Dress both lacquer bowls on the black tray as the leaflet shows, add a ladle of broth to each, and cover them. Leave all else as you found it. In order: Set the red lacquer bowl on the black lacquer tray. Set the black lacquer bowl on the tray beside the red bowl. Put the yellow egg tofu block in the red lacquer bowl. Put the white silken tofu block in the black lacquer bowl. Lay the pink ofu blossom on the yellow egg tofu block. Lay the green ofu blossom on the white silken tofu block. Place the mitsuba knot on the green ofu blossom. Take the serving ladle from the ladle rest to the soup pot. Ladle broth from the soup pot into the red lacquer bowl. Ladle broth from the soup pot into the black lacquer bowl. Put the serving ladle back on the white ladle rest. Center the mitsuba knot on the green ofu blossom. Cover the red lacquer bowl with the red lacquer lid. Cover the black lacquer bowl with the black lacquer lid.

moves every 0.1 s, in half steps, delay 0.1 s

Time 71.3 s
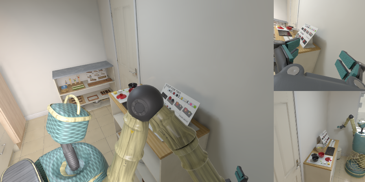C527 R577648349525506597597500475112e496558347

hold
R500498500
R500492500e500492500
R499484502e500484500
R497478500e500476500
R497472500e502472501
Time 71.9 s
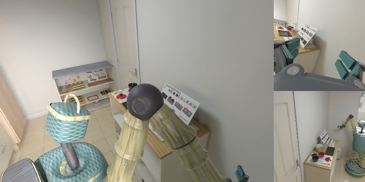C527 R577647349525506597597500475112e496556347

R500464500e502464501
R500458500e500458500
R499452502e496456499
R499446502e490454500
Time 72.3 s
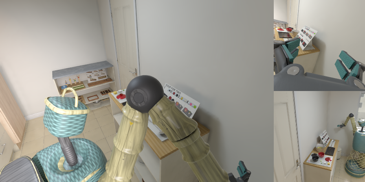C527 R577638349525506597597500475112e496549347

R499450502e493456500
R498458499e498458499
R500460500e501460498
R500460500e500460500
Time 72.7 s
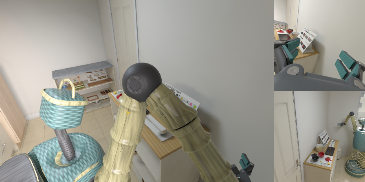C527 R577629350525506597597500475112e495539347

R499458502e499460502
R499460502e502460501
R500458500e500460500
R500460500e500460500
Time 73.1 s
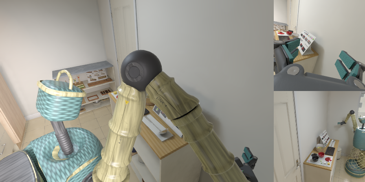C527 R577619350525506597597500475112e495530347

R497460500e501460498
R497458500e501458498
R500458500e501458498
R500458500e500458500
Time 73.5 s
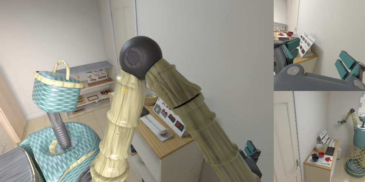C527 R577610349525506597597500475112e495521347

R499458502e500460500
R499460502e500460500
R499460502e503460500
R500458500e500458500
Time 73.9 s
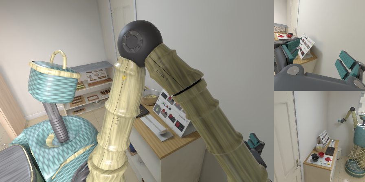C527 R577601349525506597597500475112e495512347

R500458500e500458500
R497458500e500458500
R497456500e500458500
R500456500e498458499
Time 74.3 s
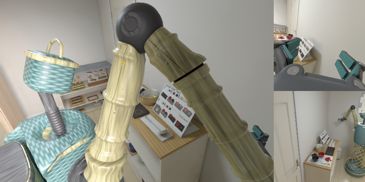C527 R577592349525506597597500475112e495503347

R500460500e500460500
R499460502e500460500
R499460502e500460500
R499460502e502460501
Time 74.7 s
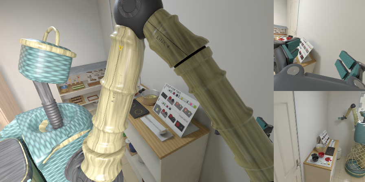C527 R577583349525506597597500475112e495494347

R500460500e500460500
R500460500e501460498
R497460500e500460500
R497458500e500460500
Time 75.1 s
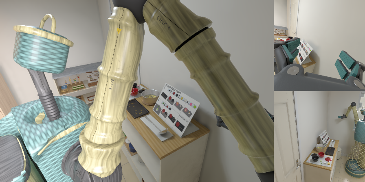C527 R577574349525506597597500475112e495485347

R499458502e500460500
R500460500e503460500
R500464500e506462499
R500470500e510462500
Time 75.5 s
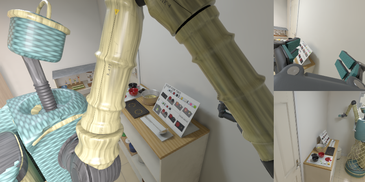C527 R577565349525506597597500475112e495476347

R499478502e508470499
R499486502e503482500
R499492502e499494502
hold
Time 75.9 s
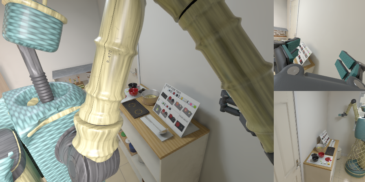C527 R577560349525506597597500475112e497470347

hold
hold
B500500502
B500500508
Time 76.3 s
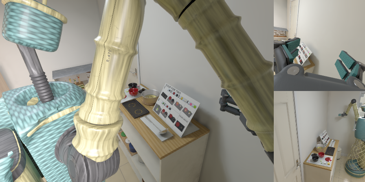C527 R577560349525506597597500475112e496470347

B500500516
R499498502 B500500524
R499498504 B500500531
B500500538
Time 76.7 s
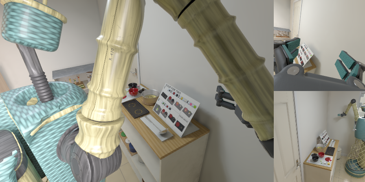C527 R577560357520506598598500480112e496470351

B500500545
B500500553
R498500503 B500500558
B500500563
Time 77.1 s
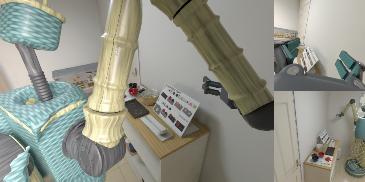C527 R574560385505506600600500495112e495470364

R498498503 B500500569
B500500573
B500500576
B500500578
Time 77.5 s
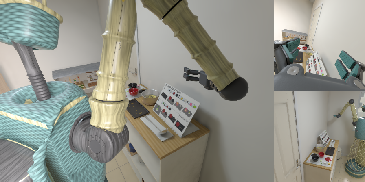C527 R563560420483506598599500517112e490470383

B500500581
B500500582
B500500583
B500500583
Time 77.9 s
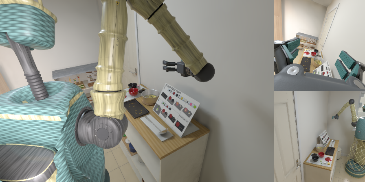C527 R540560458460506591591500540112e480470403

B500500582
B500500579
B500500577
B500500574
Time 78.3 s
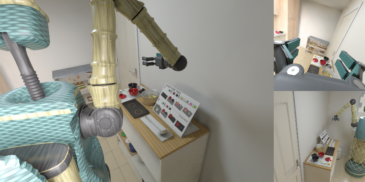C527 R510560488439506579579500562112e465470421

B500500570
B500500565
B500500559
B500500554
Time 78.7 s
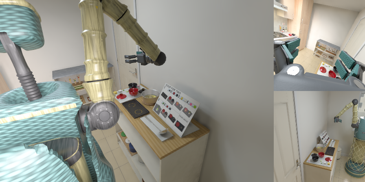C527 R479560507423506564564500577112e448470432

B500500547
R501500498 B500500541
B500500534
R502498497 B500500526
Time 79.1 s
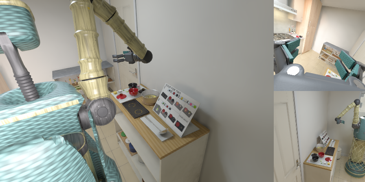C527 R457560516415506553553500585112e436470438

R502498497 B500500518
R502498497 B500500510
B501500504
B504500500
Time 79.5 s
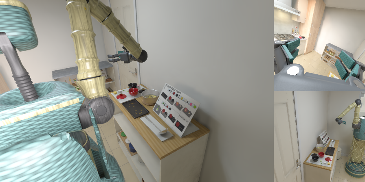C527 R449559518413506549549500587112e431470440

B508500499
B512500499
B517500500
B523500500
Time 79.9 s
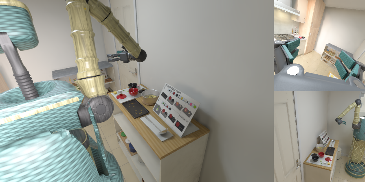C527 R447559522413506549549500587112e429470442

B528500499
R498502503 B532500499
B536500500
B540500500
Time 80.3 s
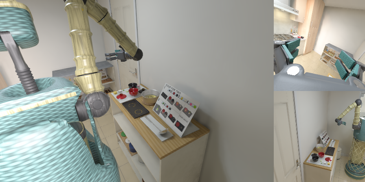C527 R441560533413506549549500587112e424470453

B544500500
B548500500
B551500500
B555500500
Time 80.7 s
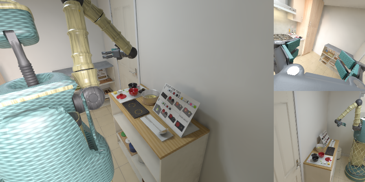C527 R431559550413506549549500587112e414470469

B558500500
B561500500
B564500500
B566500500
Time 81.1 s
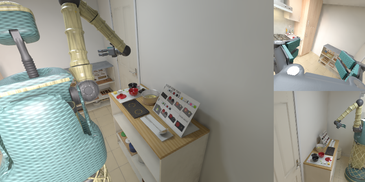C527 R418560573413506549549500587112e402470491

B568500500
B570500500
B571500500
B572500500
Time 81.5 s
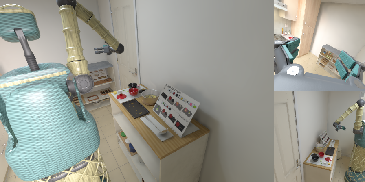C527 R405560596413506549549500587112e387470517

B572500500
B573500500
B574500500
B573500500
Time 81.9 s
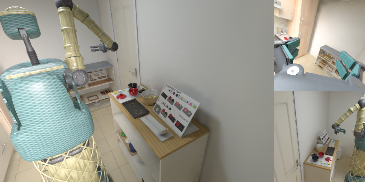C527 R388560627413506549549500587112e371470545

B573500500
B572500501
B571500500
B570500500
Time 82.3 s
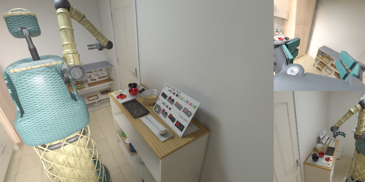C527 R371560655413506549549500587112e355470573

B568500500
B565500500
B563500500
B561500500
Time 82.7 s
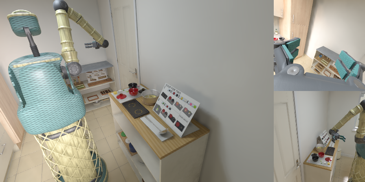C527 R357560681413506549549501587112e340470599

B558500500
B554500500
B550500500
B548500500
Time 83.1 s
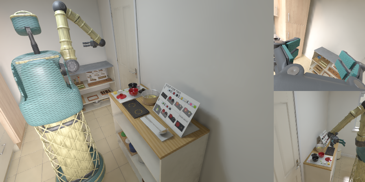C527 R344560703413506549549501587112e328470621

B544500500
B539500500
B535500500
B531500500
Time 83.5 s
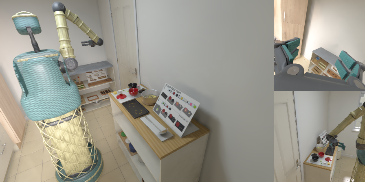C527 R335560719413506549549501587112e318470638

B526500500
B522500500
B517500500
B512500500
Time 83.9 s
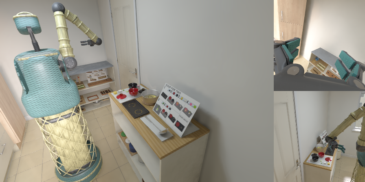C527 R330560728413506549549500587112e312470648

B507500500
hold
B501500497
B501500491
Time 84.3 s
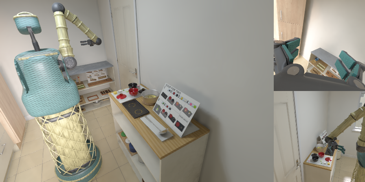C527 R329560730413506549549500587112e310470651

B501500484
B502500478
R502498497 B503500473
B503500467
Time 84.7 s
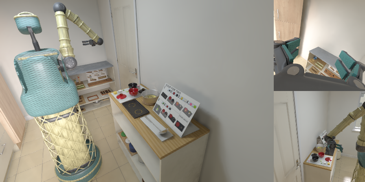C527 R337560728416506554554500584112e314470651

B504500461
R501500498 B505500456
B505500450
B505500445
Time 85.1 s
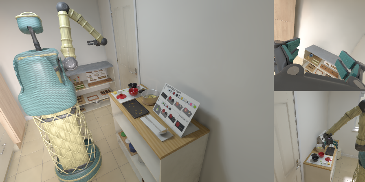C527 R354559723422506562562500578112e323470648

B506500441
B507500437
B507500432
R500500500 B507500428
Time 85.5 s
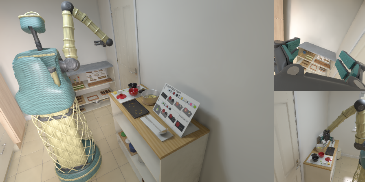C527 R384560707436506577577500564112e337470642

B508500426
B509500423
B509500420
B508500418
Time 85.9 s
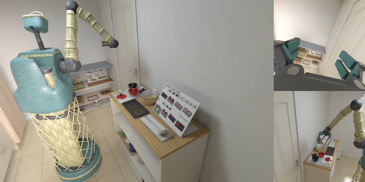C527 R413560684455506589589500545112e352470631

B508500416
B509500416
R500498497 B510500414
B509500414
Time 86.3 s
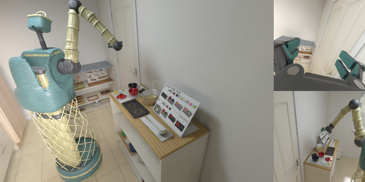C527 R438560650479506598598500521112e365470614

B509500414
B509500415
B509500415
B509500417
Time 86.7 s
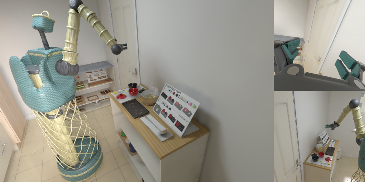C527 R454559611505506600600500495112e374470595

R498500503 B509500420
B508500422
B508500425
B508500428
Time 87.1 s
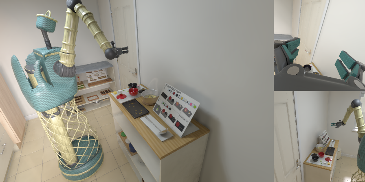C527 R459560572528506596596500472112e378470575

B508500432
B507500437
B506500441
R499498502 B506500446
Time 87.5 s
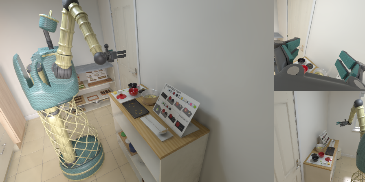C527 R456560540547506588588501453112e377470558

R499498502 B506500451
B505500456
B504500462
B504500469
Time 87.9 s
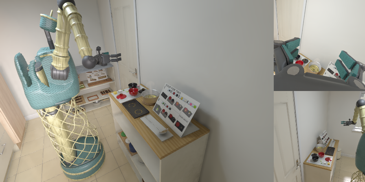C527 R450560517559506581581500441112e375470546

B503500475
R502500504 B502500481
B502500487
R501500506 B501500493
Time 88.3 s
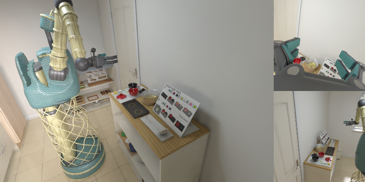C527 R446560506565506576576500435112e372470540

hold
hold
B500500500
R500502503
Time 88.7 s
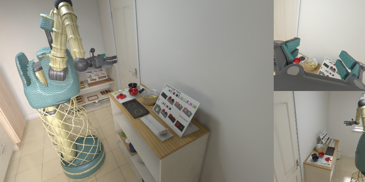C527 R446560505565506576576500435112e372470539

R504508505500500503500
R507516510501498508500e507502498
R513526517501496513500e508504496
R517538520500496517500e514506495
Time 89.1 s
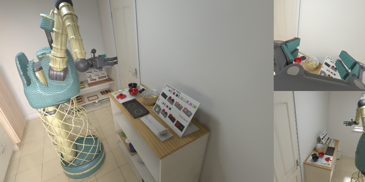C527 R447562507564508576576504435112e373470539

R519548524500496520500e518508496
R522556531498494523500e521508495
R523564537497494528500e522510497
R521572543498494530500e527512497
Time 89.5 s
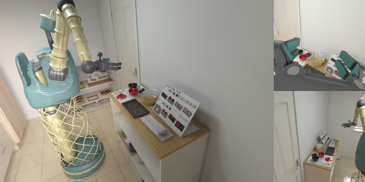C527 R452574513559519579577516439112e377472537

R519580549495494534500e531514495
R518586553496492536500e532514494
R516592556494492538500e535518493
R513598559492492538500e536520494
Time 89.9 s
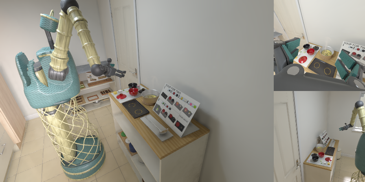C527 R456590523549532581575532442112e384475535

R510600564489492539500e536520494
R506600569486492539500e536522494
R501602573483492537500e539524494
R497600575482492534500e540524492
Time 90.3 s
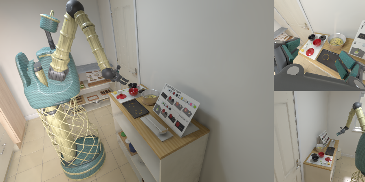C527 R458615539529552580565551443112e392480533

R496598576481494533500e540528492
R493594577480494530500e539530491
R494588580478496526500e540530490
R494582582477496521500e540532490
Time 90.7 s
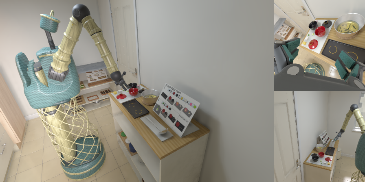C527 R457634554512566574556557440112e402487530

R497574585478498516500e538532488
R501566587479500512500e538534486
R504554590482502507500e536534484
R509544593483504503500e536536482
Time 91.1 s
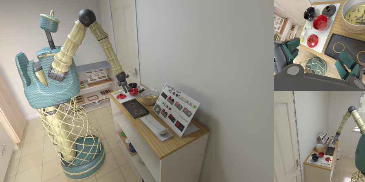C527 R457653575501579561549554431112e411494528

R513532597485506497500e534536480
R518518600490508493500e534536478
R523506601493512490500e533540475
R522498598495514486500e531542471
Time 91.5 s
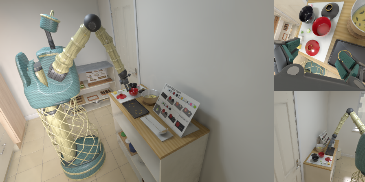C527 R460660597505585553546545423112e419502525

R516490593499512484500e532544466
R503486584500510483500e533546465
R490488572500508483500e532548464
R475494558499504482500e532552464
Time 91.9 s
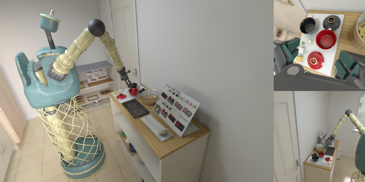C527 R462658617519585550543538418112e426510522

R464496543497498480500e530552465
R456496532494496481500e529550467
R451496523493494482500e527550470
R451494516493494482500e523546475
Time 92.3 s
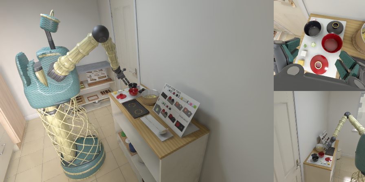C527 R454658626530583546549529417112e432520517

R455490511493494485500e521542478
R457490508493492485500e520540480
R459488505493494485500e517540483
R463486500493494485500e515536483
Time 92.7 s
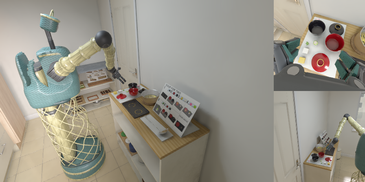C527 R444656627538582543555518419112e436529513

R468482499493494485500e512532484
R474482498495496486500e511528485
R477484498497498488500e511524485
R481484496497498490500e508524489
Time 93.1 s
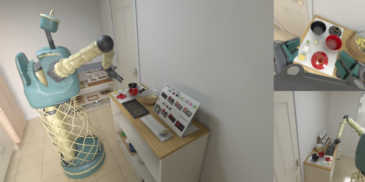C527 R437652627545579541559508420112e439536509

R484484495496498492500e505518489
R485486497496498492500e505516494
R488490496498500493500e505514496
R492492497499500494500e504510495
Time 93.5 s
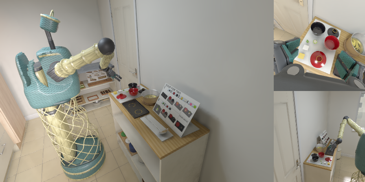C527 R434649626549578539561502421112e440540507

R496494499e502508497
hold
hold
R514508498
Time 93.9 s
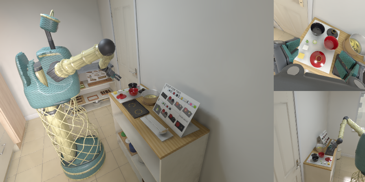C527 R433648625551577539561500421112e441541507

R531516495500500500460
R550526492500502500460
R564534490500504500460
R575540488500506500460
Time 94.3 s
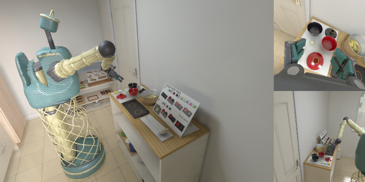C527 R439651624551577539560500420089e441544504

R581542488500506500477
R585544485500506500500
R585544485500506500500
R585546485498506499500
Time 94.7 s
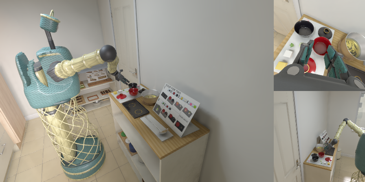C527 R460662621552577536556500417045e443551501

R584544487498506499500
R577540490500506500500
R567534490500504500500
R549526491500504500500
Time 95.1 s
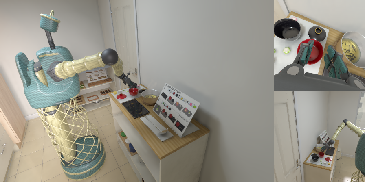C527 R478671618554577533553500415044e445557500

R534516495
R516506499
hold
R499500502
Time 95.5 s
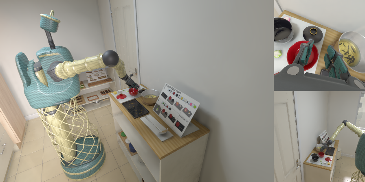C527 R484675617554577533552500414045e446560501

hold
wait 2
R500514497
R500528493
R502536491500502500500
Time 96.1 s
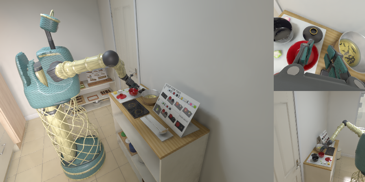C527 R484675617554577533552500414044e446561501

R502538494
R501538498
R500534500500500500500
R499530502
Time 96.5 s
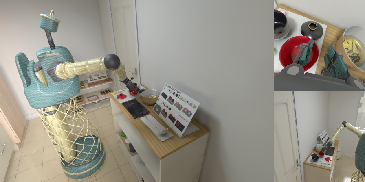C527 R484684616554577532551500414044e447567501

R499522502
R500512500
hold
hold
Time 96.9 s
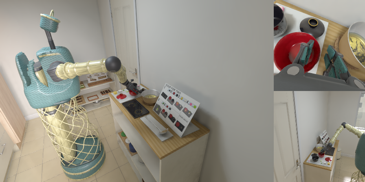C527 R484690616554578532551500414045e448571502

R499498502500500500460
R499498502500500500460
R500500500500500500460
R500500500
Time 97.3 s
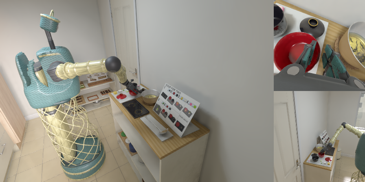C527 R484689616554578532551500414018e448571502

hold
hold
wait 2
R497484500
R497468498
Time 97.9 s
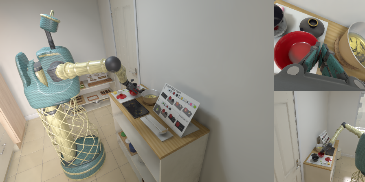C527 R484689616554577532551500414007e448571502

R492460484500504500500
R484462468500508500500
R473474445500514500500
R462488427500520500500
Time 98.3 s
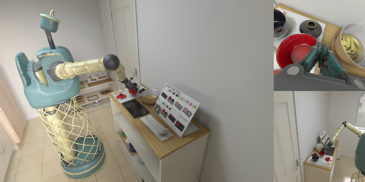C527 R483683613555577531549500413006e446566497

R457500416500522500500
R457506414500524500500
R460508419500522500500
R463508428500518500500
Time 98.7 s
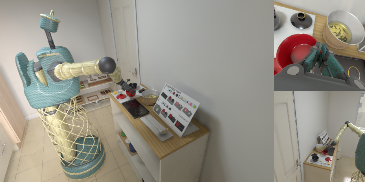C527 R475681597559577523536500407006e441567483

R472504447500512500500
R482502464500508500500
R490502483
hold
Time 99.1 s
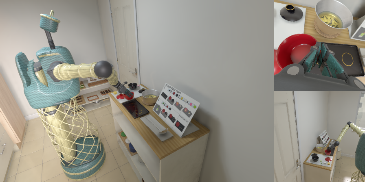C527 R468682582562577516525500403006e436570473

hold
hold
hold
R502492487
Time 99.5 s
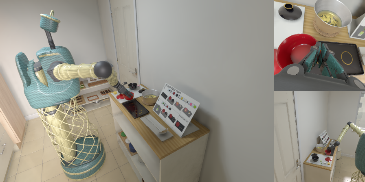C527 R467682581562577515524500403006e436570473

R508486472
R513480452
R518480439
R520490433
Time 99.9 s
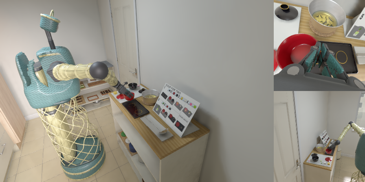C527 R470679573562577515524500403006e431569466

R518502439
R512520459
R507532480
R502536494
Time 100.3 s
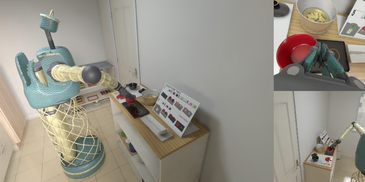C527 R473680563561577516524500403006e423570454

R500532500
R499524502
R499516502500500500529
R499508502
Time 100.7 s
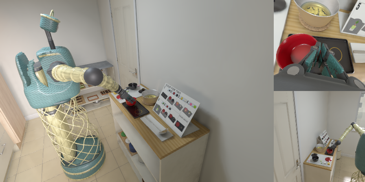C527 R474688562562577515524500403006e424574455

hold
hold
hold
hold
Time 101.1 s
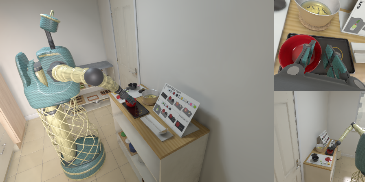C527 R473689562562577515524500403035e425575456

hold
hold
R499498502
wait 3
R499480502
R500462507
R502452534500496500500
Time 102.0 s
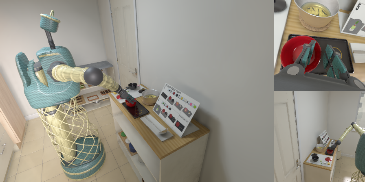C527 R474686562562577515524500403035e424574455

R505454564499494502510
R509466589499490502500
R512480605500486500500
R511488610500484500500
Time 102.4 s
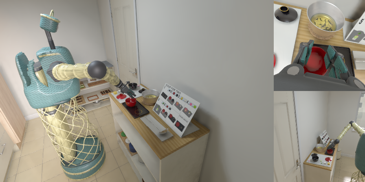C527 R475677577560578519530500405045e429567464

R510490609500484500500
R510490611501482498500
R510494611501480498500
R511494610500480500500
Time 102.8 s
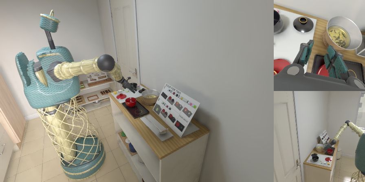C527 R477676598558577525540500408045e440563485

R511496610500480500500
R511496610501480498500
R511498610501482498500
R513496611501482498500
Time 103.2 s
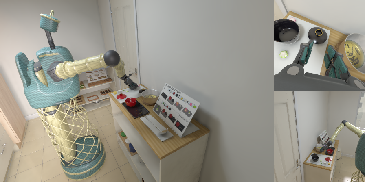C527 R480675626554577535555500416045e447561505

R511498610500484500500
R510500601500486500500
R510498592501488498500
R508498570
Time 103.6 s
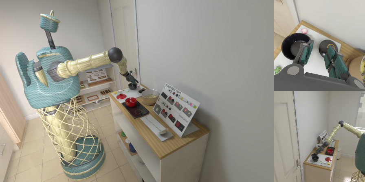C527 R482675647550577540563499422045e451560526

R504498545502496501500
R502498521
hold
hold
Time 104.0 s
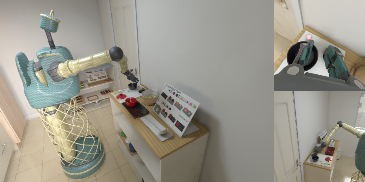C527 R483674658548577542566500425045e451560535

hold
hold
R501516496
R502530491
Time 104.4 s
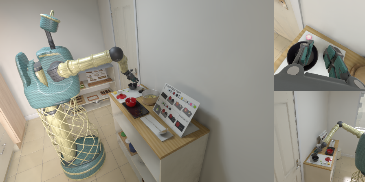C527 R483675658548577542566500425045e451560535

R502538491
R500540493
R500540497
R500538500
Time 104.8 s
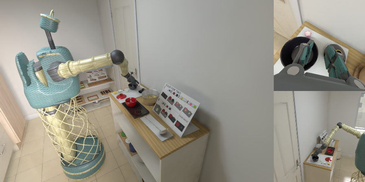C527 R484682656548577542566500425045e452566535

R500530500
R500524500
hold
R497502500
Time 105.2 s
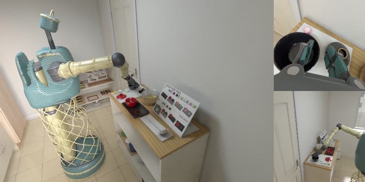C527 R484690656548577542566500425045e453572535

R497500500500500500460
R499500502500500500460
R500500500500500500460
R500500500500500500478
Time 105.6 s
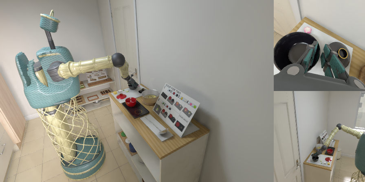C527 R483690656548577542566500425009e453573536

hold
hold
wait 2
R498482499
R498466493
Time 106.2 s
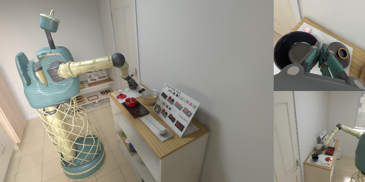C527 R484690656548577542566500425007e453573536

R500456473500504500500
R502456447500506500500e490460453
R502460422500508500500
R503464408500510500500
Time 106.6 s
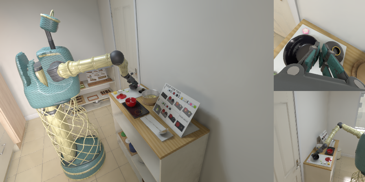C527 R484681650549577541564500423009e452566529

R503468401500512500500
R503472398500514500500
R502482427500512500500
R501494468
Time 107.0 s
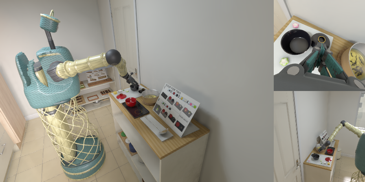C527 R484675632552576538558500419000e448560509

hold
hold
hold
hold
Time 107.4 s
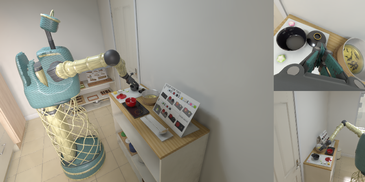C527 R485674625554577536555500417000e447560506

R502500514500498500540
R506502532500498500540
R508502550500496500540
R509502562500494500526
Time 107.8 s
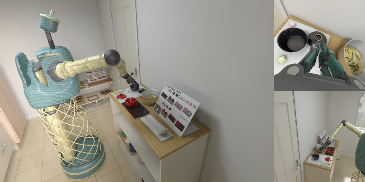C527 R485674628553577536556500417019e448560509

R510502567500492500500
R511502563500492500500
R509502549
R505500534500498500500
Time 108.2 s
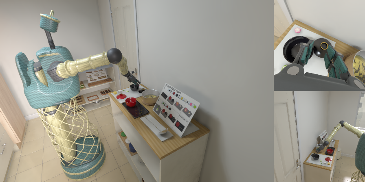C527 R488674642551577539560500420045e450560521

R500498517
R499498504
hold
hold
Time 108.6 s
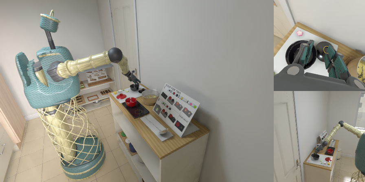C527 R488674646551577539561500421045e451560526

hold
R500514500
R500530500
R500540500
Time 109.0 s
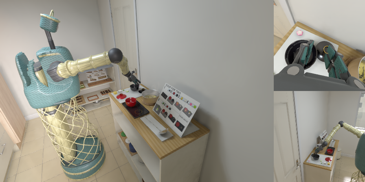C527 R488676646551577539561500421045e451561526

R499542502
R499538502
R500536500
R500530500
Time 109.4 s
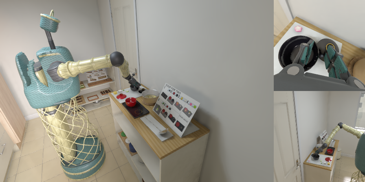C527 R488685646551577539561500421045e452568527

R499522502
R499512502
hold
hold
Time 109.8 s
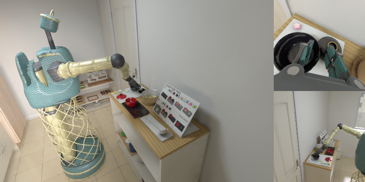C527 R488690646551577539561500421045e453572528

R500498500500498500460
R500498500500498500460
R500500500500500500460
R499500502500500500467
hold
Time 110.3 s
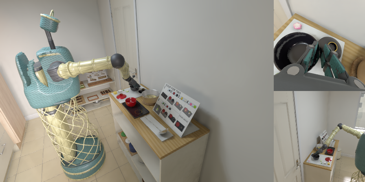C527 R489689646551577539561500421009e453572528

hold
hold
hold
R500484497
R499466492498502499500
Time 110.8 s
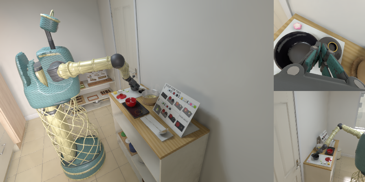C527 R489689646551577540561500421007e453572528

R499454474500504500500
R497452450500506500500
R500454426500508500500
R500460408500510500500
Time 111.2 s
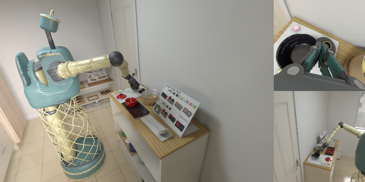C527 R488681640552576538559500419006e451566521

R499464400500514500500
R497468399500516500500
R500472398499516502500
R500476398499516502500
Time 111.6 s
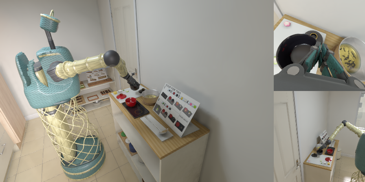C527 R488673622555576534553500415006e446560502

R498480397500518500500
R500482396500520500500
R500484396500520500500
R498486394500520500500
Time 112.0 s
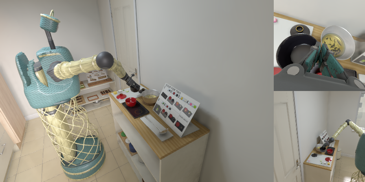C527 R488668597559576526540500408006e438558482

R498490394500520500500
R499494393499520502500
R501498394500518500500
R500504396500518500500
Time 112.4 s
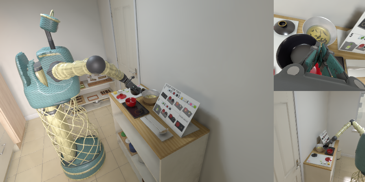C527 R488665573562576517526500404006e427559463

R498510394500518500500
R500518396497518500500
R499528400498516499500
R499536407500514500500
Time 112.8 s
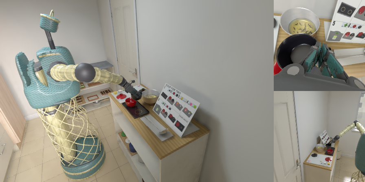C527 R488667553564577510515501401006e414565446

R498546419500512500500
R500550433500510500500
R500546456500506500500
R499532474500504500500
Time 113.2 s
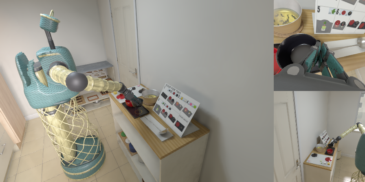C527 R488676533564577504505500400006e405574436

R498514489
hold
R499498502
hold
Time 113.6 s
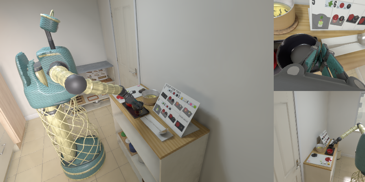C527 R488682528564577502503500400006e404576435

hold
R501508508
R501518513
R502524511
R501522506
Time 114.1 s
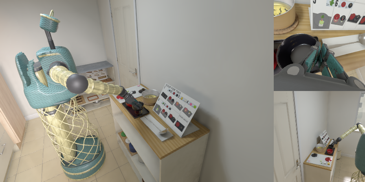C527 R489684529564577502503500400006e406576437

R499516502
R497512500500500500529
R497508500
hold
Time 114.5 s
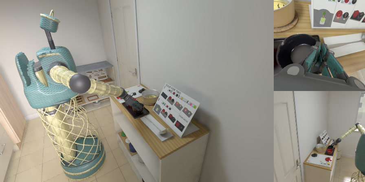C527 R489688529564577502503500400006e409577439

hold
hold
hold
R500482503
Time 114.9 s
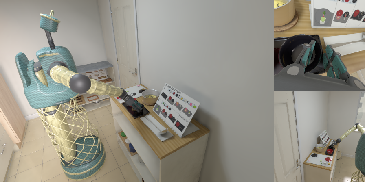C527 R489689529564577502503500400035e409577439

R498464506
R483452523499498504500
R471450543498496506520
R462462566497494508500
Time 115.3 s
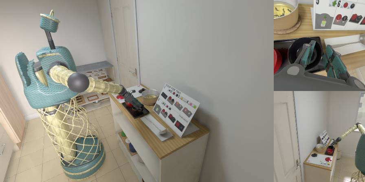C527 R486681533563578502504500400035e407574438

R451478583495492511500
R447490590495490514500
R445498589495488514500
R445502589495488516500
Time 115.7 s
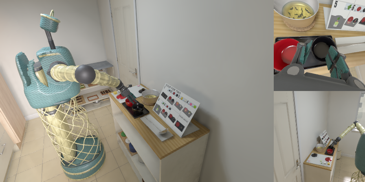C527 R476677550556583504511497401055e416567447

R445504589495488516500
R447506590494486518500
R447506590494486518500
R446508587494486518500
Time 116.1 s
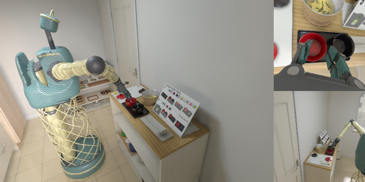C527 R464678570545589505521495402055e428560465

R446508587496486519500
R446508587495486521500
R447510590495484521500
R447512590494484518500e537496594
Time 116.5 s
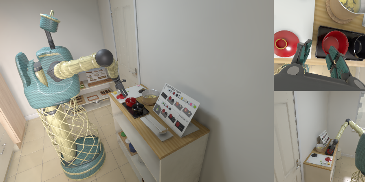C527 R452679589532595505532495405055e439554486

R446510587494486518500
R447510585496486519500
R446510587497486518500
R448510588495488516500
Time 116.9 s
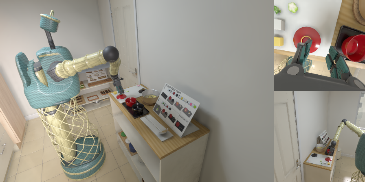C527 R440682608518598504543496410055e446554508

R446510587495488516500
R448510588497488515500e515522591
R447510585498490513500e512526588
R449510579497492510500e508522583
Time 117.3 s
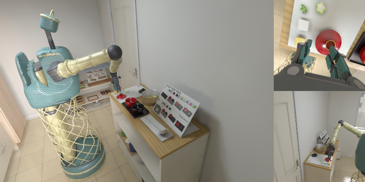C527 R428684628506600501551498414055e450556530

R457506572498492509500
R467504555500494507500
R480502535
R491500516
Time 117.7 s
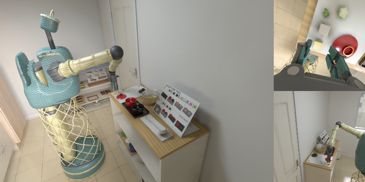C527 R420685641501600500555499416055e451560546

R498500503
hold
hold
hold
R500514497499498502492
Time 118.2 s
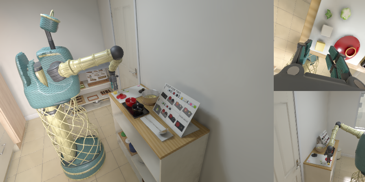C527 R418686643500600500555500416055e451561548

R499528494
R498538493
R496542495
R498540496
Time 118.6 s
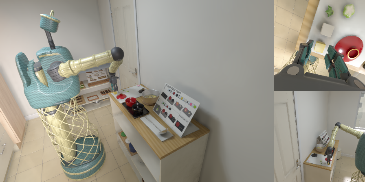C527 R418690642500600500556500417047e451564549

R500534497501500498494
R500528500
R499522502
hold
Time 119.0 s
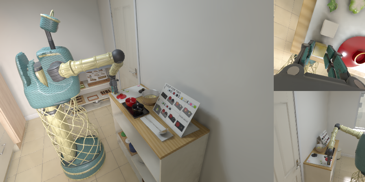C527 R418699641500600500556500417041e452569551

R500502500
hold
hold
R500500500500500500490
hold
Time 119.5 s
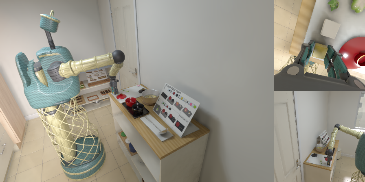C527 R418700641500600500556500417041e452570551

hold
hold
hold
hold
R500484500
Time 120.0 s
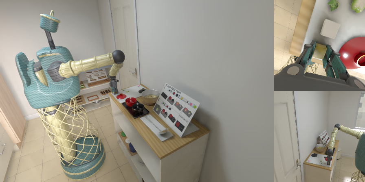C527 R418700641500600500556500417032e452570551

R501466496
R508454479
R516450457
R527454433499502502500e497470413
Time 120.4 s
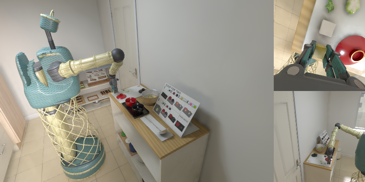C527 R419694639500600500556500417032e452565548

R534460416
R541466411500502500500
R542472412500504500500
R545476412
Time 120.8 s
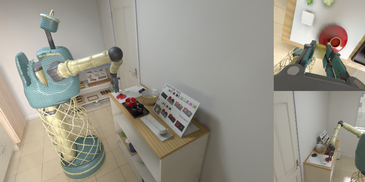C527 R426685623500600501554500416032e450559526

R548478411497504500500
R552480412497504500500
R557482415500504500500e469498400
R559488419500504500500e469504408
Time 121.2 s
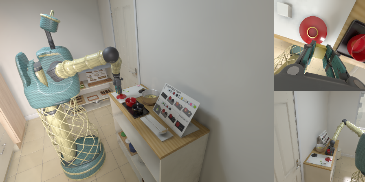C527 R437680603500600500552500415032e445555503

R564492420497504500500e470506416
R568496424497504500500
R572498432
R573502442498502499500
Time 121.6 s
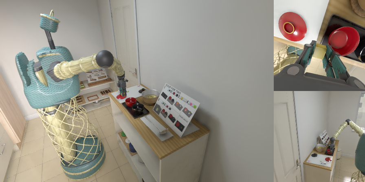C527 R452678585500600500549501413032e438556484

R567506452
R554508467498502499500
R539506481
R519502491
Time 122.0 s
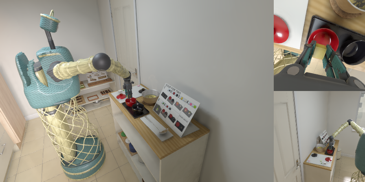C527 R466680574500600500548500412032e435558477

R504500498500500500500
hold
hold
hold
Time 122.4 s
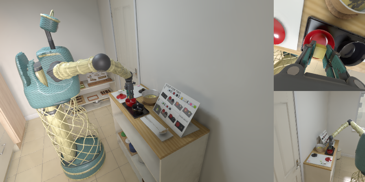C527 R469680573500600500548500412032e435559476

R500514503
R499530504
R499540504
R500542503
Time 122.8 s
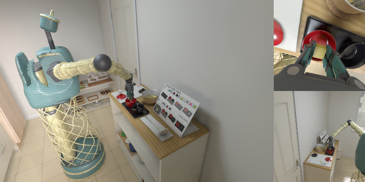C527 R469684573500600500548500412032e436560477

R500542503
R499542502
R499538502
R499532502
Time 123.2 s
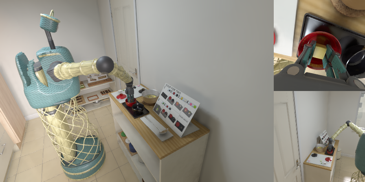C527 R469694573500600500548500412032e439565481

R499522502
R500514500501500498511
hold
R499502502
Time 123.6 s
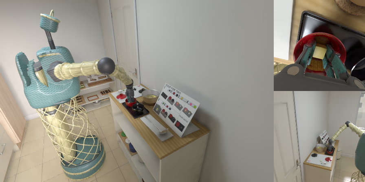C527 R469699573500600500548500412038e440567482

R499500502
hold
hold
R500482500e496498495
R499464502e491488486
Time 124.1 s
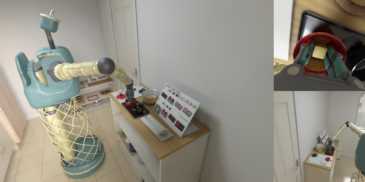C527 R469699573500600500548500412043e440567482

R497446500e486480482
R496438505e485472484
R490444520
R481456543499498502512
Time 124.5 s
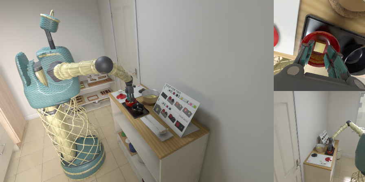C527 R469688574500600501548500412043e438563479

R469474566
R463488584498498499500
R457498592
R456500594500496500500
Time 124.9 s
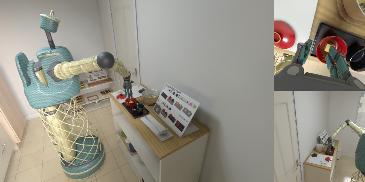C527 R463682587500600500549500413055e441558489

R457504592
R457506590502496501500
R457506592502494501500e523508584
R457506592e521510587
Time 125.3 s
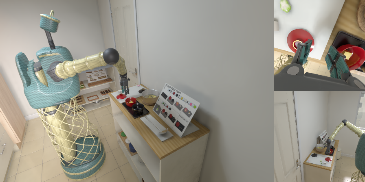C527 R454683605500600499551499414055e447557508

R457508592500496500500e517508589
R458506591501496498500e511506593
R457504592501496498500e509510589
R458504591e507512589
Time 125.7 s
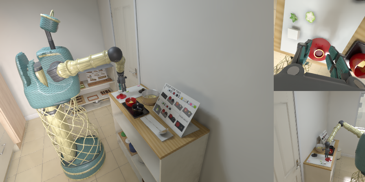C527 R443684628500600499554500416055e450559529

R461506583502498501500
R466504574502496501500
R474502555
R483498537
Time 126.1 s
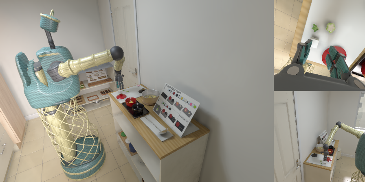C527 R435685646500600500556500417055e451561547

R491498518
hold
hold
hold
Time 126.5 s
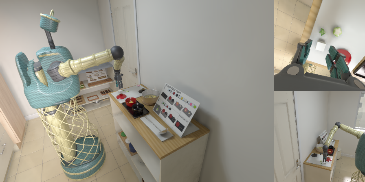C527 R432685651500600500556500417055e451562552

hold
R500514497500500500492
R500530493500502500500
R500540490
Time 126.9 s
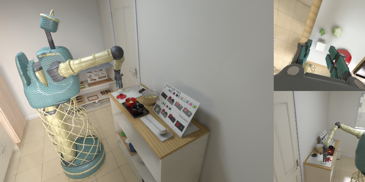C527 R432686651500600500556500417054e451562552

R499544492500502500500
R498542496
R498536499501502498494
R500528500
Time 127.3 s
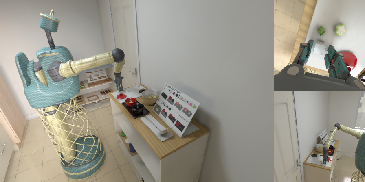C527 R432696649500600500555500417047e452568553

R500520500500500500500
R500510500
hold
R500500500
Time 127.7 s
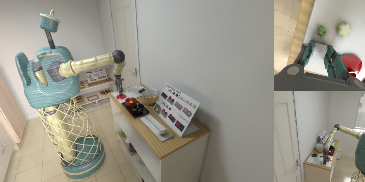C527 R432700649500600500555500416041e452571555

hold
R500500500500500500490
hold
hold
hold
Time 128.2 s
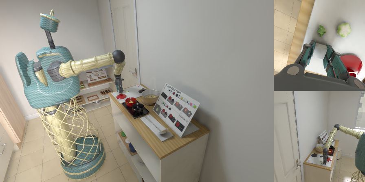C527 R432701649500600500555500416033e452571555

hold
hold
R500484500
R502466497
R510452480500502500500
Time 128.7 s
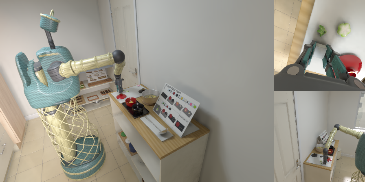C527 R432699649500600500555500416031e452570554

R516448462500506500500
R528450438500508500500
R538458421500510500500
R542468412500514500500
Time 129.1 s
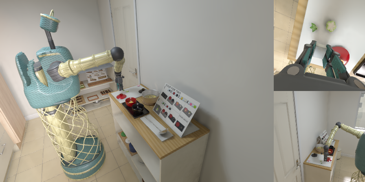C527 R436689641500600500552500414031e451562543

R543474410499514502500e491486401
R545478409497514500500
R543482410497516500500
R545482412500518500500
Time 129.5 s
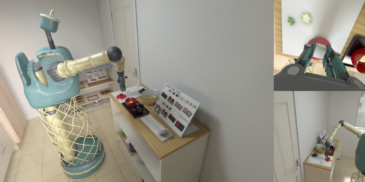C527 R446683621500600500543500409031e449557521

R545486409500518500500
R543488408498518499500
R545488409497518500500
R545490409499516502500e471508414
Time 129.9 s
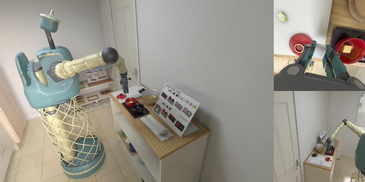C527 R456679601500600501530500404031e444555501

R545492409500516500500
R545494409498518499500
R545494409498518499500
R546496410500516500500
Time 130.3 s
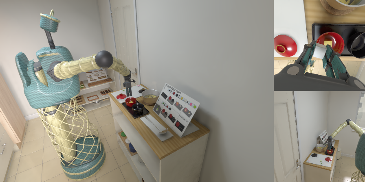C527 R465678583500600501519501402031e438556482

R545498409500516500500
R543500408497514500500
R545502412498512499500e467520444
R542508419498510499500
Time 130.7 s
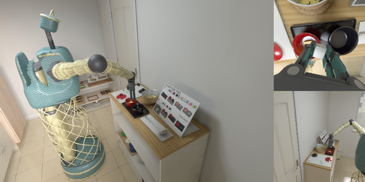C527 R476677562500600501506501400031e430559467

R536512427498508499500
R527510446498506499500
R519506464500504500500
R507502483
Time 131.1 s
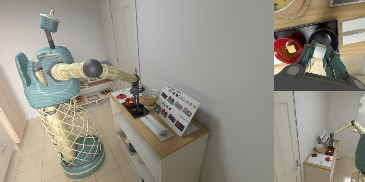C527 R485680544500600500499500400031e424563458

hold
R499498502498500499500
hold
hold
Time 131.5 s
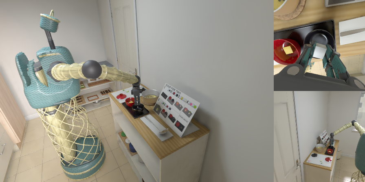C527 R486680541500600500498500400031e423563457

hold
R500514503
R502530504
R503542502
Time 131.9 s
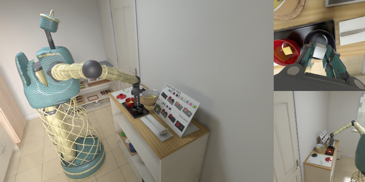C527 R486682541500600500498500400031e424564457

R502544501
R500544500
R499540502
R499536502
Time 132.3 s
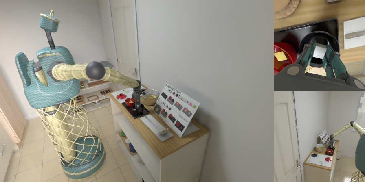C527 R487691542500600500498500400031e427567461

R499530502
R499522502
R499516502500500500511
hold
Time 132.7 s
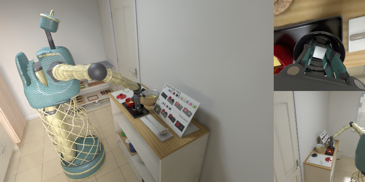C527 R487698542500600500498500400031e429570463

hold
hold
R500500500
hold
hold
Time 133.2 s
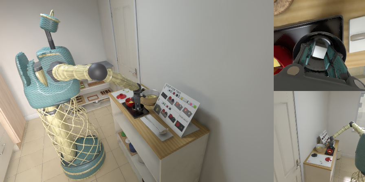C527 R487699542500600500498500400042e430570463

hold
R499480502
R497462500
R499444502
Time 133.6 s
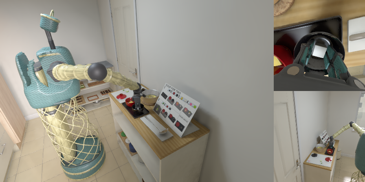C527 R487696542500600500498500400042e429569463

R498436506
R500434527500498497500e492480497
R501440550501494496506e503478512
R503452577503492492500
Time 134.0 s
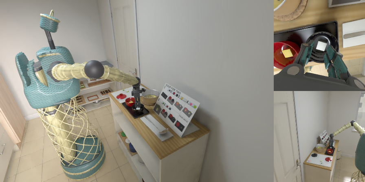C527 R487683545502600500499500400042e426565460

R505466595504490491500
R504478602503488490500
R505484605504486488500
R505490605505484486500
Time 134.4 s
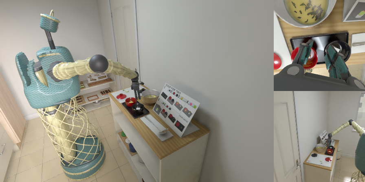C527 R488676566509600503507503400048e432559470

R503494604506484485500
R503496604507484483500
R505496605507484483500e530502564
R506500606507482483500
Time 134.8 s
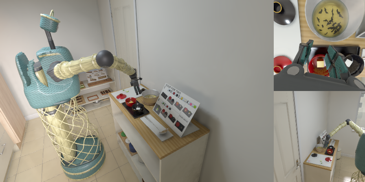C527 R489675589519598509520505402048e439556486

R505502605507482483500
R505504605507482483500
R505504605507482483500
R505504605509482482500
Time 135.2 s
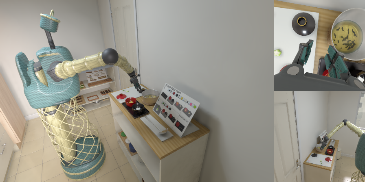C527 R490675612529594517534506406048e445557502

R506506606509482482500
R506508606507482483500
R506510604506482482500
R506510604506482482500
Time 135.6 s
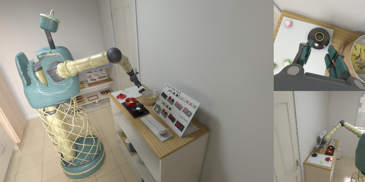C527 R491677636538589526547506412048e450559519

R505514605507484483500
R508514605507484483500
R506516604506484485500
R506516604507486488500
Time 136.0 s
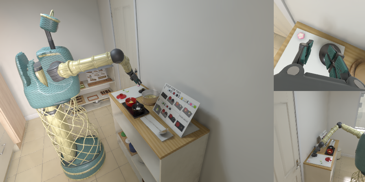C527 R492680659544583534558503419048e452565537

R504520602507488488500
R503520594505490489500
R504520582504492491500
R505516561503494492500
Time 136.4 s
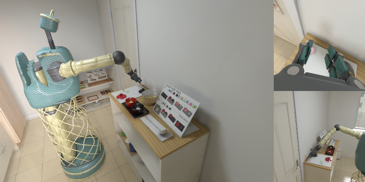C527 R493684680547578541565501424048e452572554

R503512540
R503506520501498498500
hold
hold
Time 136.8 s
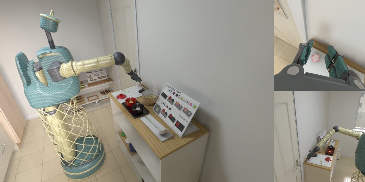C527 R493687688548577543567500425048e451577563

hold
hold
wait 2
R498518499500500500497
R500536497
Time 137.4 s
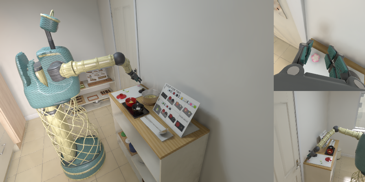C527 R493686688548576543567500426048e452577562

R500544497
R498544499
R498536499
R498526499
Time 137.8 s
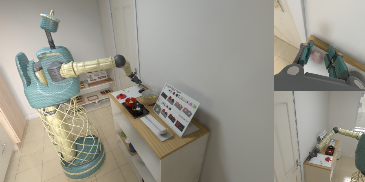C527 R493695687548577543567500425045e452584563

R500512500
hold
hold
R499500502501500498485
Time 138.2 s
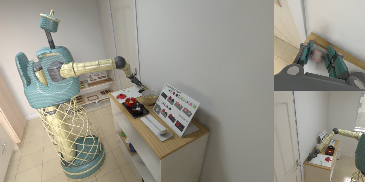C527 R493699687548576543567500425045e452586564

hold
hold
hold
hold
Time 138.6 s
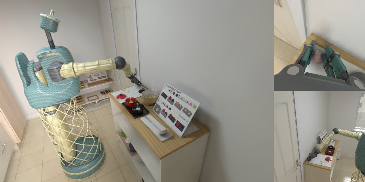C527 R493699687548576544567500426032e452587564

hold
R500484497
R496466492
R490454473500504500500
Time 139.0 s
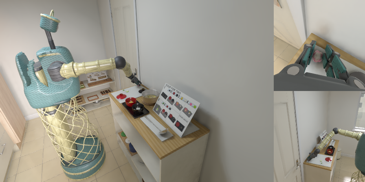C527 R493697687548576544567500425032e452586563

R482454447498506499500
R476462425500508500500
R470470409500510500500
R469476400500514500500
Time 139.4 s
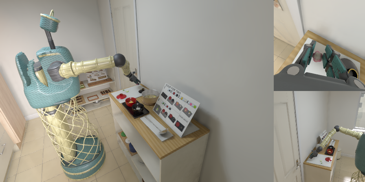C527 R489688674551576541563500422032e453578552

R467478399499516502500
R466482401499516502500
R467484399500516500500
R467486396500518500500
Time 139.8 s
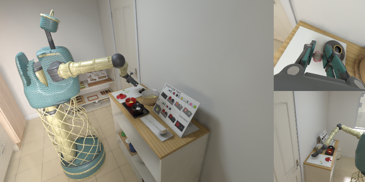C527 R482683652555576535553500415032e454574533

R467488396500518500500
R467488399500518500500
R467490399499518502500
R467490399499518502500
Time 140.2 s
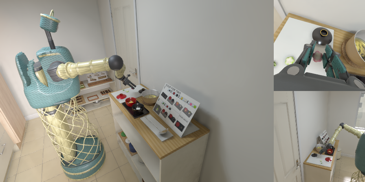C527 R475680629559576528542500409032e451572514

R466492398500516500500
R467492396498516499500
R467494396497514500500
R468496405499512502500
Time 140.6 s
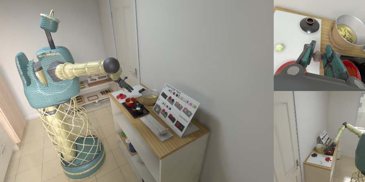C527 R468678606562576520531500405032e446571495

R471498414500510500500
R478498435500508500500
R488500456
R494500481
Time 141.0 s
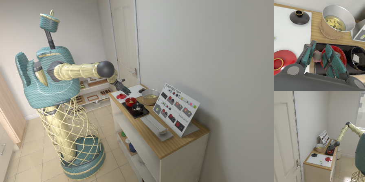C527 R462678589563576517525501403032e439572479

R498500496
hold
hold
hold
R508504486
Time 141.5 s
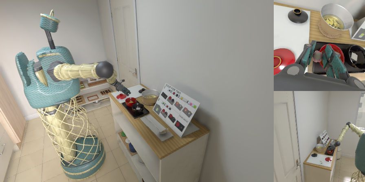C527 R462678588563576516525500403032e438572476

R517508470
R524512453
R530514445
R528522451
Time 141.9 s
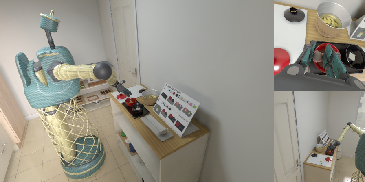C527 R465679582563576516525500403032e435573470

R518530466
R509534484
R504536495
R499530502
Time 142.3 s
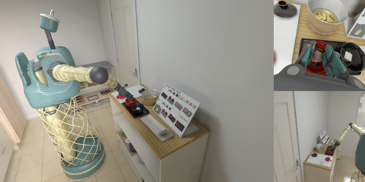C527 R470686574563576516525500403032e431576464

R499520502500502500507
R499508502
hold
hold
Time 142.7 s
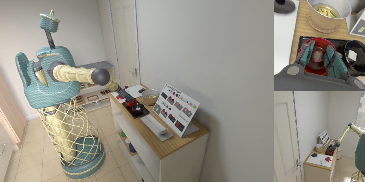C527 R470690574563576516524500403039e432579465

hold
hold
R500480500
R499460502
R497448515500498500500
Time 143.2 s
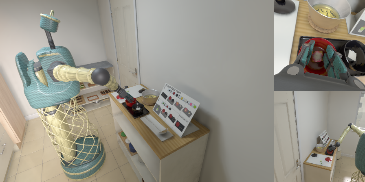C527 R470689574563576516524500403039e432578465

R491448536500496500510
R490462567498494499500
R486482594497492500500
R482496609499490502500
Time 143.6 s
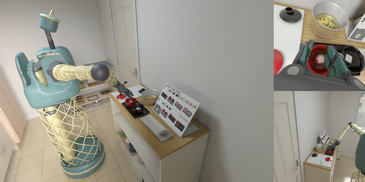C527 R468679582563576518527500404049e434572469

R481500610500488500500
R480504609500486500500
R480508609500484500500
R482510609500484503500
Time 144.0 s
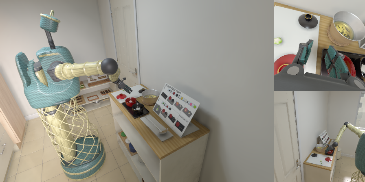C527 R464679605560576522535500406049e445570492

R480514609500486503500
R481514607500486500500
R480516605500486500500
R484518600500488500500
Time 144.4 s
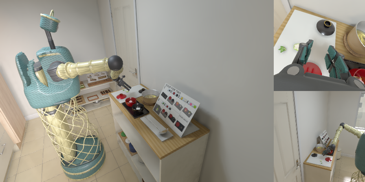C527 R461681627557577528544500410049e451572515

R485518588500492500500
R488516568502494501500
R491510546
R495504521
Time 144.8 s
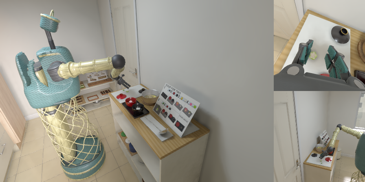C527 R457686649555578532551500414049e454576533

hold
hold
hold
R500500500
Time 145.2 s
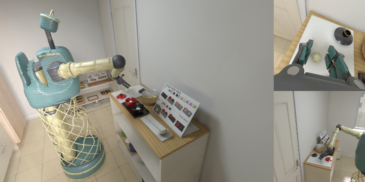C527 R456686651554577532551500414049e454577535

hold
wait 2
R501518498500498500497
R502536497
R501544496
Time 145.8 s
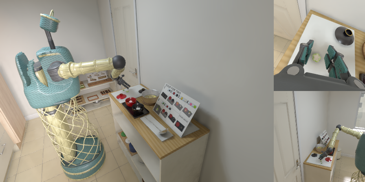C527 R456689651554578533552500414046e454578535

R502542497
R500536497
R497526500
R497514500
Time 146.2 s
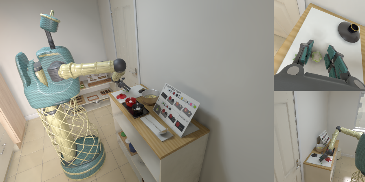C527 R456697650554577533552500415046e455584536

R500504500
hold
R500500500500500500484
hold
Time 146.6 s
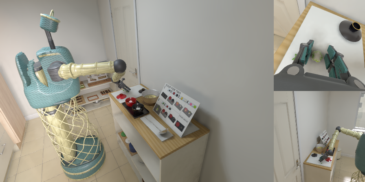C527 R456699650554577533552500415046e455586536

hold
hold
hold
hold
R500482500
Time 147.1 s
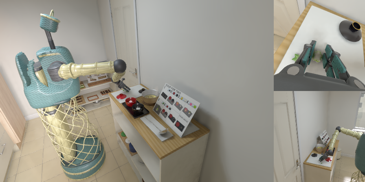C527 R456699650554577533552500414032e455586536

R500464497500502500500
R505452484500504500500
R508448466498506499500
R517448440500508500500
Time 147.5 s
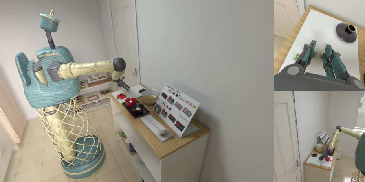C527 R457692649554577532551500414032e454581534

R522458419500512500500
R527468406500514500500
R529478402500516500500
R528484401500518500500
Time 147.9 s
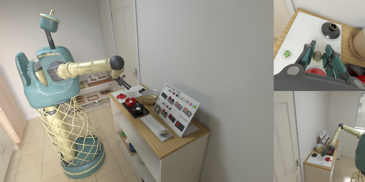C527 R462683632557577528544500410032e452574517

R528486401500518500500
R529488402498518499500
R528492401498520499500
R529494402500520500500
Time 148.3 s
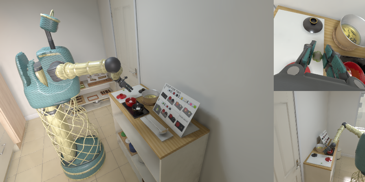C527 R468679611560577520531500405032e447571498

R529494402500520500500
R528496401500518500500
R527496403500518500500
R527496403497516500500
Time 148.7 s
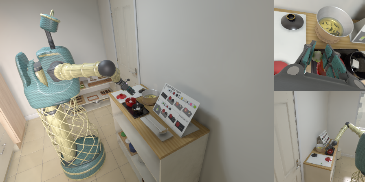C527 R475678589563577512517501402032e439571479

R527496403497514500500
R526498410500512500500
R522500419500512500500
R517498440
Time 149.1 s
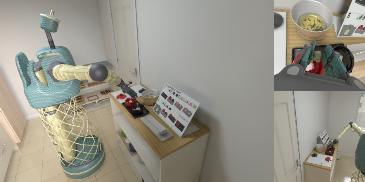C527 R481678567563577505507501400032e429572462

R511498461498504499500
R506500482
hold
hold
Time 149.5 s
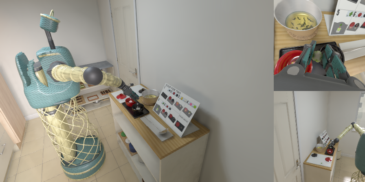C527 R484678558564577502503500400032e424573455

R499498502
hold
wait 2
R503504485
R509508464
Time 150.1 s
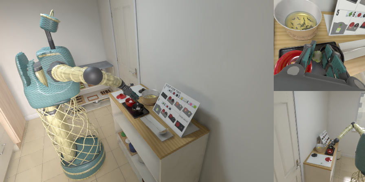C527 R483678558564577502503500400032e424573455

R513512448
R514516441
R513522448
R512528464
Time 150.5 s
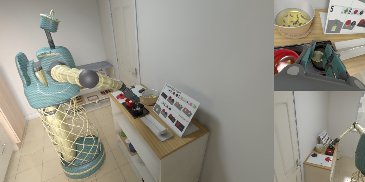C527 R486681547564577502503500400032e418575447

R505534484
R501536496
R500530500
R499518502500500500507
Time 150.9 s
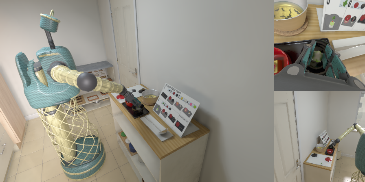C527 R488688542564577502503500400032e417578446

R499508502
hold
hold
hold
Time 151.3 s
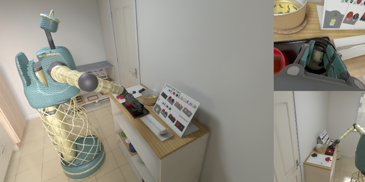C527 R488690542564577502503500400039e418579447

hold
R499480502
R496460505
R491446518500498500500
R486442537500496500507
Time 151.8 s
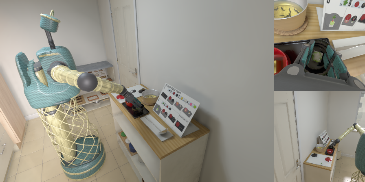C527 R488686542564577502503500400039e416577446

R477454565500492500500
R469472589500486500500
R464488603499484502500
R463498604499482502500e555492567
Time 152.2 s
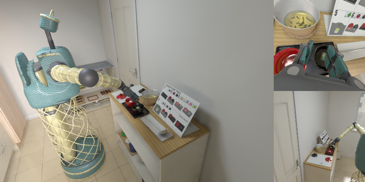C527 R483677555563577507510500400046e420572451

R460502605500480500500
R462504603501480498500
R462508603500478500500
R463510604500476500500
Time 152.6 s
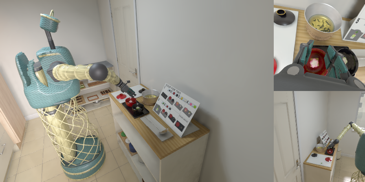C527 R474677578562577515523500403046e432571467

R463510604500476500500
R463510604500476500500
R462512603502476501500
R462512603502476501500
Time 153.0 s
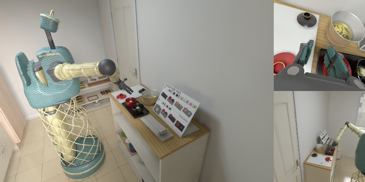C527 R467679598559577524538499408046e442570485

R462512603500476500500
R463512604500476500500
R464512603500478500500
R463512602500480500500
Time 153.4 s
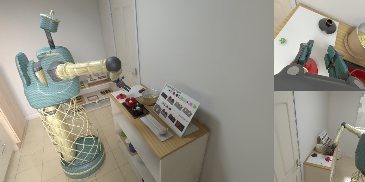C527 R458682624553577535556499417046e449572506

R462514603502480501500
R463512602502482501500
R466510594500486500500
R467508585500488500500
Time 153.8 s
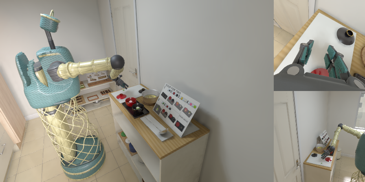C527 R451685644547578542566500425046e453574526

R474506565501490498500
R485502544503494500500
R492500521
hold
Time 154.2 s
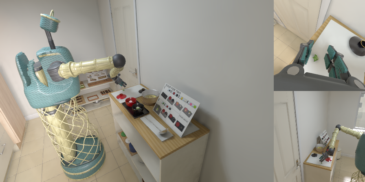C527 R444686662544577546572500431046e454576541

hold
hold
hold
R502518494500500500497
R501536488500500500497
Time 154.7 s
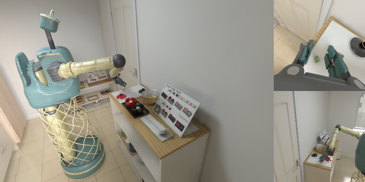C527 R444686663544577546572500431046e454577541

R501544488
R502542491
R499536494
R498526499
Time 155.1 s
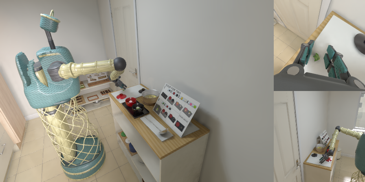C527 R444694660544577546572500431043e455583540

R500514500
R500504500
hold
R500500500500500500479
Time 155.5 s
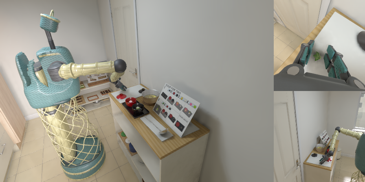C527 R444699660544577546572500431043e455587540

hold
hold
hold
hold
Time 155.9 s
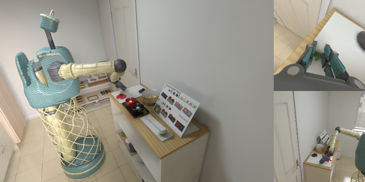C527 R444699660544577546572500431024e455587540

hold
R498484499
R501466496
R506452482498504499500
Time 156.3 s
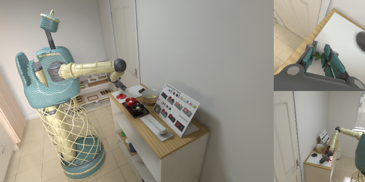C527 R444697660544577546572500431024e455586540

R513450462500508500500
R523454438500512500500
R530464418500516500500
R535470409500518500500
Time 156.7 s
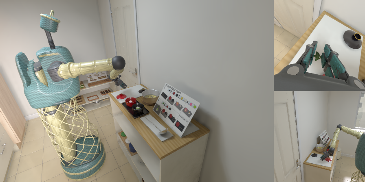C527 R448686649547577543567500426024e454578531

R534478406500520500500
R535484404500522500500e483480418
R535488404500524500500e481486421
R535488404498526499500
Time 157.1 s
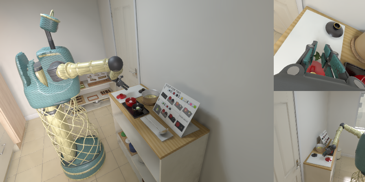C527 R455682631552577537557500418024e451573512

R537490403497526500500
R537490403499526502500
R535492404500526500500
R535494404500526500500
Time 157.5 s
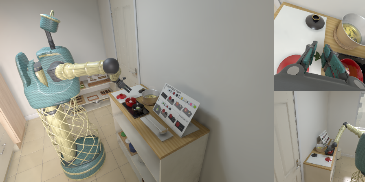C527 R464680607558577524538500407024e446571494

R535496404498526499500
R537494403498524499500
R535494404500524500500
R535496404500522500500
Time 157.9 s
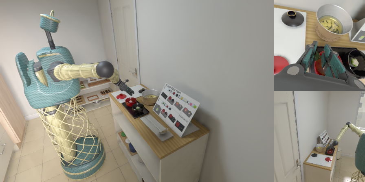C527 R471679588562577514522500403024e438572477

R534498406498520499500
R532498412498516499500
R528498424500512500500
R521498441500510500500
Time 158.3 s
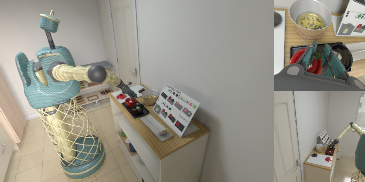C527 R480678565563577505507500400024e429572461

R514498461
R507500483
R502500497497502500500
hold
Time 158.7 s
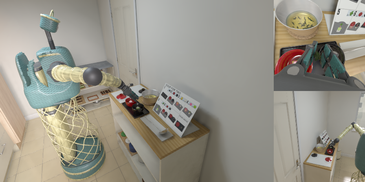C527 R483678558564577503504501400024e424573454

hold
hold
R502502487
R510506470
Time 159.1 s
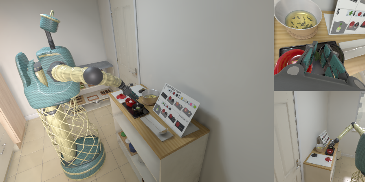C527 R483678558563577501503500400024e424573455

R514508453
R516510445
R515514446
R514518453
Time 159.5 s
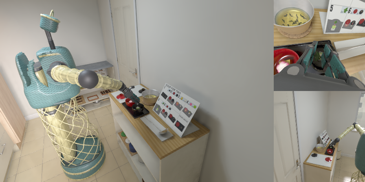C527 R486680547563577502503500400024e418575448

R510524473
R503528492
R500524500
R499518502500500500511
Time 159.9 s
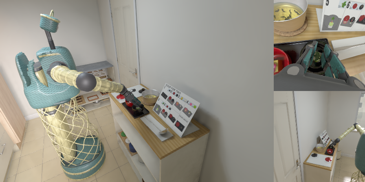C527 R488686542563577502503500400024e416577445

hold
hold
hold
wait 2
R500480500
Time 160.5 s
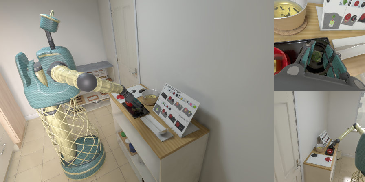C527 R488688542563577502503500400035e416578445

R502462494500502500510
R516454472501512498500
R529456450500522497500
R540472432497528498500
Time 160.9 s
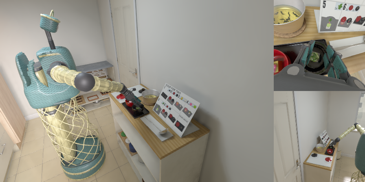C527 R489681539564577500499500400046e413576443

R547492423497534498500
R547504423498538496500
R542508429498538496500
R538510434498538496500
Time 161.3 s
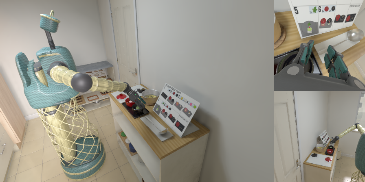C527 R499678523563576483475499403045e411576441

R537510436498538496500e518508516
R537512436497538498500e520506517
R537514436497538498500e520504517
R539514437498536496500
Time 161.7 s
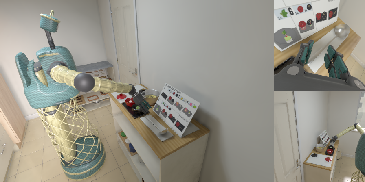C527 R508681508557574465449499414045e414577443

R537516436498536496500
R541516431498538496500
R543518428497538498500
R543520428497532498500
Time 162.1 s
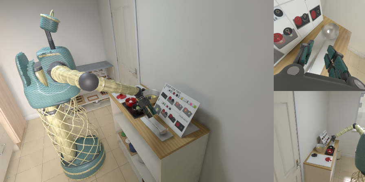C527 R515684495548573451429499429045e419579448

R541520431498528496500
R530514445500520497500
R522510464498512499500
R510504483498506499500
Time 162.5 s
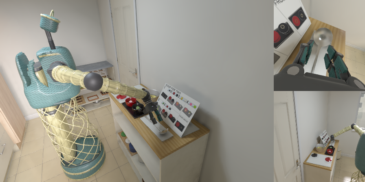C527 R525688479537571440415500448045e423581453

R502500497
hold
hold
hold
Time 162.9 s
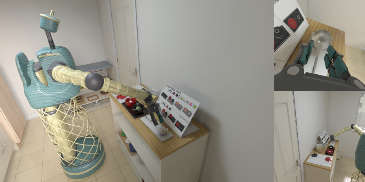C527 R527689475534571438413500452045e424582454

hold
R497512500500502500479
R496524499
R495530496500502500500
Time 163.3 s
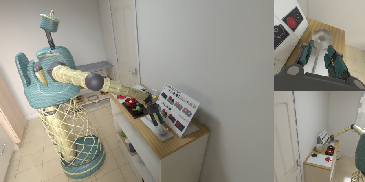C527 R526691475534571438412500452039e425582454

R497528498500504500500
R497524500
R499518502
R499514502
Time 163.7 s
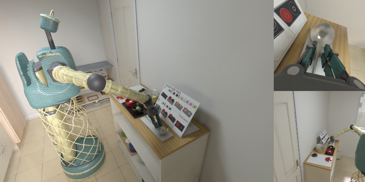C527 R526698474532571437411500454024e427585456

R499510502
R499506502
hold
hold
R499502502500500500490
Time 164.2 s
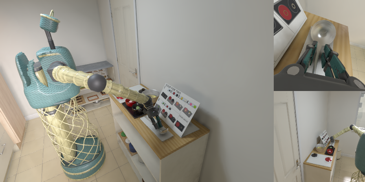C527 R526699475533571437411500454024e427586457

R499502502500500500490
R499502502500500500490
R500502500500500500493
hold
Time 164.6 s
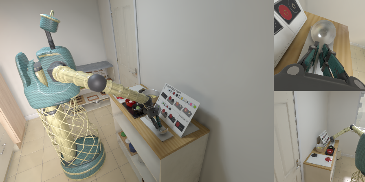C527 R526699475533571437411500454012e427586457

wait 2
R498502499500500500497
R498502499500500500497
R498502499500500500497
R500502500500500500497
R500498500500500500497
R500490500500500500497
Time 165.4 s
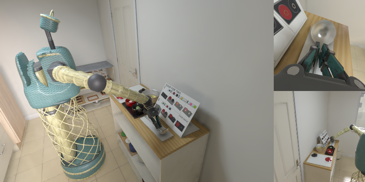C527 R526699475533571437411501454009e427586457

R499474502500500500497
R498460503
R495450514500496503497
R493446530502490507500
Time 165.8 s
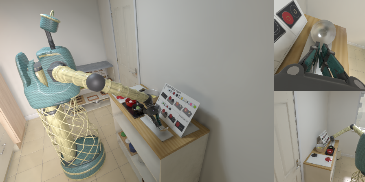C527 R526693475533571438412500453009e426584455

R491444550504484508497
R488446568505478511500
R485452578508474513497e488484489
R485458581508472516500e492482494
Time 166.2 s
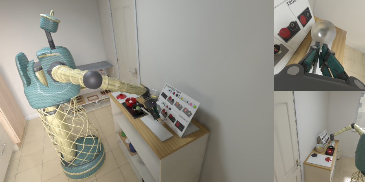C527 R524683485536575444418497443009e423578453

R486464577508470516500e494484495
R487466575510470517500e497480500
R487470572510470517500e497482500
R486472574511470515500
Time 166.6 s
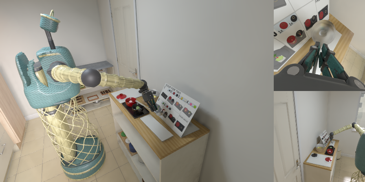C527 R521674504538583459435492424009e421574452

R486476574511470515500
R487478572508470516500
R487478572508470516500
R484480575510468517500
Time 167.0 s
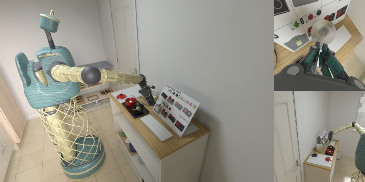C527 R518669520535590474455491411009e422571453

R485482578510468517500
R484484583511470515500
R483488587511470515500
R484490590508470516500e525502531
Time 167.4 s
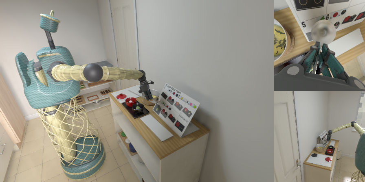C527 R514665537529595488478495403009e425568457

R483496587508474513500e527502535
R485502578507480510500e527500537
R488504561506486509500
R491506543504490505500
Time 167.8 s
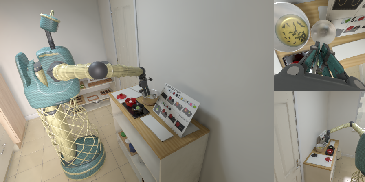C527 R511665555521598498496498400009e430568465

R493504527503494502500
R496500512
hold
hold
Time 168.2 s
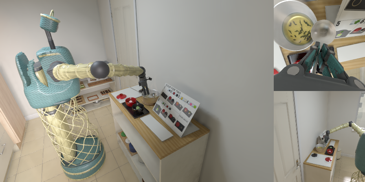C527 R510666559519598500500500400009e432568468

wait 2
R503496510500494500500
R504492518499484502500
R507490525499476502500
R509490529499470502500
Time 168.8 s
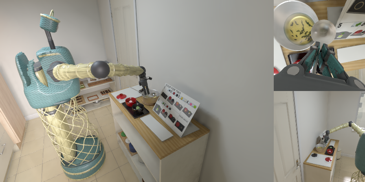C527 R511665561519598501506500400009e433568469

R509490529499466502500
R507490528500464503500
R507492525500464503500
R505494524500464503500
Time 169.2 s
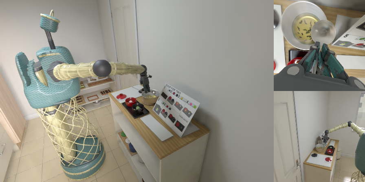C527 R513664566517598504527500404009e435568473

R505494524500464503500
R507494525499464502500
R507494525499464502500
R505496524499464502500
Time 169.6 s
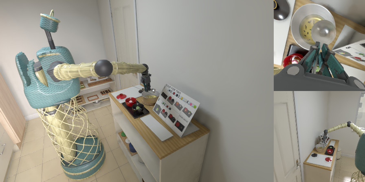C527 R514662572513599509555501417009e437568476

R507498525500464503500e511514515
R507498525500464503500e513514519
R508502526500464503500e513514522
R509504529499464502500
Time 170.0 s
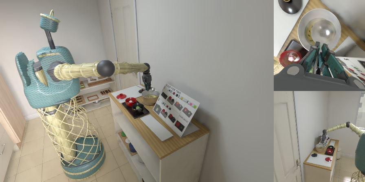C527 R516662577509599512574501433009e440570480

R507512525499470502500
R505518521500478500500
R505534514500486500500
R501550508
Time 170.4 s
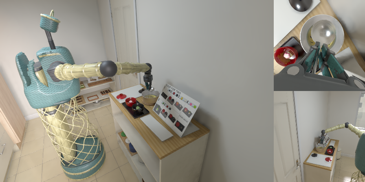C527 R518665582504599513589502454009e443573485

R501562506
R502564507501500498500
R501558506
R501546506
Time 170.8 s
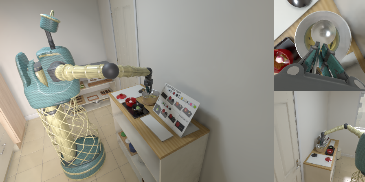C527 R518678584503599513590503457009e445579489

R499536504
R501528506
R500522503
R499516502500500500514
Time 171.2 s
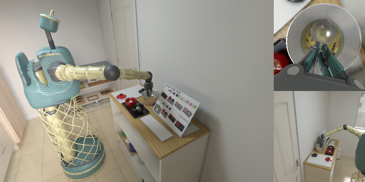C527 R519687585504599513590502457009e446583491

hold
R499500502
hold
R499500502
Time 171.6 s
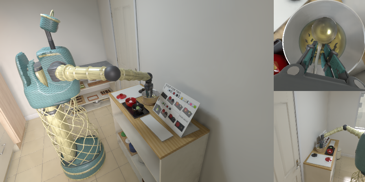C527 R519689585504599513590502457023e446584492

R496504495502500501500
R494508491
R494510488502502501500
R494510491
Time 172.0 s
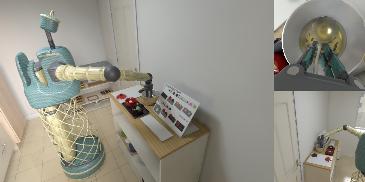C527 R518690584503599514590503457023e446585491

R495506496
hold
hold
R500498500500500500477
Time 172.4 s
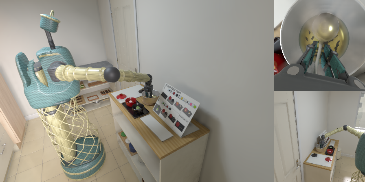C527 R518691583503599514590504456023e446585489

hold
hold
R499500502
hold
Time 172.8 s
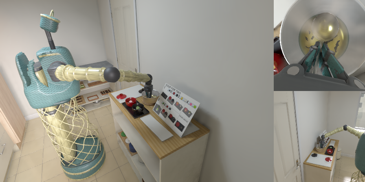C527 R518691582503599514590504456009e446585489

hold
R499496502497500500500
R498494499494500501500
R500490500492500501500
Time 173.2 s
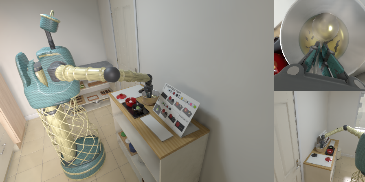C527 R518691582503599514590503456009e446585490

R500490500489500502500
R499488502485500504500
R499488502485500504500
R500488503486500502500
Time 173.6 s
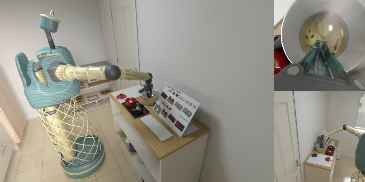C527 R518689582501600506590502456009e447583494

R500490500489500502500
R500486500
R498482499
R498474496
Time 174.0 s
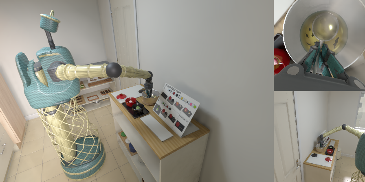C527 R518687582499600498590500456009e448580498

R498468496
R498462496497500500500
R496460495
R498452493499500502500
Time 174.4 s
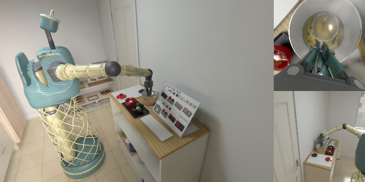C527 R517681581499600497590499456009e448577497

R497448490498500503500e492480487
R497450490e494484488
R499456492497500500500
R499464494
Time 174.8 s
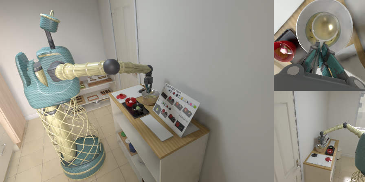C527 R517670579498600496590500456009e446573494

R498474496497500500500
R498484499
hold
hold
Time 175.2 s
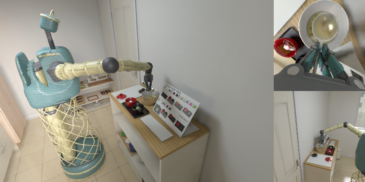C527 R517665578498600494590499456009e445570493

hold
hold
hold
hold
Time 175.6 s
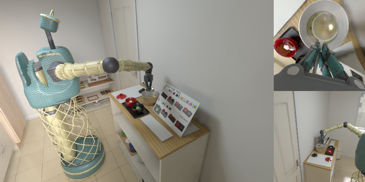C527 R517665578498600494590499456009e445570493

hold
R488498499501504498500
R475498497501508498500
R464496496500512500500
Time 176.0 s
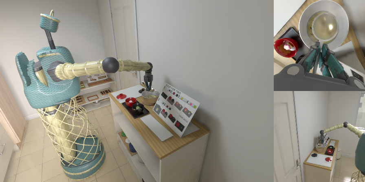C527 R517665578498600494590499456009e445569493

R458496496502516501500
R449496495502520501500
R440498493500522500500
R433498493500524500500
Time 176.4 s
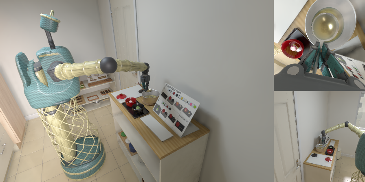C527 R507664577497600495583499445009e442568487

R428496494502526501500
R422496495502530501500
R422500495502530501500e480498463
R425504494500530500500e482502467
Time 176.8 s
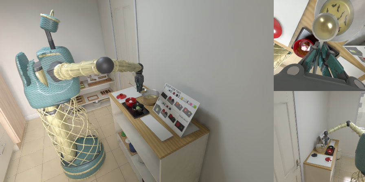C527 R491664575497600496570499429009e438565479

R425506494500530500500
R426506496502528501500
R427508498502528501500
R427510498500530500500
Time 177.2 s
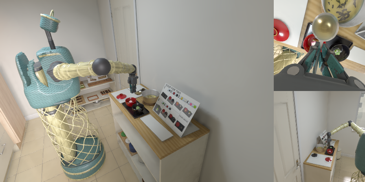C527 R475666574496600497553500415009e434565472

R431510496500528500500
R437510498502526501500
R444510499500524503500
R451510499499520502500
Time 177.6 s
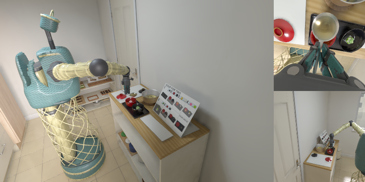C527 R460668573496600499533500406009e431565467

R460508500500516500500e494506488
R467504501500514500500e495510489
R476502499500510500500
hold
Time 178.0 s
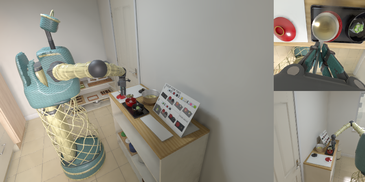C527 R452670573495600499521500402009e430566465

R497500500
hold
hold
R499498502
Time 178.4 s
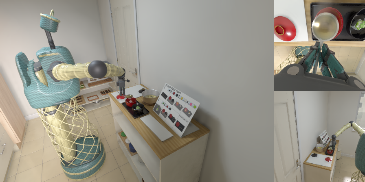C527 R449670573495600499518500402009e430566465

hold
hold
hold
hold
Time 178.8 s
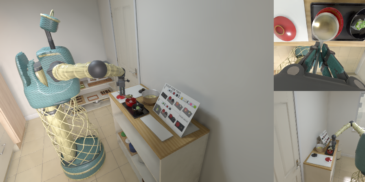C527 R449670573495600499518500402009e430566465

hold
R503504500502500504500
R507508500506500509500
R510504497511500513500
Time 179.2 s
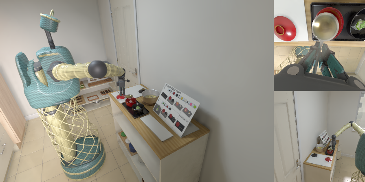C527 R450671573493600499518501402009e430567465

R508498496512500514500
R506494495514500515500
R505492494514500515500
R508492493514500515500
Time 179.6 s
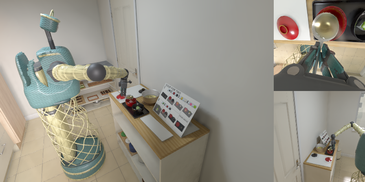C527 R452671572483598508518511402009e428570461

R508492493513500517500
R510492493513500517500
R510492493515500516500
R510490493517500517500
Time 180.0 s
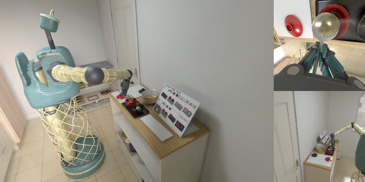C527 R454669570471594518516523404009e425574456

R510488490517500520500
R511490488516500522500
R513492489516500522500
R515492489517500520500
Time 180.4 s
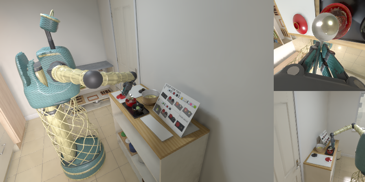C527 R456667568457586529511537408009e423578453

R515492489517500520500
R513494489516500519500
R512496491513500517500
R508498493511500513500
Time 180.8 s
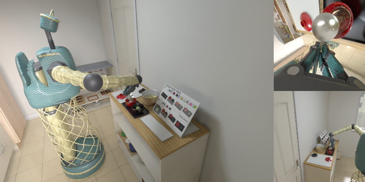C527 R460666565445574540504550413009e423583452

R505496496508500509500
R503498500504500505500
hold
R499500502
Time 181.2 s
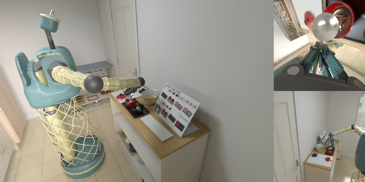C527 R461665564440567544501555417009e423585452

hold
hold
hold
hold
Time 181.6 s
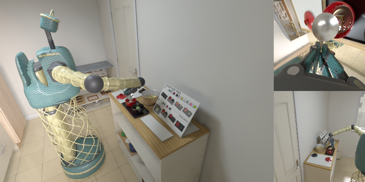C527 R461666564440567544501555417009e423585452

hold
hold
hold
hold
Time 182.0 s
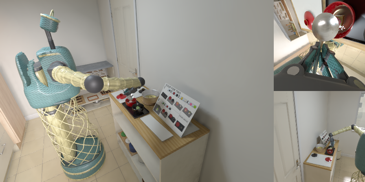C527 R461666564440567544501555417009e423585452

R496496502495500494500
R492492507489500487500
R487490511484500481500
R489488512481500476500
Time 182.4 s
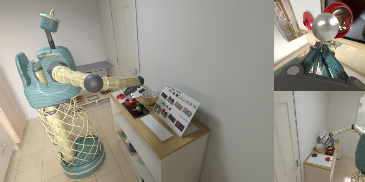C527 R461665564443571541503552415009e423583452

R493482512481498476500e499476502
R502480511484496478500e504480508
R525478513488488479500e517472525
R548478515491480481500e527472537
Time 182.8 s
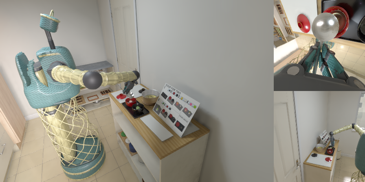C527 R460662566456585530512538408009e423578453

R559484518491476481500
R561492518491474478500
R557496514489474477500
R554498515489472477500
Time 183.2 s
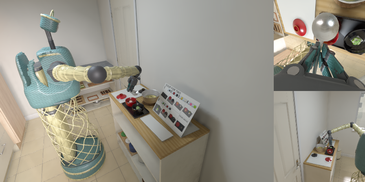C527 R471659570465592517533529410009e429572462

R551502515491472476500
R548504515492472477500
R548502513492474477500
R548502513491474476500
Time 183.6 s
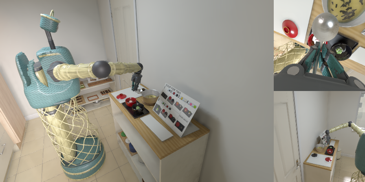C527 R483659573479598505555516418009e435568472

R548504513489472477500
R548506515491472478500
R551508515492472477500e514498528
R551508515491472476500
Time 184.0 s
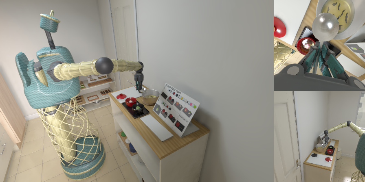C527 R494660576495600496572500431009e438565480

R554510515491474476500
R557510517492474477500
R559514518493474480500
R559516518493474480500
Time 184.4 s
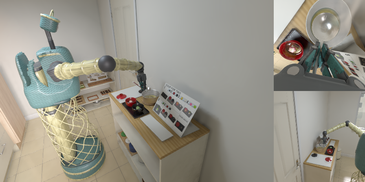C527 R506662579514599490583483447009e442564486

R549514514495480484500
R535510510497488488500
R516506505
R503502502
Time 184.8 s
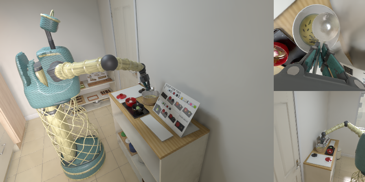C527 R516665581526596488587472460009e444565492

hold
hold
hold
R499498502
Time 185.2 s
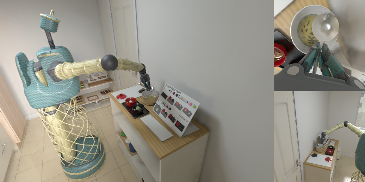C527 R517666582528595489587470461009e444565493

hold
hold
R499514502
R499534502
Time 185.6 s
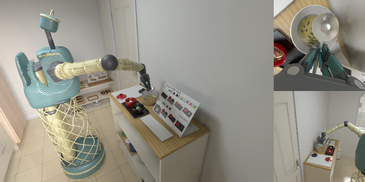C527 R517666582528595489587470461009e444565493

R499554502
R500564500e508534506
R500560500e508536506
R499550502
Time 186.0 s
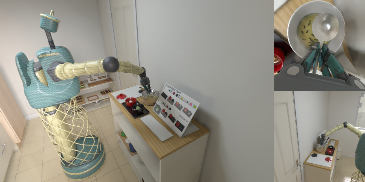C527 R517677582527595488587470461009e446570495

R499540502
R499534502
R499524502
R499516502
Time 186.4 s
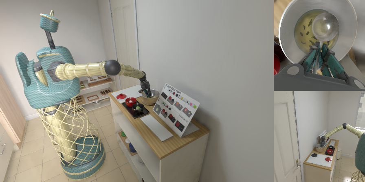C527 R517687582528595488587470461009e447576497

R499508502
hold
hold
R500498500502500501500
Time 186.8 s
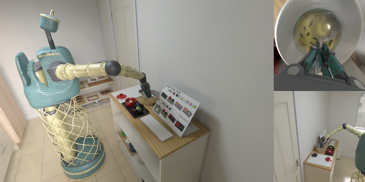C527 R517689582528595489587470461009e448577497

R500498500504500505500
R500498500505500511500
R500498500504500515500
R500496500504500518500
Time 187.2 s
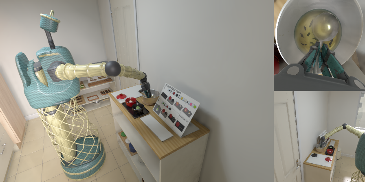C527 R517689582524597491588475460009e448578497

R500496503507500520500
R499496502507500520500
R501498498506500519500
R503498500504500515500
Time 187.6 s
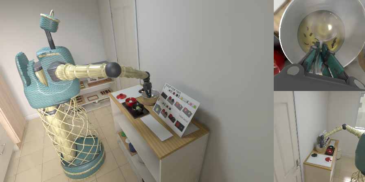C527 R517689582509599495591490460009e448580497

R500498500503500510500
R499494502502500507500
R498486499
R498480499
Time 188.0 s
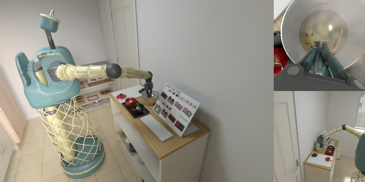C527 R518688582500600498591499459009e448582497

R497472498
R497468498
R498462496499502502500
R499456492
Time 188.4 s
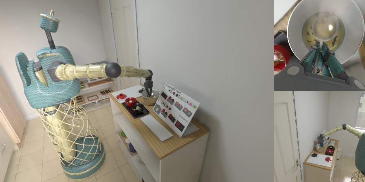C527 R518683581500600498591499459009e448579496

R498450489497500500500
R497448490497500500500
R496450492
R498456493498500503500
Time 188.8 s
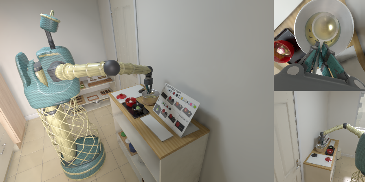C527 R518674579499600497591499459009e446574494

R499466494
R500476497497500500500
R498486499
hold
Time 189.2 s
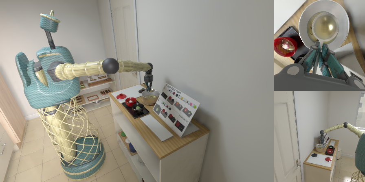C527 R517665578498600495591500459009e445570493

hold
R500498500
hold
hold
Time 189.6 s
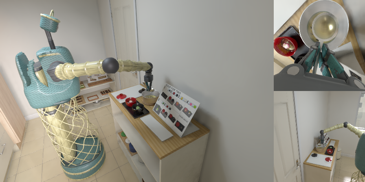C527 R517665578498600494591500459009e445570493

hold
R489498495501506498500
R478498489501512498500e492504477
R470496480500516500500
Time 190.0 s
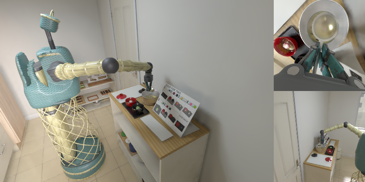C527 R517665577498600495590499457009e445570492

R463498476502520501500
R457498474502524501500
R450496471500530500500
R445494467500534500500
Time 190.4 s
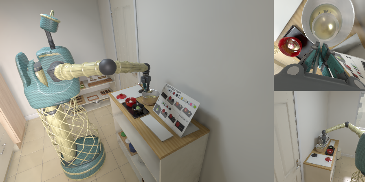C527 R509665572497600496583500444009e441570483

R442498465500536500500
R442500465502536501500
R443500466502536501500
R443504466500536500500
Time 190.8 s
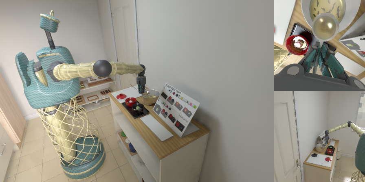C527 R497664564497600497565500424009e435568472

R444504469500538500500
R445506470500538503500
R446508468500536503500e469514455
R449510468500536500500
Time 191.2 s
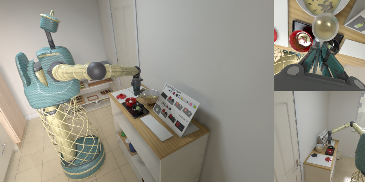C527 R485665557495600498541500409009e428568461

R452512470500536500500
R456510475500532500500
R461508479500528500500
R467508481500524500500
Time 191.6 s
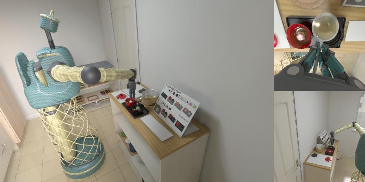C527 R474668550495600499515500401009e421571452

R475506484500520500500
R481504489500516500500
R486502492500512500500
R492500497
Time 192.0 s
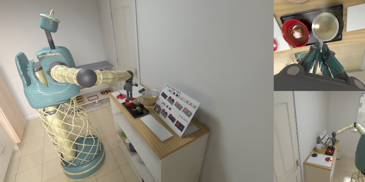C527 R468670546495600500499500400009e416572447

R497498500500502500500
hold
hold
hold
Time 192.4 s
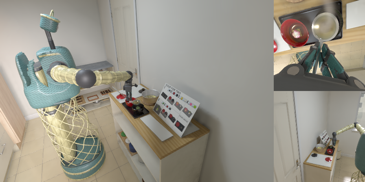C527 R467670545495600500496500400009e416573446

hold
hold
hold
hold
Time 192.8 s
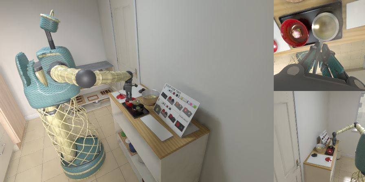C527 R467670545495600500496500400009e416573446

hold
R503504500503500502500
R506508499507500508500
R507506498512500511500
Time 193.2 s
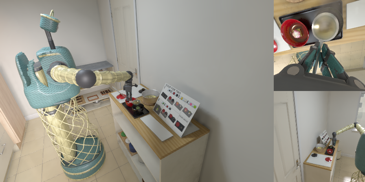C527 R468670545494600501496501400009e416573446

R506498495515498511500
R506494492516500512500
R503492492518500513500
R506492492518500513500
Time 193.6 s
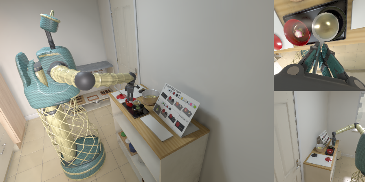C527 R469671544485598511496511401009e414575444

R506492492516500512500
R506492492516500512500
R507492490518500513500
R508490489519500514500
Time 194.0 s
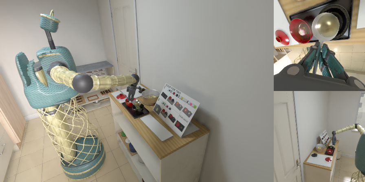C527 R471669542476594524495523403009e411578441

R509488487520500517500
R509488487521500518500
R511490488523500517500
R509492487521500515500
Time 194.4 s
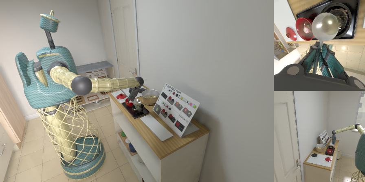C527 R473667539465585538491537408009e410581439

R509492487521500515500
R509492487519500514500
R508496489517500515500
R507498490512500511500
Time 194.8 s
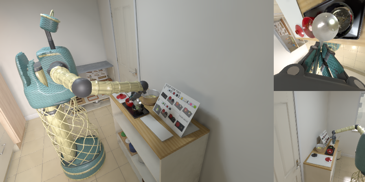C527 R476666536456574551486550415009e410584439

R505498494510500507500
hold
hold
hold
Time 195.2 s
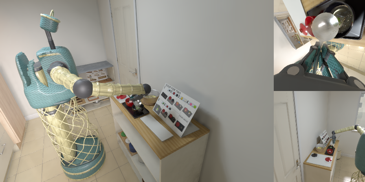C527 R477665534451567556483555419009e411585440

hold
hold
hold
hold
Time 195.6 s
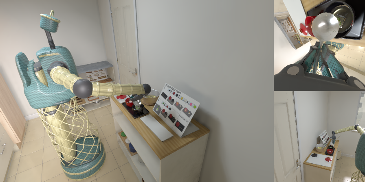C527 R477665534451567556483555418009e411585440

hold
hold
hold
hold
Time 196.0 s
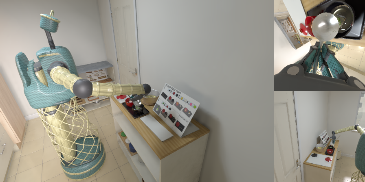C527 R477665534451567556483555418009e411585440

hold
R496496505494500495500
R494494508487500491500
R491490513479500485500e494488495
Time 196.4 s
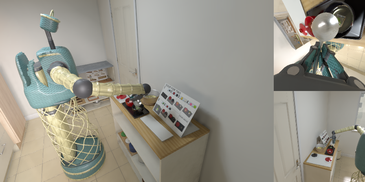C527 R477665534452569555483554418009e411585439

R489486515474500481500e490486493
R496478505474502481500
R509474492476508482500
R528482468479514485500
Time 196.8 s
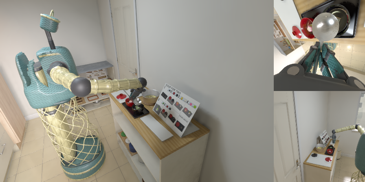C527 R476663536462583542489541409009e409582438

R543492448481520486500
R549506439481524486500
R549514444479526485500
R546520447477526483500
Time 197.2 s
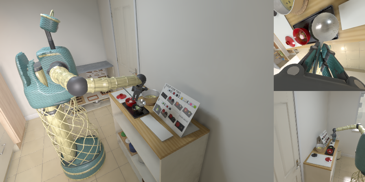C527 R484661526477592533479528406009e405579436

R543520452477526483500
R539520454477526483500
R539522454477526483500
R538522456477528483500
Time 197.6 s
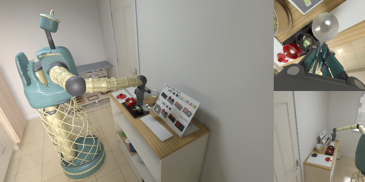C527 R493665516491597522465517408009e404579435

R536522457477528483500
R536522457477526483500
R535522456477526483500
R535524456477526483500e513504509
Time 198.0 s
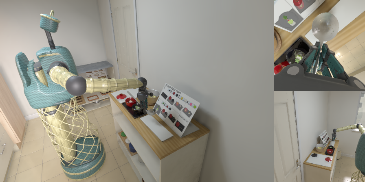C527 R502671505507600504446507416009e405578435

R536526457477526483500
R536528457477528483500
R536528457477528483500
R539532454476526485500
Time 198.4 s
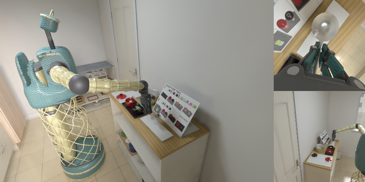C527 R509676496516598487433502426009e408578438

R540534452476526485500
R542540449477526483500
R542544449477524483500
R535544456482520487500
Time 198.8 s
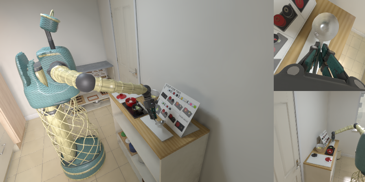C527 R519685484523591465418499443009e416578445

R525544469487514491500
R513540482492508494500
R504536495
R498530499
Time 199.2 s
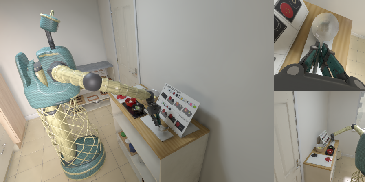C527 R525694476524585454412499453009e423581452

R499520502500500500517
R499508502
R498500503
hold
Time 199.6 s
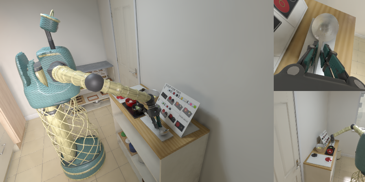C527 R525699476524585453412499453019e424583454

hold
hold
hold
hold
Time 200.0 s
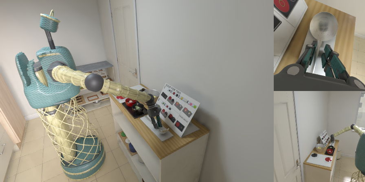C527 R525699476524585453412499453026e424583454

hold
hold
hold
hold
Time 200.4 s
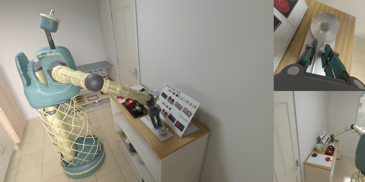C527 R525699476524585453412499453026e424583454

hold
hold
hold
hold
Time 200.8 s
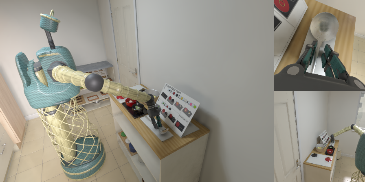C527 R525699476524585453412499453026e424583454

hold
R499480502
R498460503
R489444519498494499500
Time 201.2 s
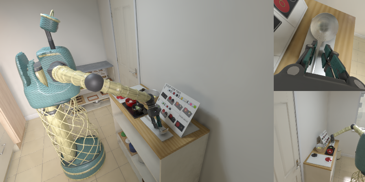C527 R525698476524585453412499453026e424583453

R476440537498486499518e473482473
R462446562498476499500e471484472
R453460577498470496500e475486477
R451472581496466495500e477490478
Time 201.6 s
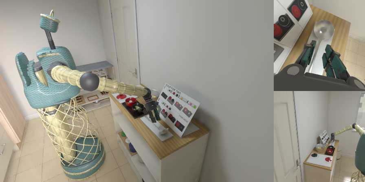C527 R520686484530585456417500444042e418578448

R452480579497464498500e480496480
R456482577497462498500
R457484572498462496500
R458486571498464496500
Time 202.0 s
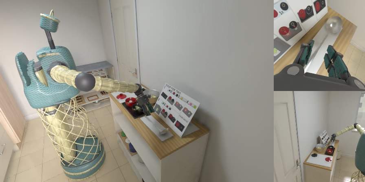C527 R511681499542583462432501427044e414577443

R458486571498464496500
R458488574498464496500
R458490574498464496500
R456490577498464496500
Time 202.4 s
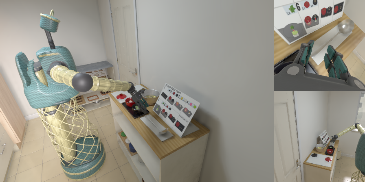C527 R501678517555580476458501409044e411576441

R451490581498464496500
R450492582500466497500
R453494577498472499500
R465496561498480499500
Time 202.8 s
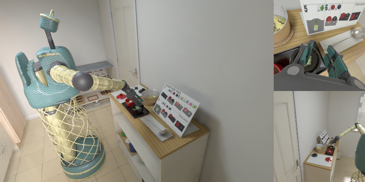C527 R492676532561578489481500402044e412575442

R476498542500488500500
R487500521
R495500506
hold
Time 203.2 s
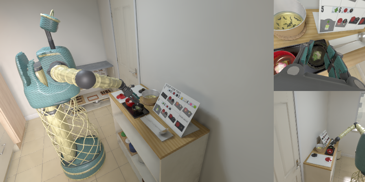C527 R485675544563578496494500400044e415574445

hold
hold
R499512502501500498496
R500526500
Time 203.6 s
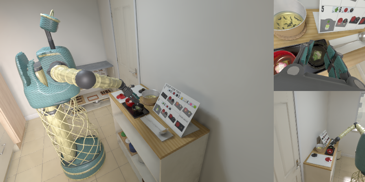C527 R485676544563578496494500400044e415574445

R502536501
R502536501
R499532502
R497526500
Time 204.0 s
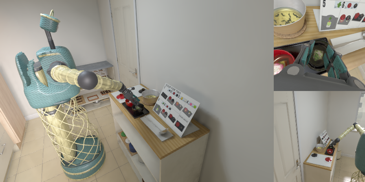C527 R485683544563578496494500400040e418576447

R499520502
R499514502
R499508502
hold
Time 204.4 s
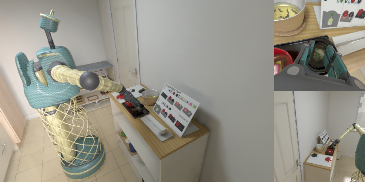C527 R485687544563577496494500400040e419578449

hold
R500498500500500500483
hold
hold
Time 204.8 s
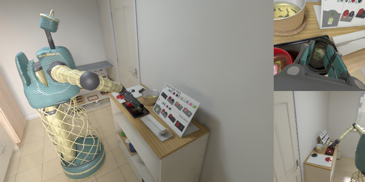C527 R485688544563577496494500400038e419578449

hold
R499500502
hold
hold
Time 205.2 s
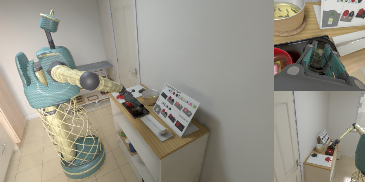C527 R485688543563578496494500400024e419578449

hold
hold
hold
R503492500
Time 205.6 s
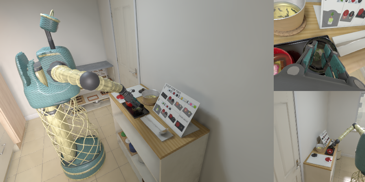C527 R485688543563577496494500400024e419578449

R505486496
R509490494
R513500492
R511506495
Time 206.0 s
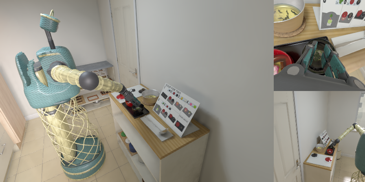C527 R486686543563577497494500400024e419577448

R504510498500500500510
hold
hold
hold
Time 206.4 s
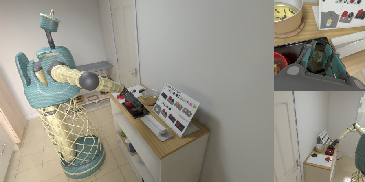C527 R488688542563578497494500400031e419578448

R499500502
hold
hold
hold
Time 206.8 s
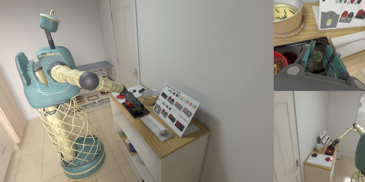C527 R488688542563578497494500400034e419578448

hold
hold
hold
hold
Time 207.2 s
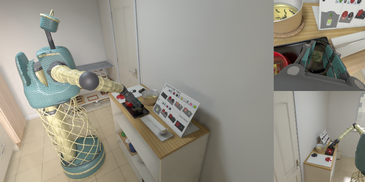C527 R488688542563577497494500400034e419578448

hold
hold
hold
hold
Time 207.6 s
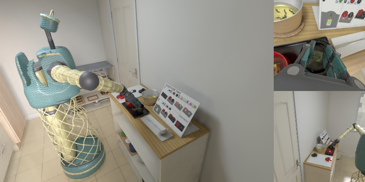C527 R488688542563578497494500400034e419578448

hold
hold
hold
hold
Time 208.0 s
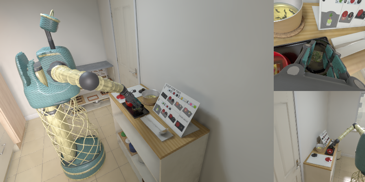C527 R488688542563578497494500400034e419578448

hold
hold
hold
R499482502
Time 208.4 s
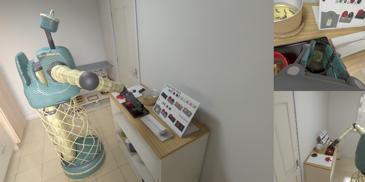C527 R488688542563578497494500400034e419578448

R495462506500498500500e487490488
R482450529499494502500e494486495
R469450552497490500525
R457464575498484499500
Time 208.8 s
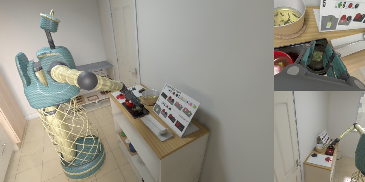C527 R486681544563578498496500400034e417576447

R451480588500480500500
R447490593500478500500
R445496591500476500500
R444502593500474500500
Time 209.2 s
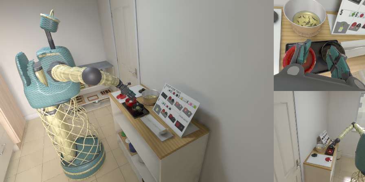C527 R476676562563578506510500401059e424572455

R444504593499472502500
R444506593500472503500
R444506593502472501500
R444508593500472500500
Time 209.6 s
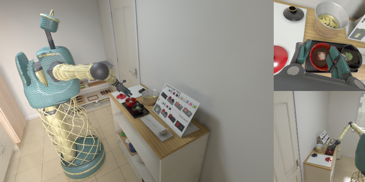C527 R463676582560578518530499405059e433570468

R445508591500474500500
R447510593502476501500
R445512591500478503500
R450510585500480500500
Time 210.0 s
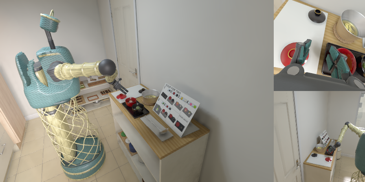C527 R451678603555578530548500412059e442571485

R454510576500484500500
R466508557502490501500
R477504538502494501500
R487502518500496500500
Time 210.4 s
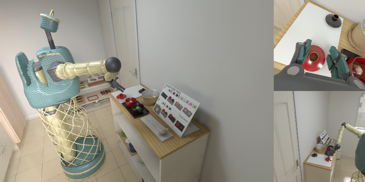C527 R441680619551578535558500418059e449572502

hold
hold
hold
hold
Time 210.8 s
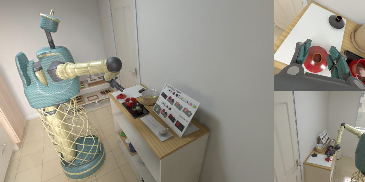C527 R440681621550578536559500419059e450573505

R501518496500500500494
R502536491
R503544490
R502544491
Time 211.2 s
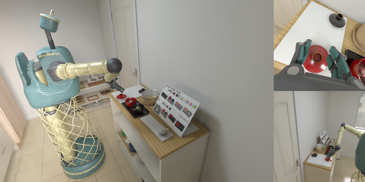C527 R440685620550578536559500419059e450576505

R501538496
R500526500
R499512502
R497504500
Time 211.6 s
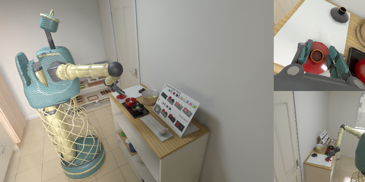C527 R441692619550578536559499419053e450582505

hold
R499500502500500500480
hold
hold
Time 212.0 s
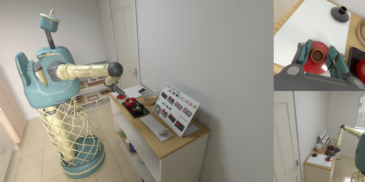C527 R440693619550578536559499419053e451582505

hold
hold
hold
R500484500
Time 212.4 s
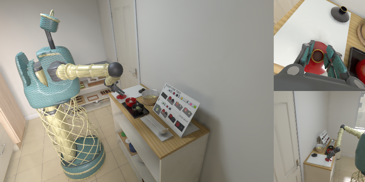C527 R440693619550578536559500419039e451582505

R500466497
R503452485500506500500
R511444471500512500500
R522444449500520500500
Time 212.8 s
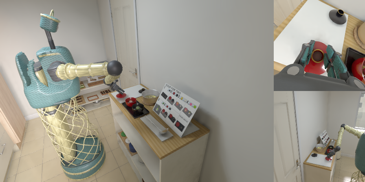C527 R441687618551578536558500418039e449578503

R529448430500526500500
R533456418500530500500
R535466414500532500500
R534476420498530499500
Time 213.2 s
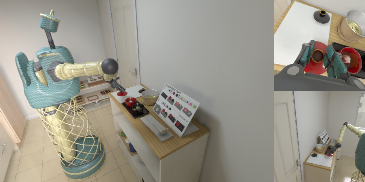C527 R447676604556578527542500409039e444571488

R530482432498524499500
R522490449498514499500
R514494463500508500500
R507498480
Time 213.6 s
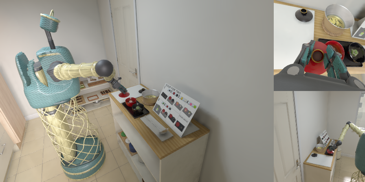C527 R453672589560578517526500404039e437569475

hold
R500500503498502499500
hold
hold
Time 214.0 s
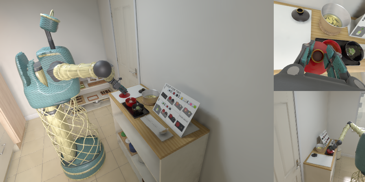C527 R454671586560578516525500403039e436569473

hold
hold
hold
hold
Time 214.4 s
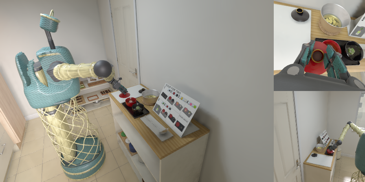C527 R454671586561578515524500403039e436569473

R513502489499500504500
R528506476498500506500
R539510464498498509500
R545512459498500509500
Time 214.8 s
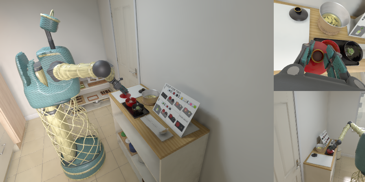C527 R457672584559580514524500403039e434569470

R544510463498500509500
R538510468497500508500
R528508478498500506500
R518510486
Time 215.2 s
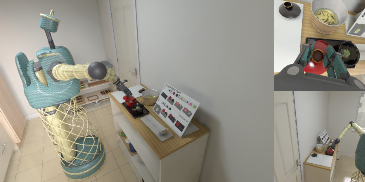C527 R467675576553584514524500403039e429568463

R512514494
R507516500
R506512505500500497500
R506506505501500496500
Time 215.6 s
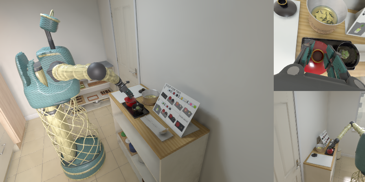C527 R470678574552584513524500403039e429569463

R503504502500500493500
R498504499503500490500
R494506498503500490500
R496508499500500490513
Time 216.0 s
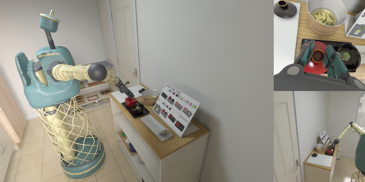C527 R471679574556581515524501403039e429571462

R498508499499500492500
hold
hold
R500504500
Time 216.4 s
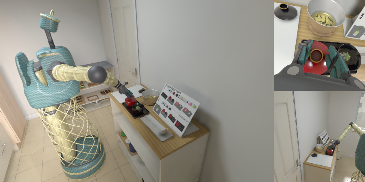C527 R470680574561578516525501403052e429573461

hold
hold
hold
hold
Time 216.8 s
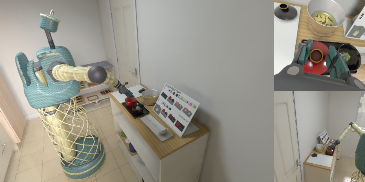C527 R470680574561578516525501403052e429573461

hold
hold
hold
hold
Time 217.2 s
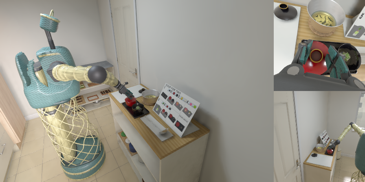C527 R470680574561578516525500403052e429573461

hold
hold
hold
hold
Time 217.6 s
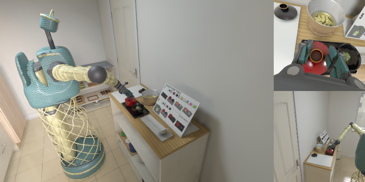C527 R470680574561578516525500403052e429573461

hold
hold
hold
hold
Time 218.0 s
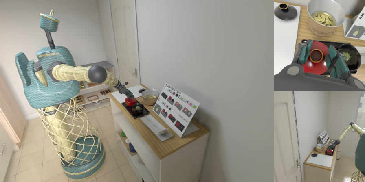C527 R470680574561578516525500403052e429573461

hold
hold
hold
hold
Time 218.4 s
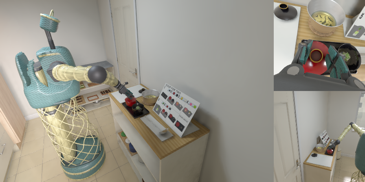C527 R470680574561578516525500403052e429573461

R500492500499500502538
R500478500
R499466502
R497460500498500499500
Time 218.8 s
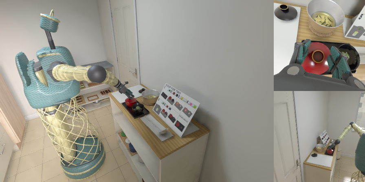C527 R470678574560579516525501403075e428572461

R497464500
R499472502
R502484501
hold
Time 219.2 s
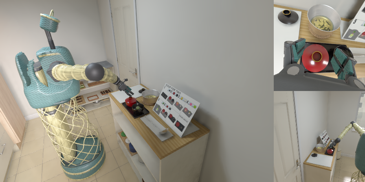C527 R470671574560578515525500403090e426568459

hold
R499500502
hold
hold
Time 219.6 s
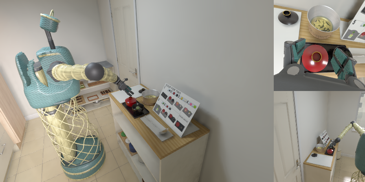C527 R470669574560578515525500403090e426568459

R509502519
R519506539500498500470
R531510562500494500500
R541512580500492500500
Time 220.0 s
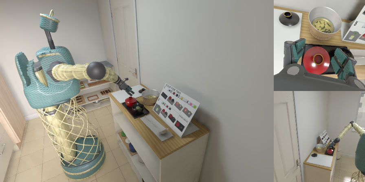C527 R472670578560578516525500403090e429567464

R545512590501490498500
R546514596501488498500
R548514597501486498500e542508585
R549514598500486497500e538512583
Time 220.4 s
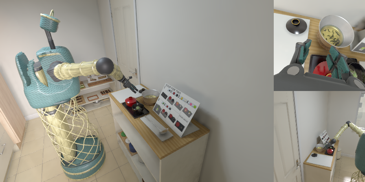C527 R481673594560578519531500405060e440566482

R549514598501486498500e535508585
R549514598501484498500e531506587
R549514598501486498500e527510585
R549512598501488498500
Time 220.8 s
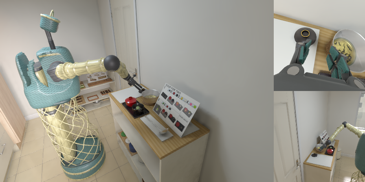C527 R493677618558577526542500409060e448568502

R547514591501488498500
R542512581501490498500
R531508562501494498500
R519504541501496498500
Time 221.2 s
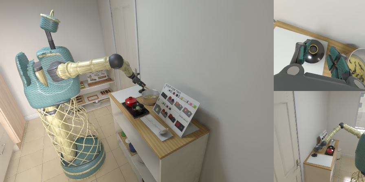C527 R503680638556577531549500413060e452571520

R510502520
hold
hold
hold
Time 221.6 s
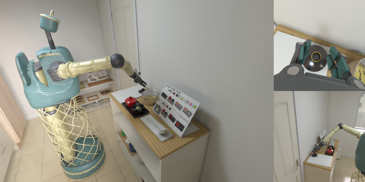C527 R506681644556576533551500414060e453572526

hold
R500518500500500500494
R503536500
R503546500
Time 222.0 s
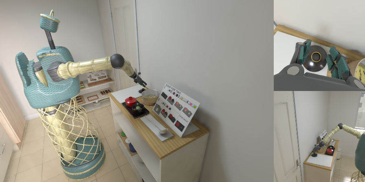C527 R506682644556576533551500414059e453573526

R503544500
R500536500
R497526500
R497512500
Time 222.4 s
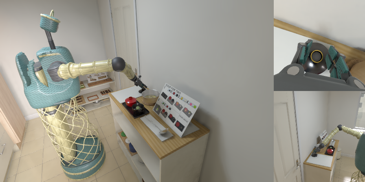C527 R507691644556577533551500414054e454579527

hold
hold
R500500500500500500480
hold
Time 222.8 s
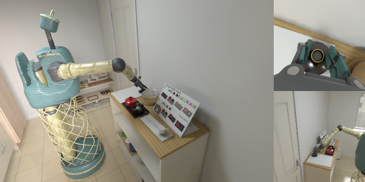C527 R506693643556576533551500414054e454581527

hold
R499500502
hold
hold
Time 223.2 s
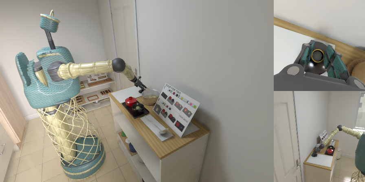C527 R506693643556576533551500414039e454581527

hold
R500484500
R498466496
R493448485500502500500
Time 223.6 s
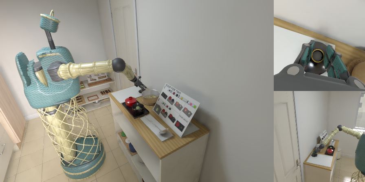C527 R506692644556576533551500414039e454580527

R488438472500504500500
R480434453500508500500
R473432438500510500500
R470438426500512500500
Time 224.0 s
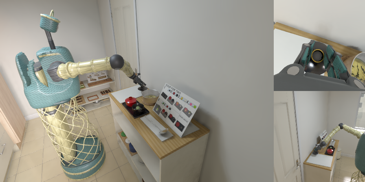C527 R504679637557576531548500412039e452571519

R468446419500514500500
R465456412500516500500
R465464410499516502500
R463472408497516500500
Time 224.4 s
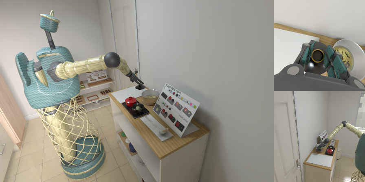C527 R497667620560576526539501408039e447563502

R461478407497516500500
R461482407500518500500
R463486406500518500500
R462492403500518500500
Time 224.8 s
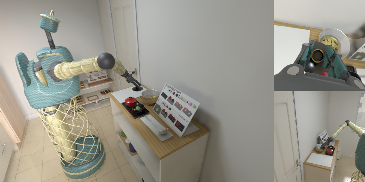C527 R489662600562576518528500404039e439560484

R462498403499516502500
R461502404499516502500
R461508404500516500500
R463512406498516499500
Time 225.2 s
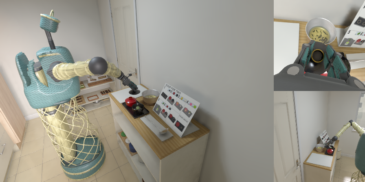C527 R482661581564576512518501402039e430562466

R463520408497514500500
R468530419499512502500
R474538431500510500500
R482536454
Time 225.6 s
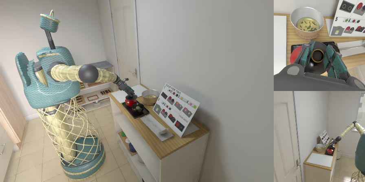C527 R473665558565576504506500400039e418569449

R487530473500504500500
R494516491
R498504499
hold
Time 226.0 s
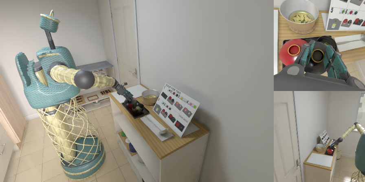C527 R470671551565576502503501400039e414573444

hold
hold
hold
hold
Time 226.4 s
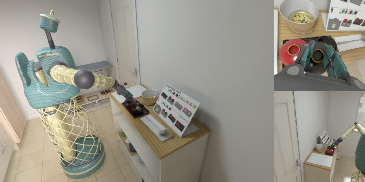C527 R470671551565576502503500400039e414573444

R515502493499500502500
R532506484498500506500
R546510474498500509500
R552512469500500510500
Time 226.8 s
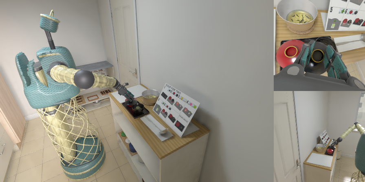C527 R472672550564577502503500400039e414573444

R550510469500500510500
R543508475500500507500e495504494
R533508485499500504500
R520512493500500503500
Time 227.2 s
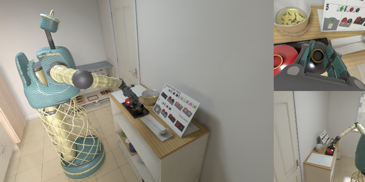C527 R484675543558582502503500400039e412573442

R510514497
R507514500
R507510500500500497500
R507506500499500494500
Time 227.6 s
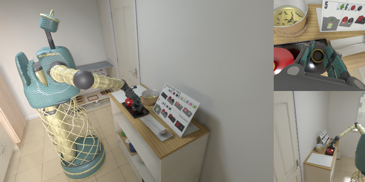C527 R488678542557582502503500400039e413573443

R502504501500500493500
R496504502500500490500
R494504501501500488500
R496504502501500488513
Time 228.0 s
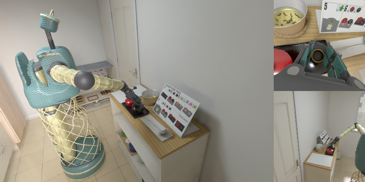C527 R489679542560580502503500400039e414575444

R496502502
hold
hold
hold
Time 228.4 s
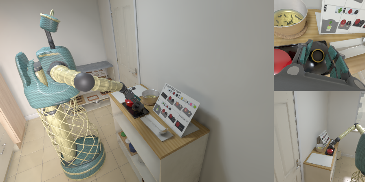C527 R488680542565576502503500400052e413576443

hold
R499480502
R496458502500500500540
R481436509499500502540
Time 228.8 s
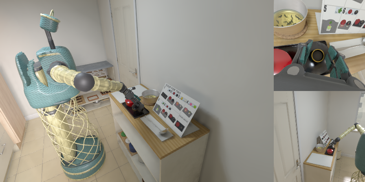C527 R488679542565576502503500400052e413576442

R465420514499500504540
R449414522498500506532
R441414526498500506500
R440422528500500507500
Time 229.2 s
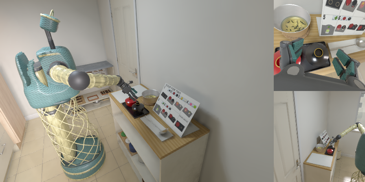C527 R481662544563578502503500400107e408571439

R443432527500500507500
R455448521
R469464515
R484482508499502502500
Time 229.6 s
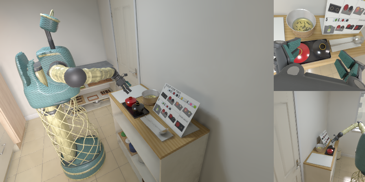C527 R469647550560580502503500400109e405566438

hold
hold
hold
hold
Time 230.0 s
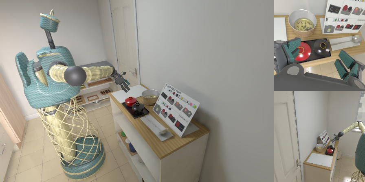C527 R467645551559581501503500400109e405565438

hold
hold
hold
hold
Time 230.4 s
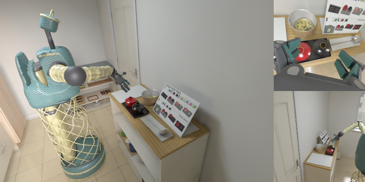C527 R467645551559581501503500400109e405565438

hold
hold
hold
hold
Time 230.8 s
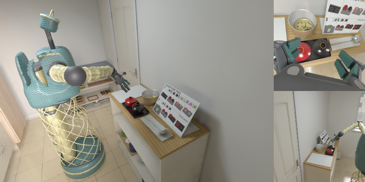C527 R467645551559581501503500400109e405565438

hold
hold
hold
hold
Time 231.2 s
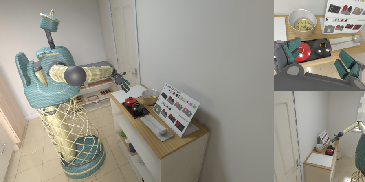C527 R467645551559581501503500400109e405565438

hold
hold
hold
hold
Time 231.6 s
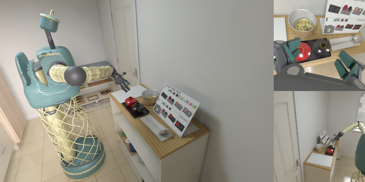C527 R467645551559581501503500400109e405565438

done
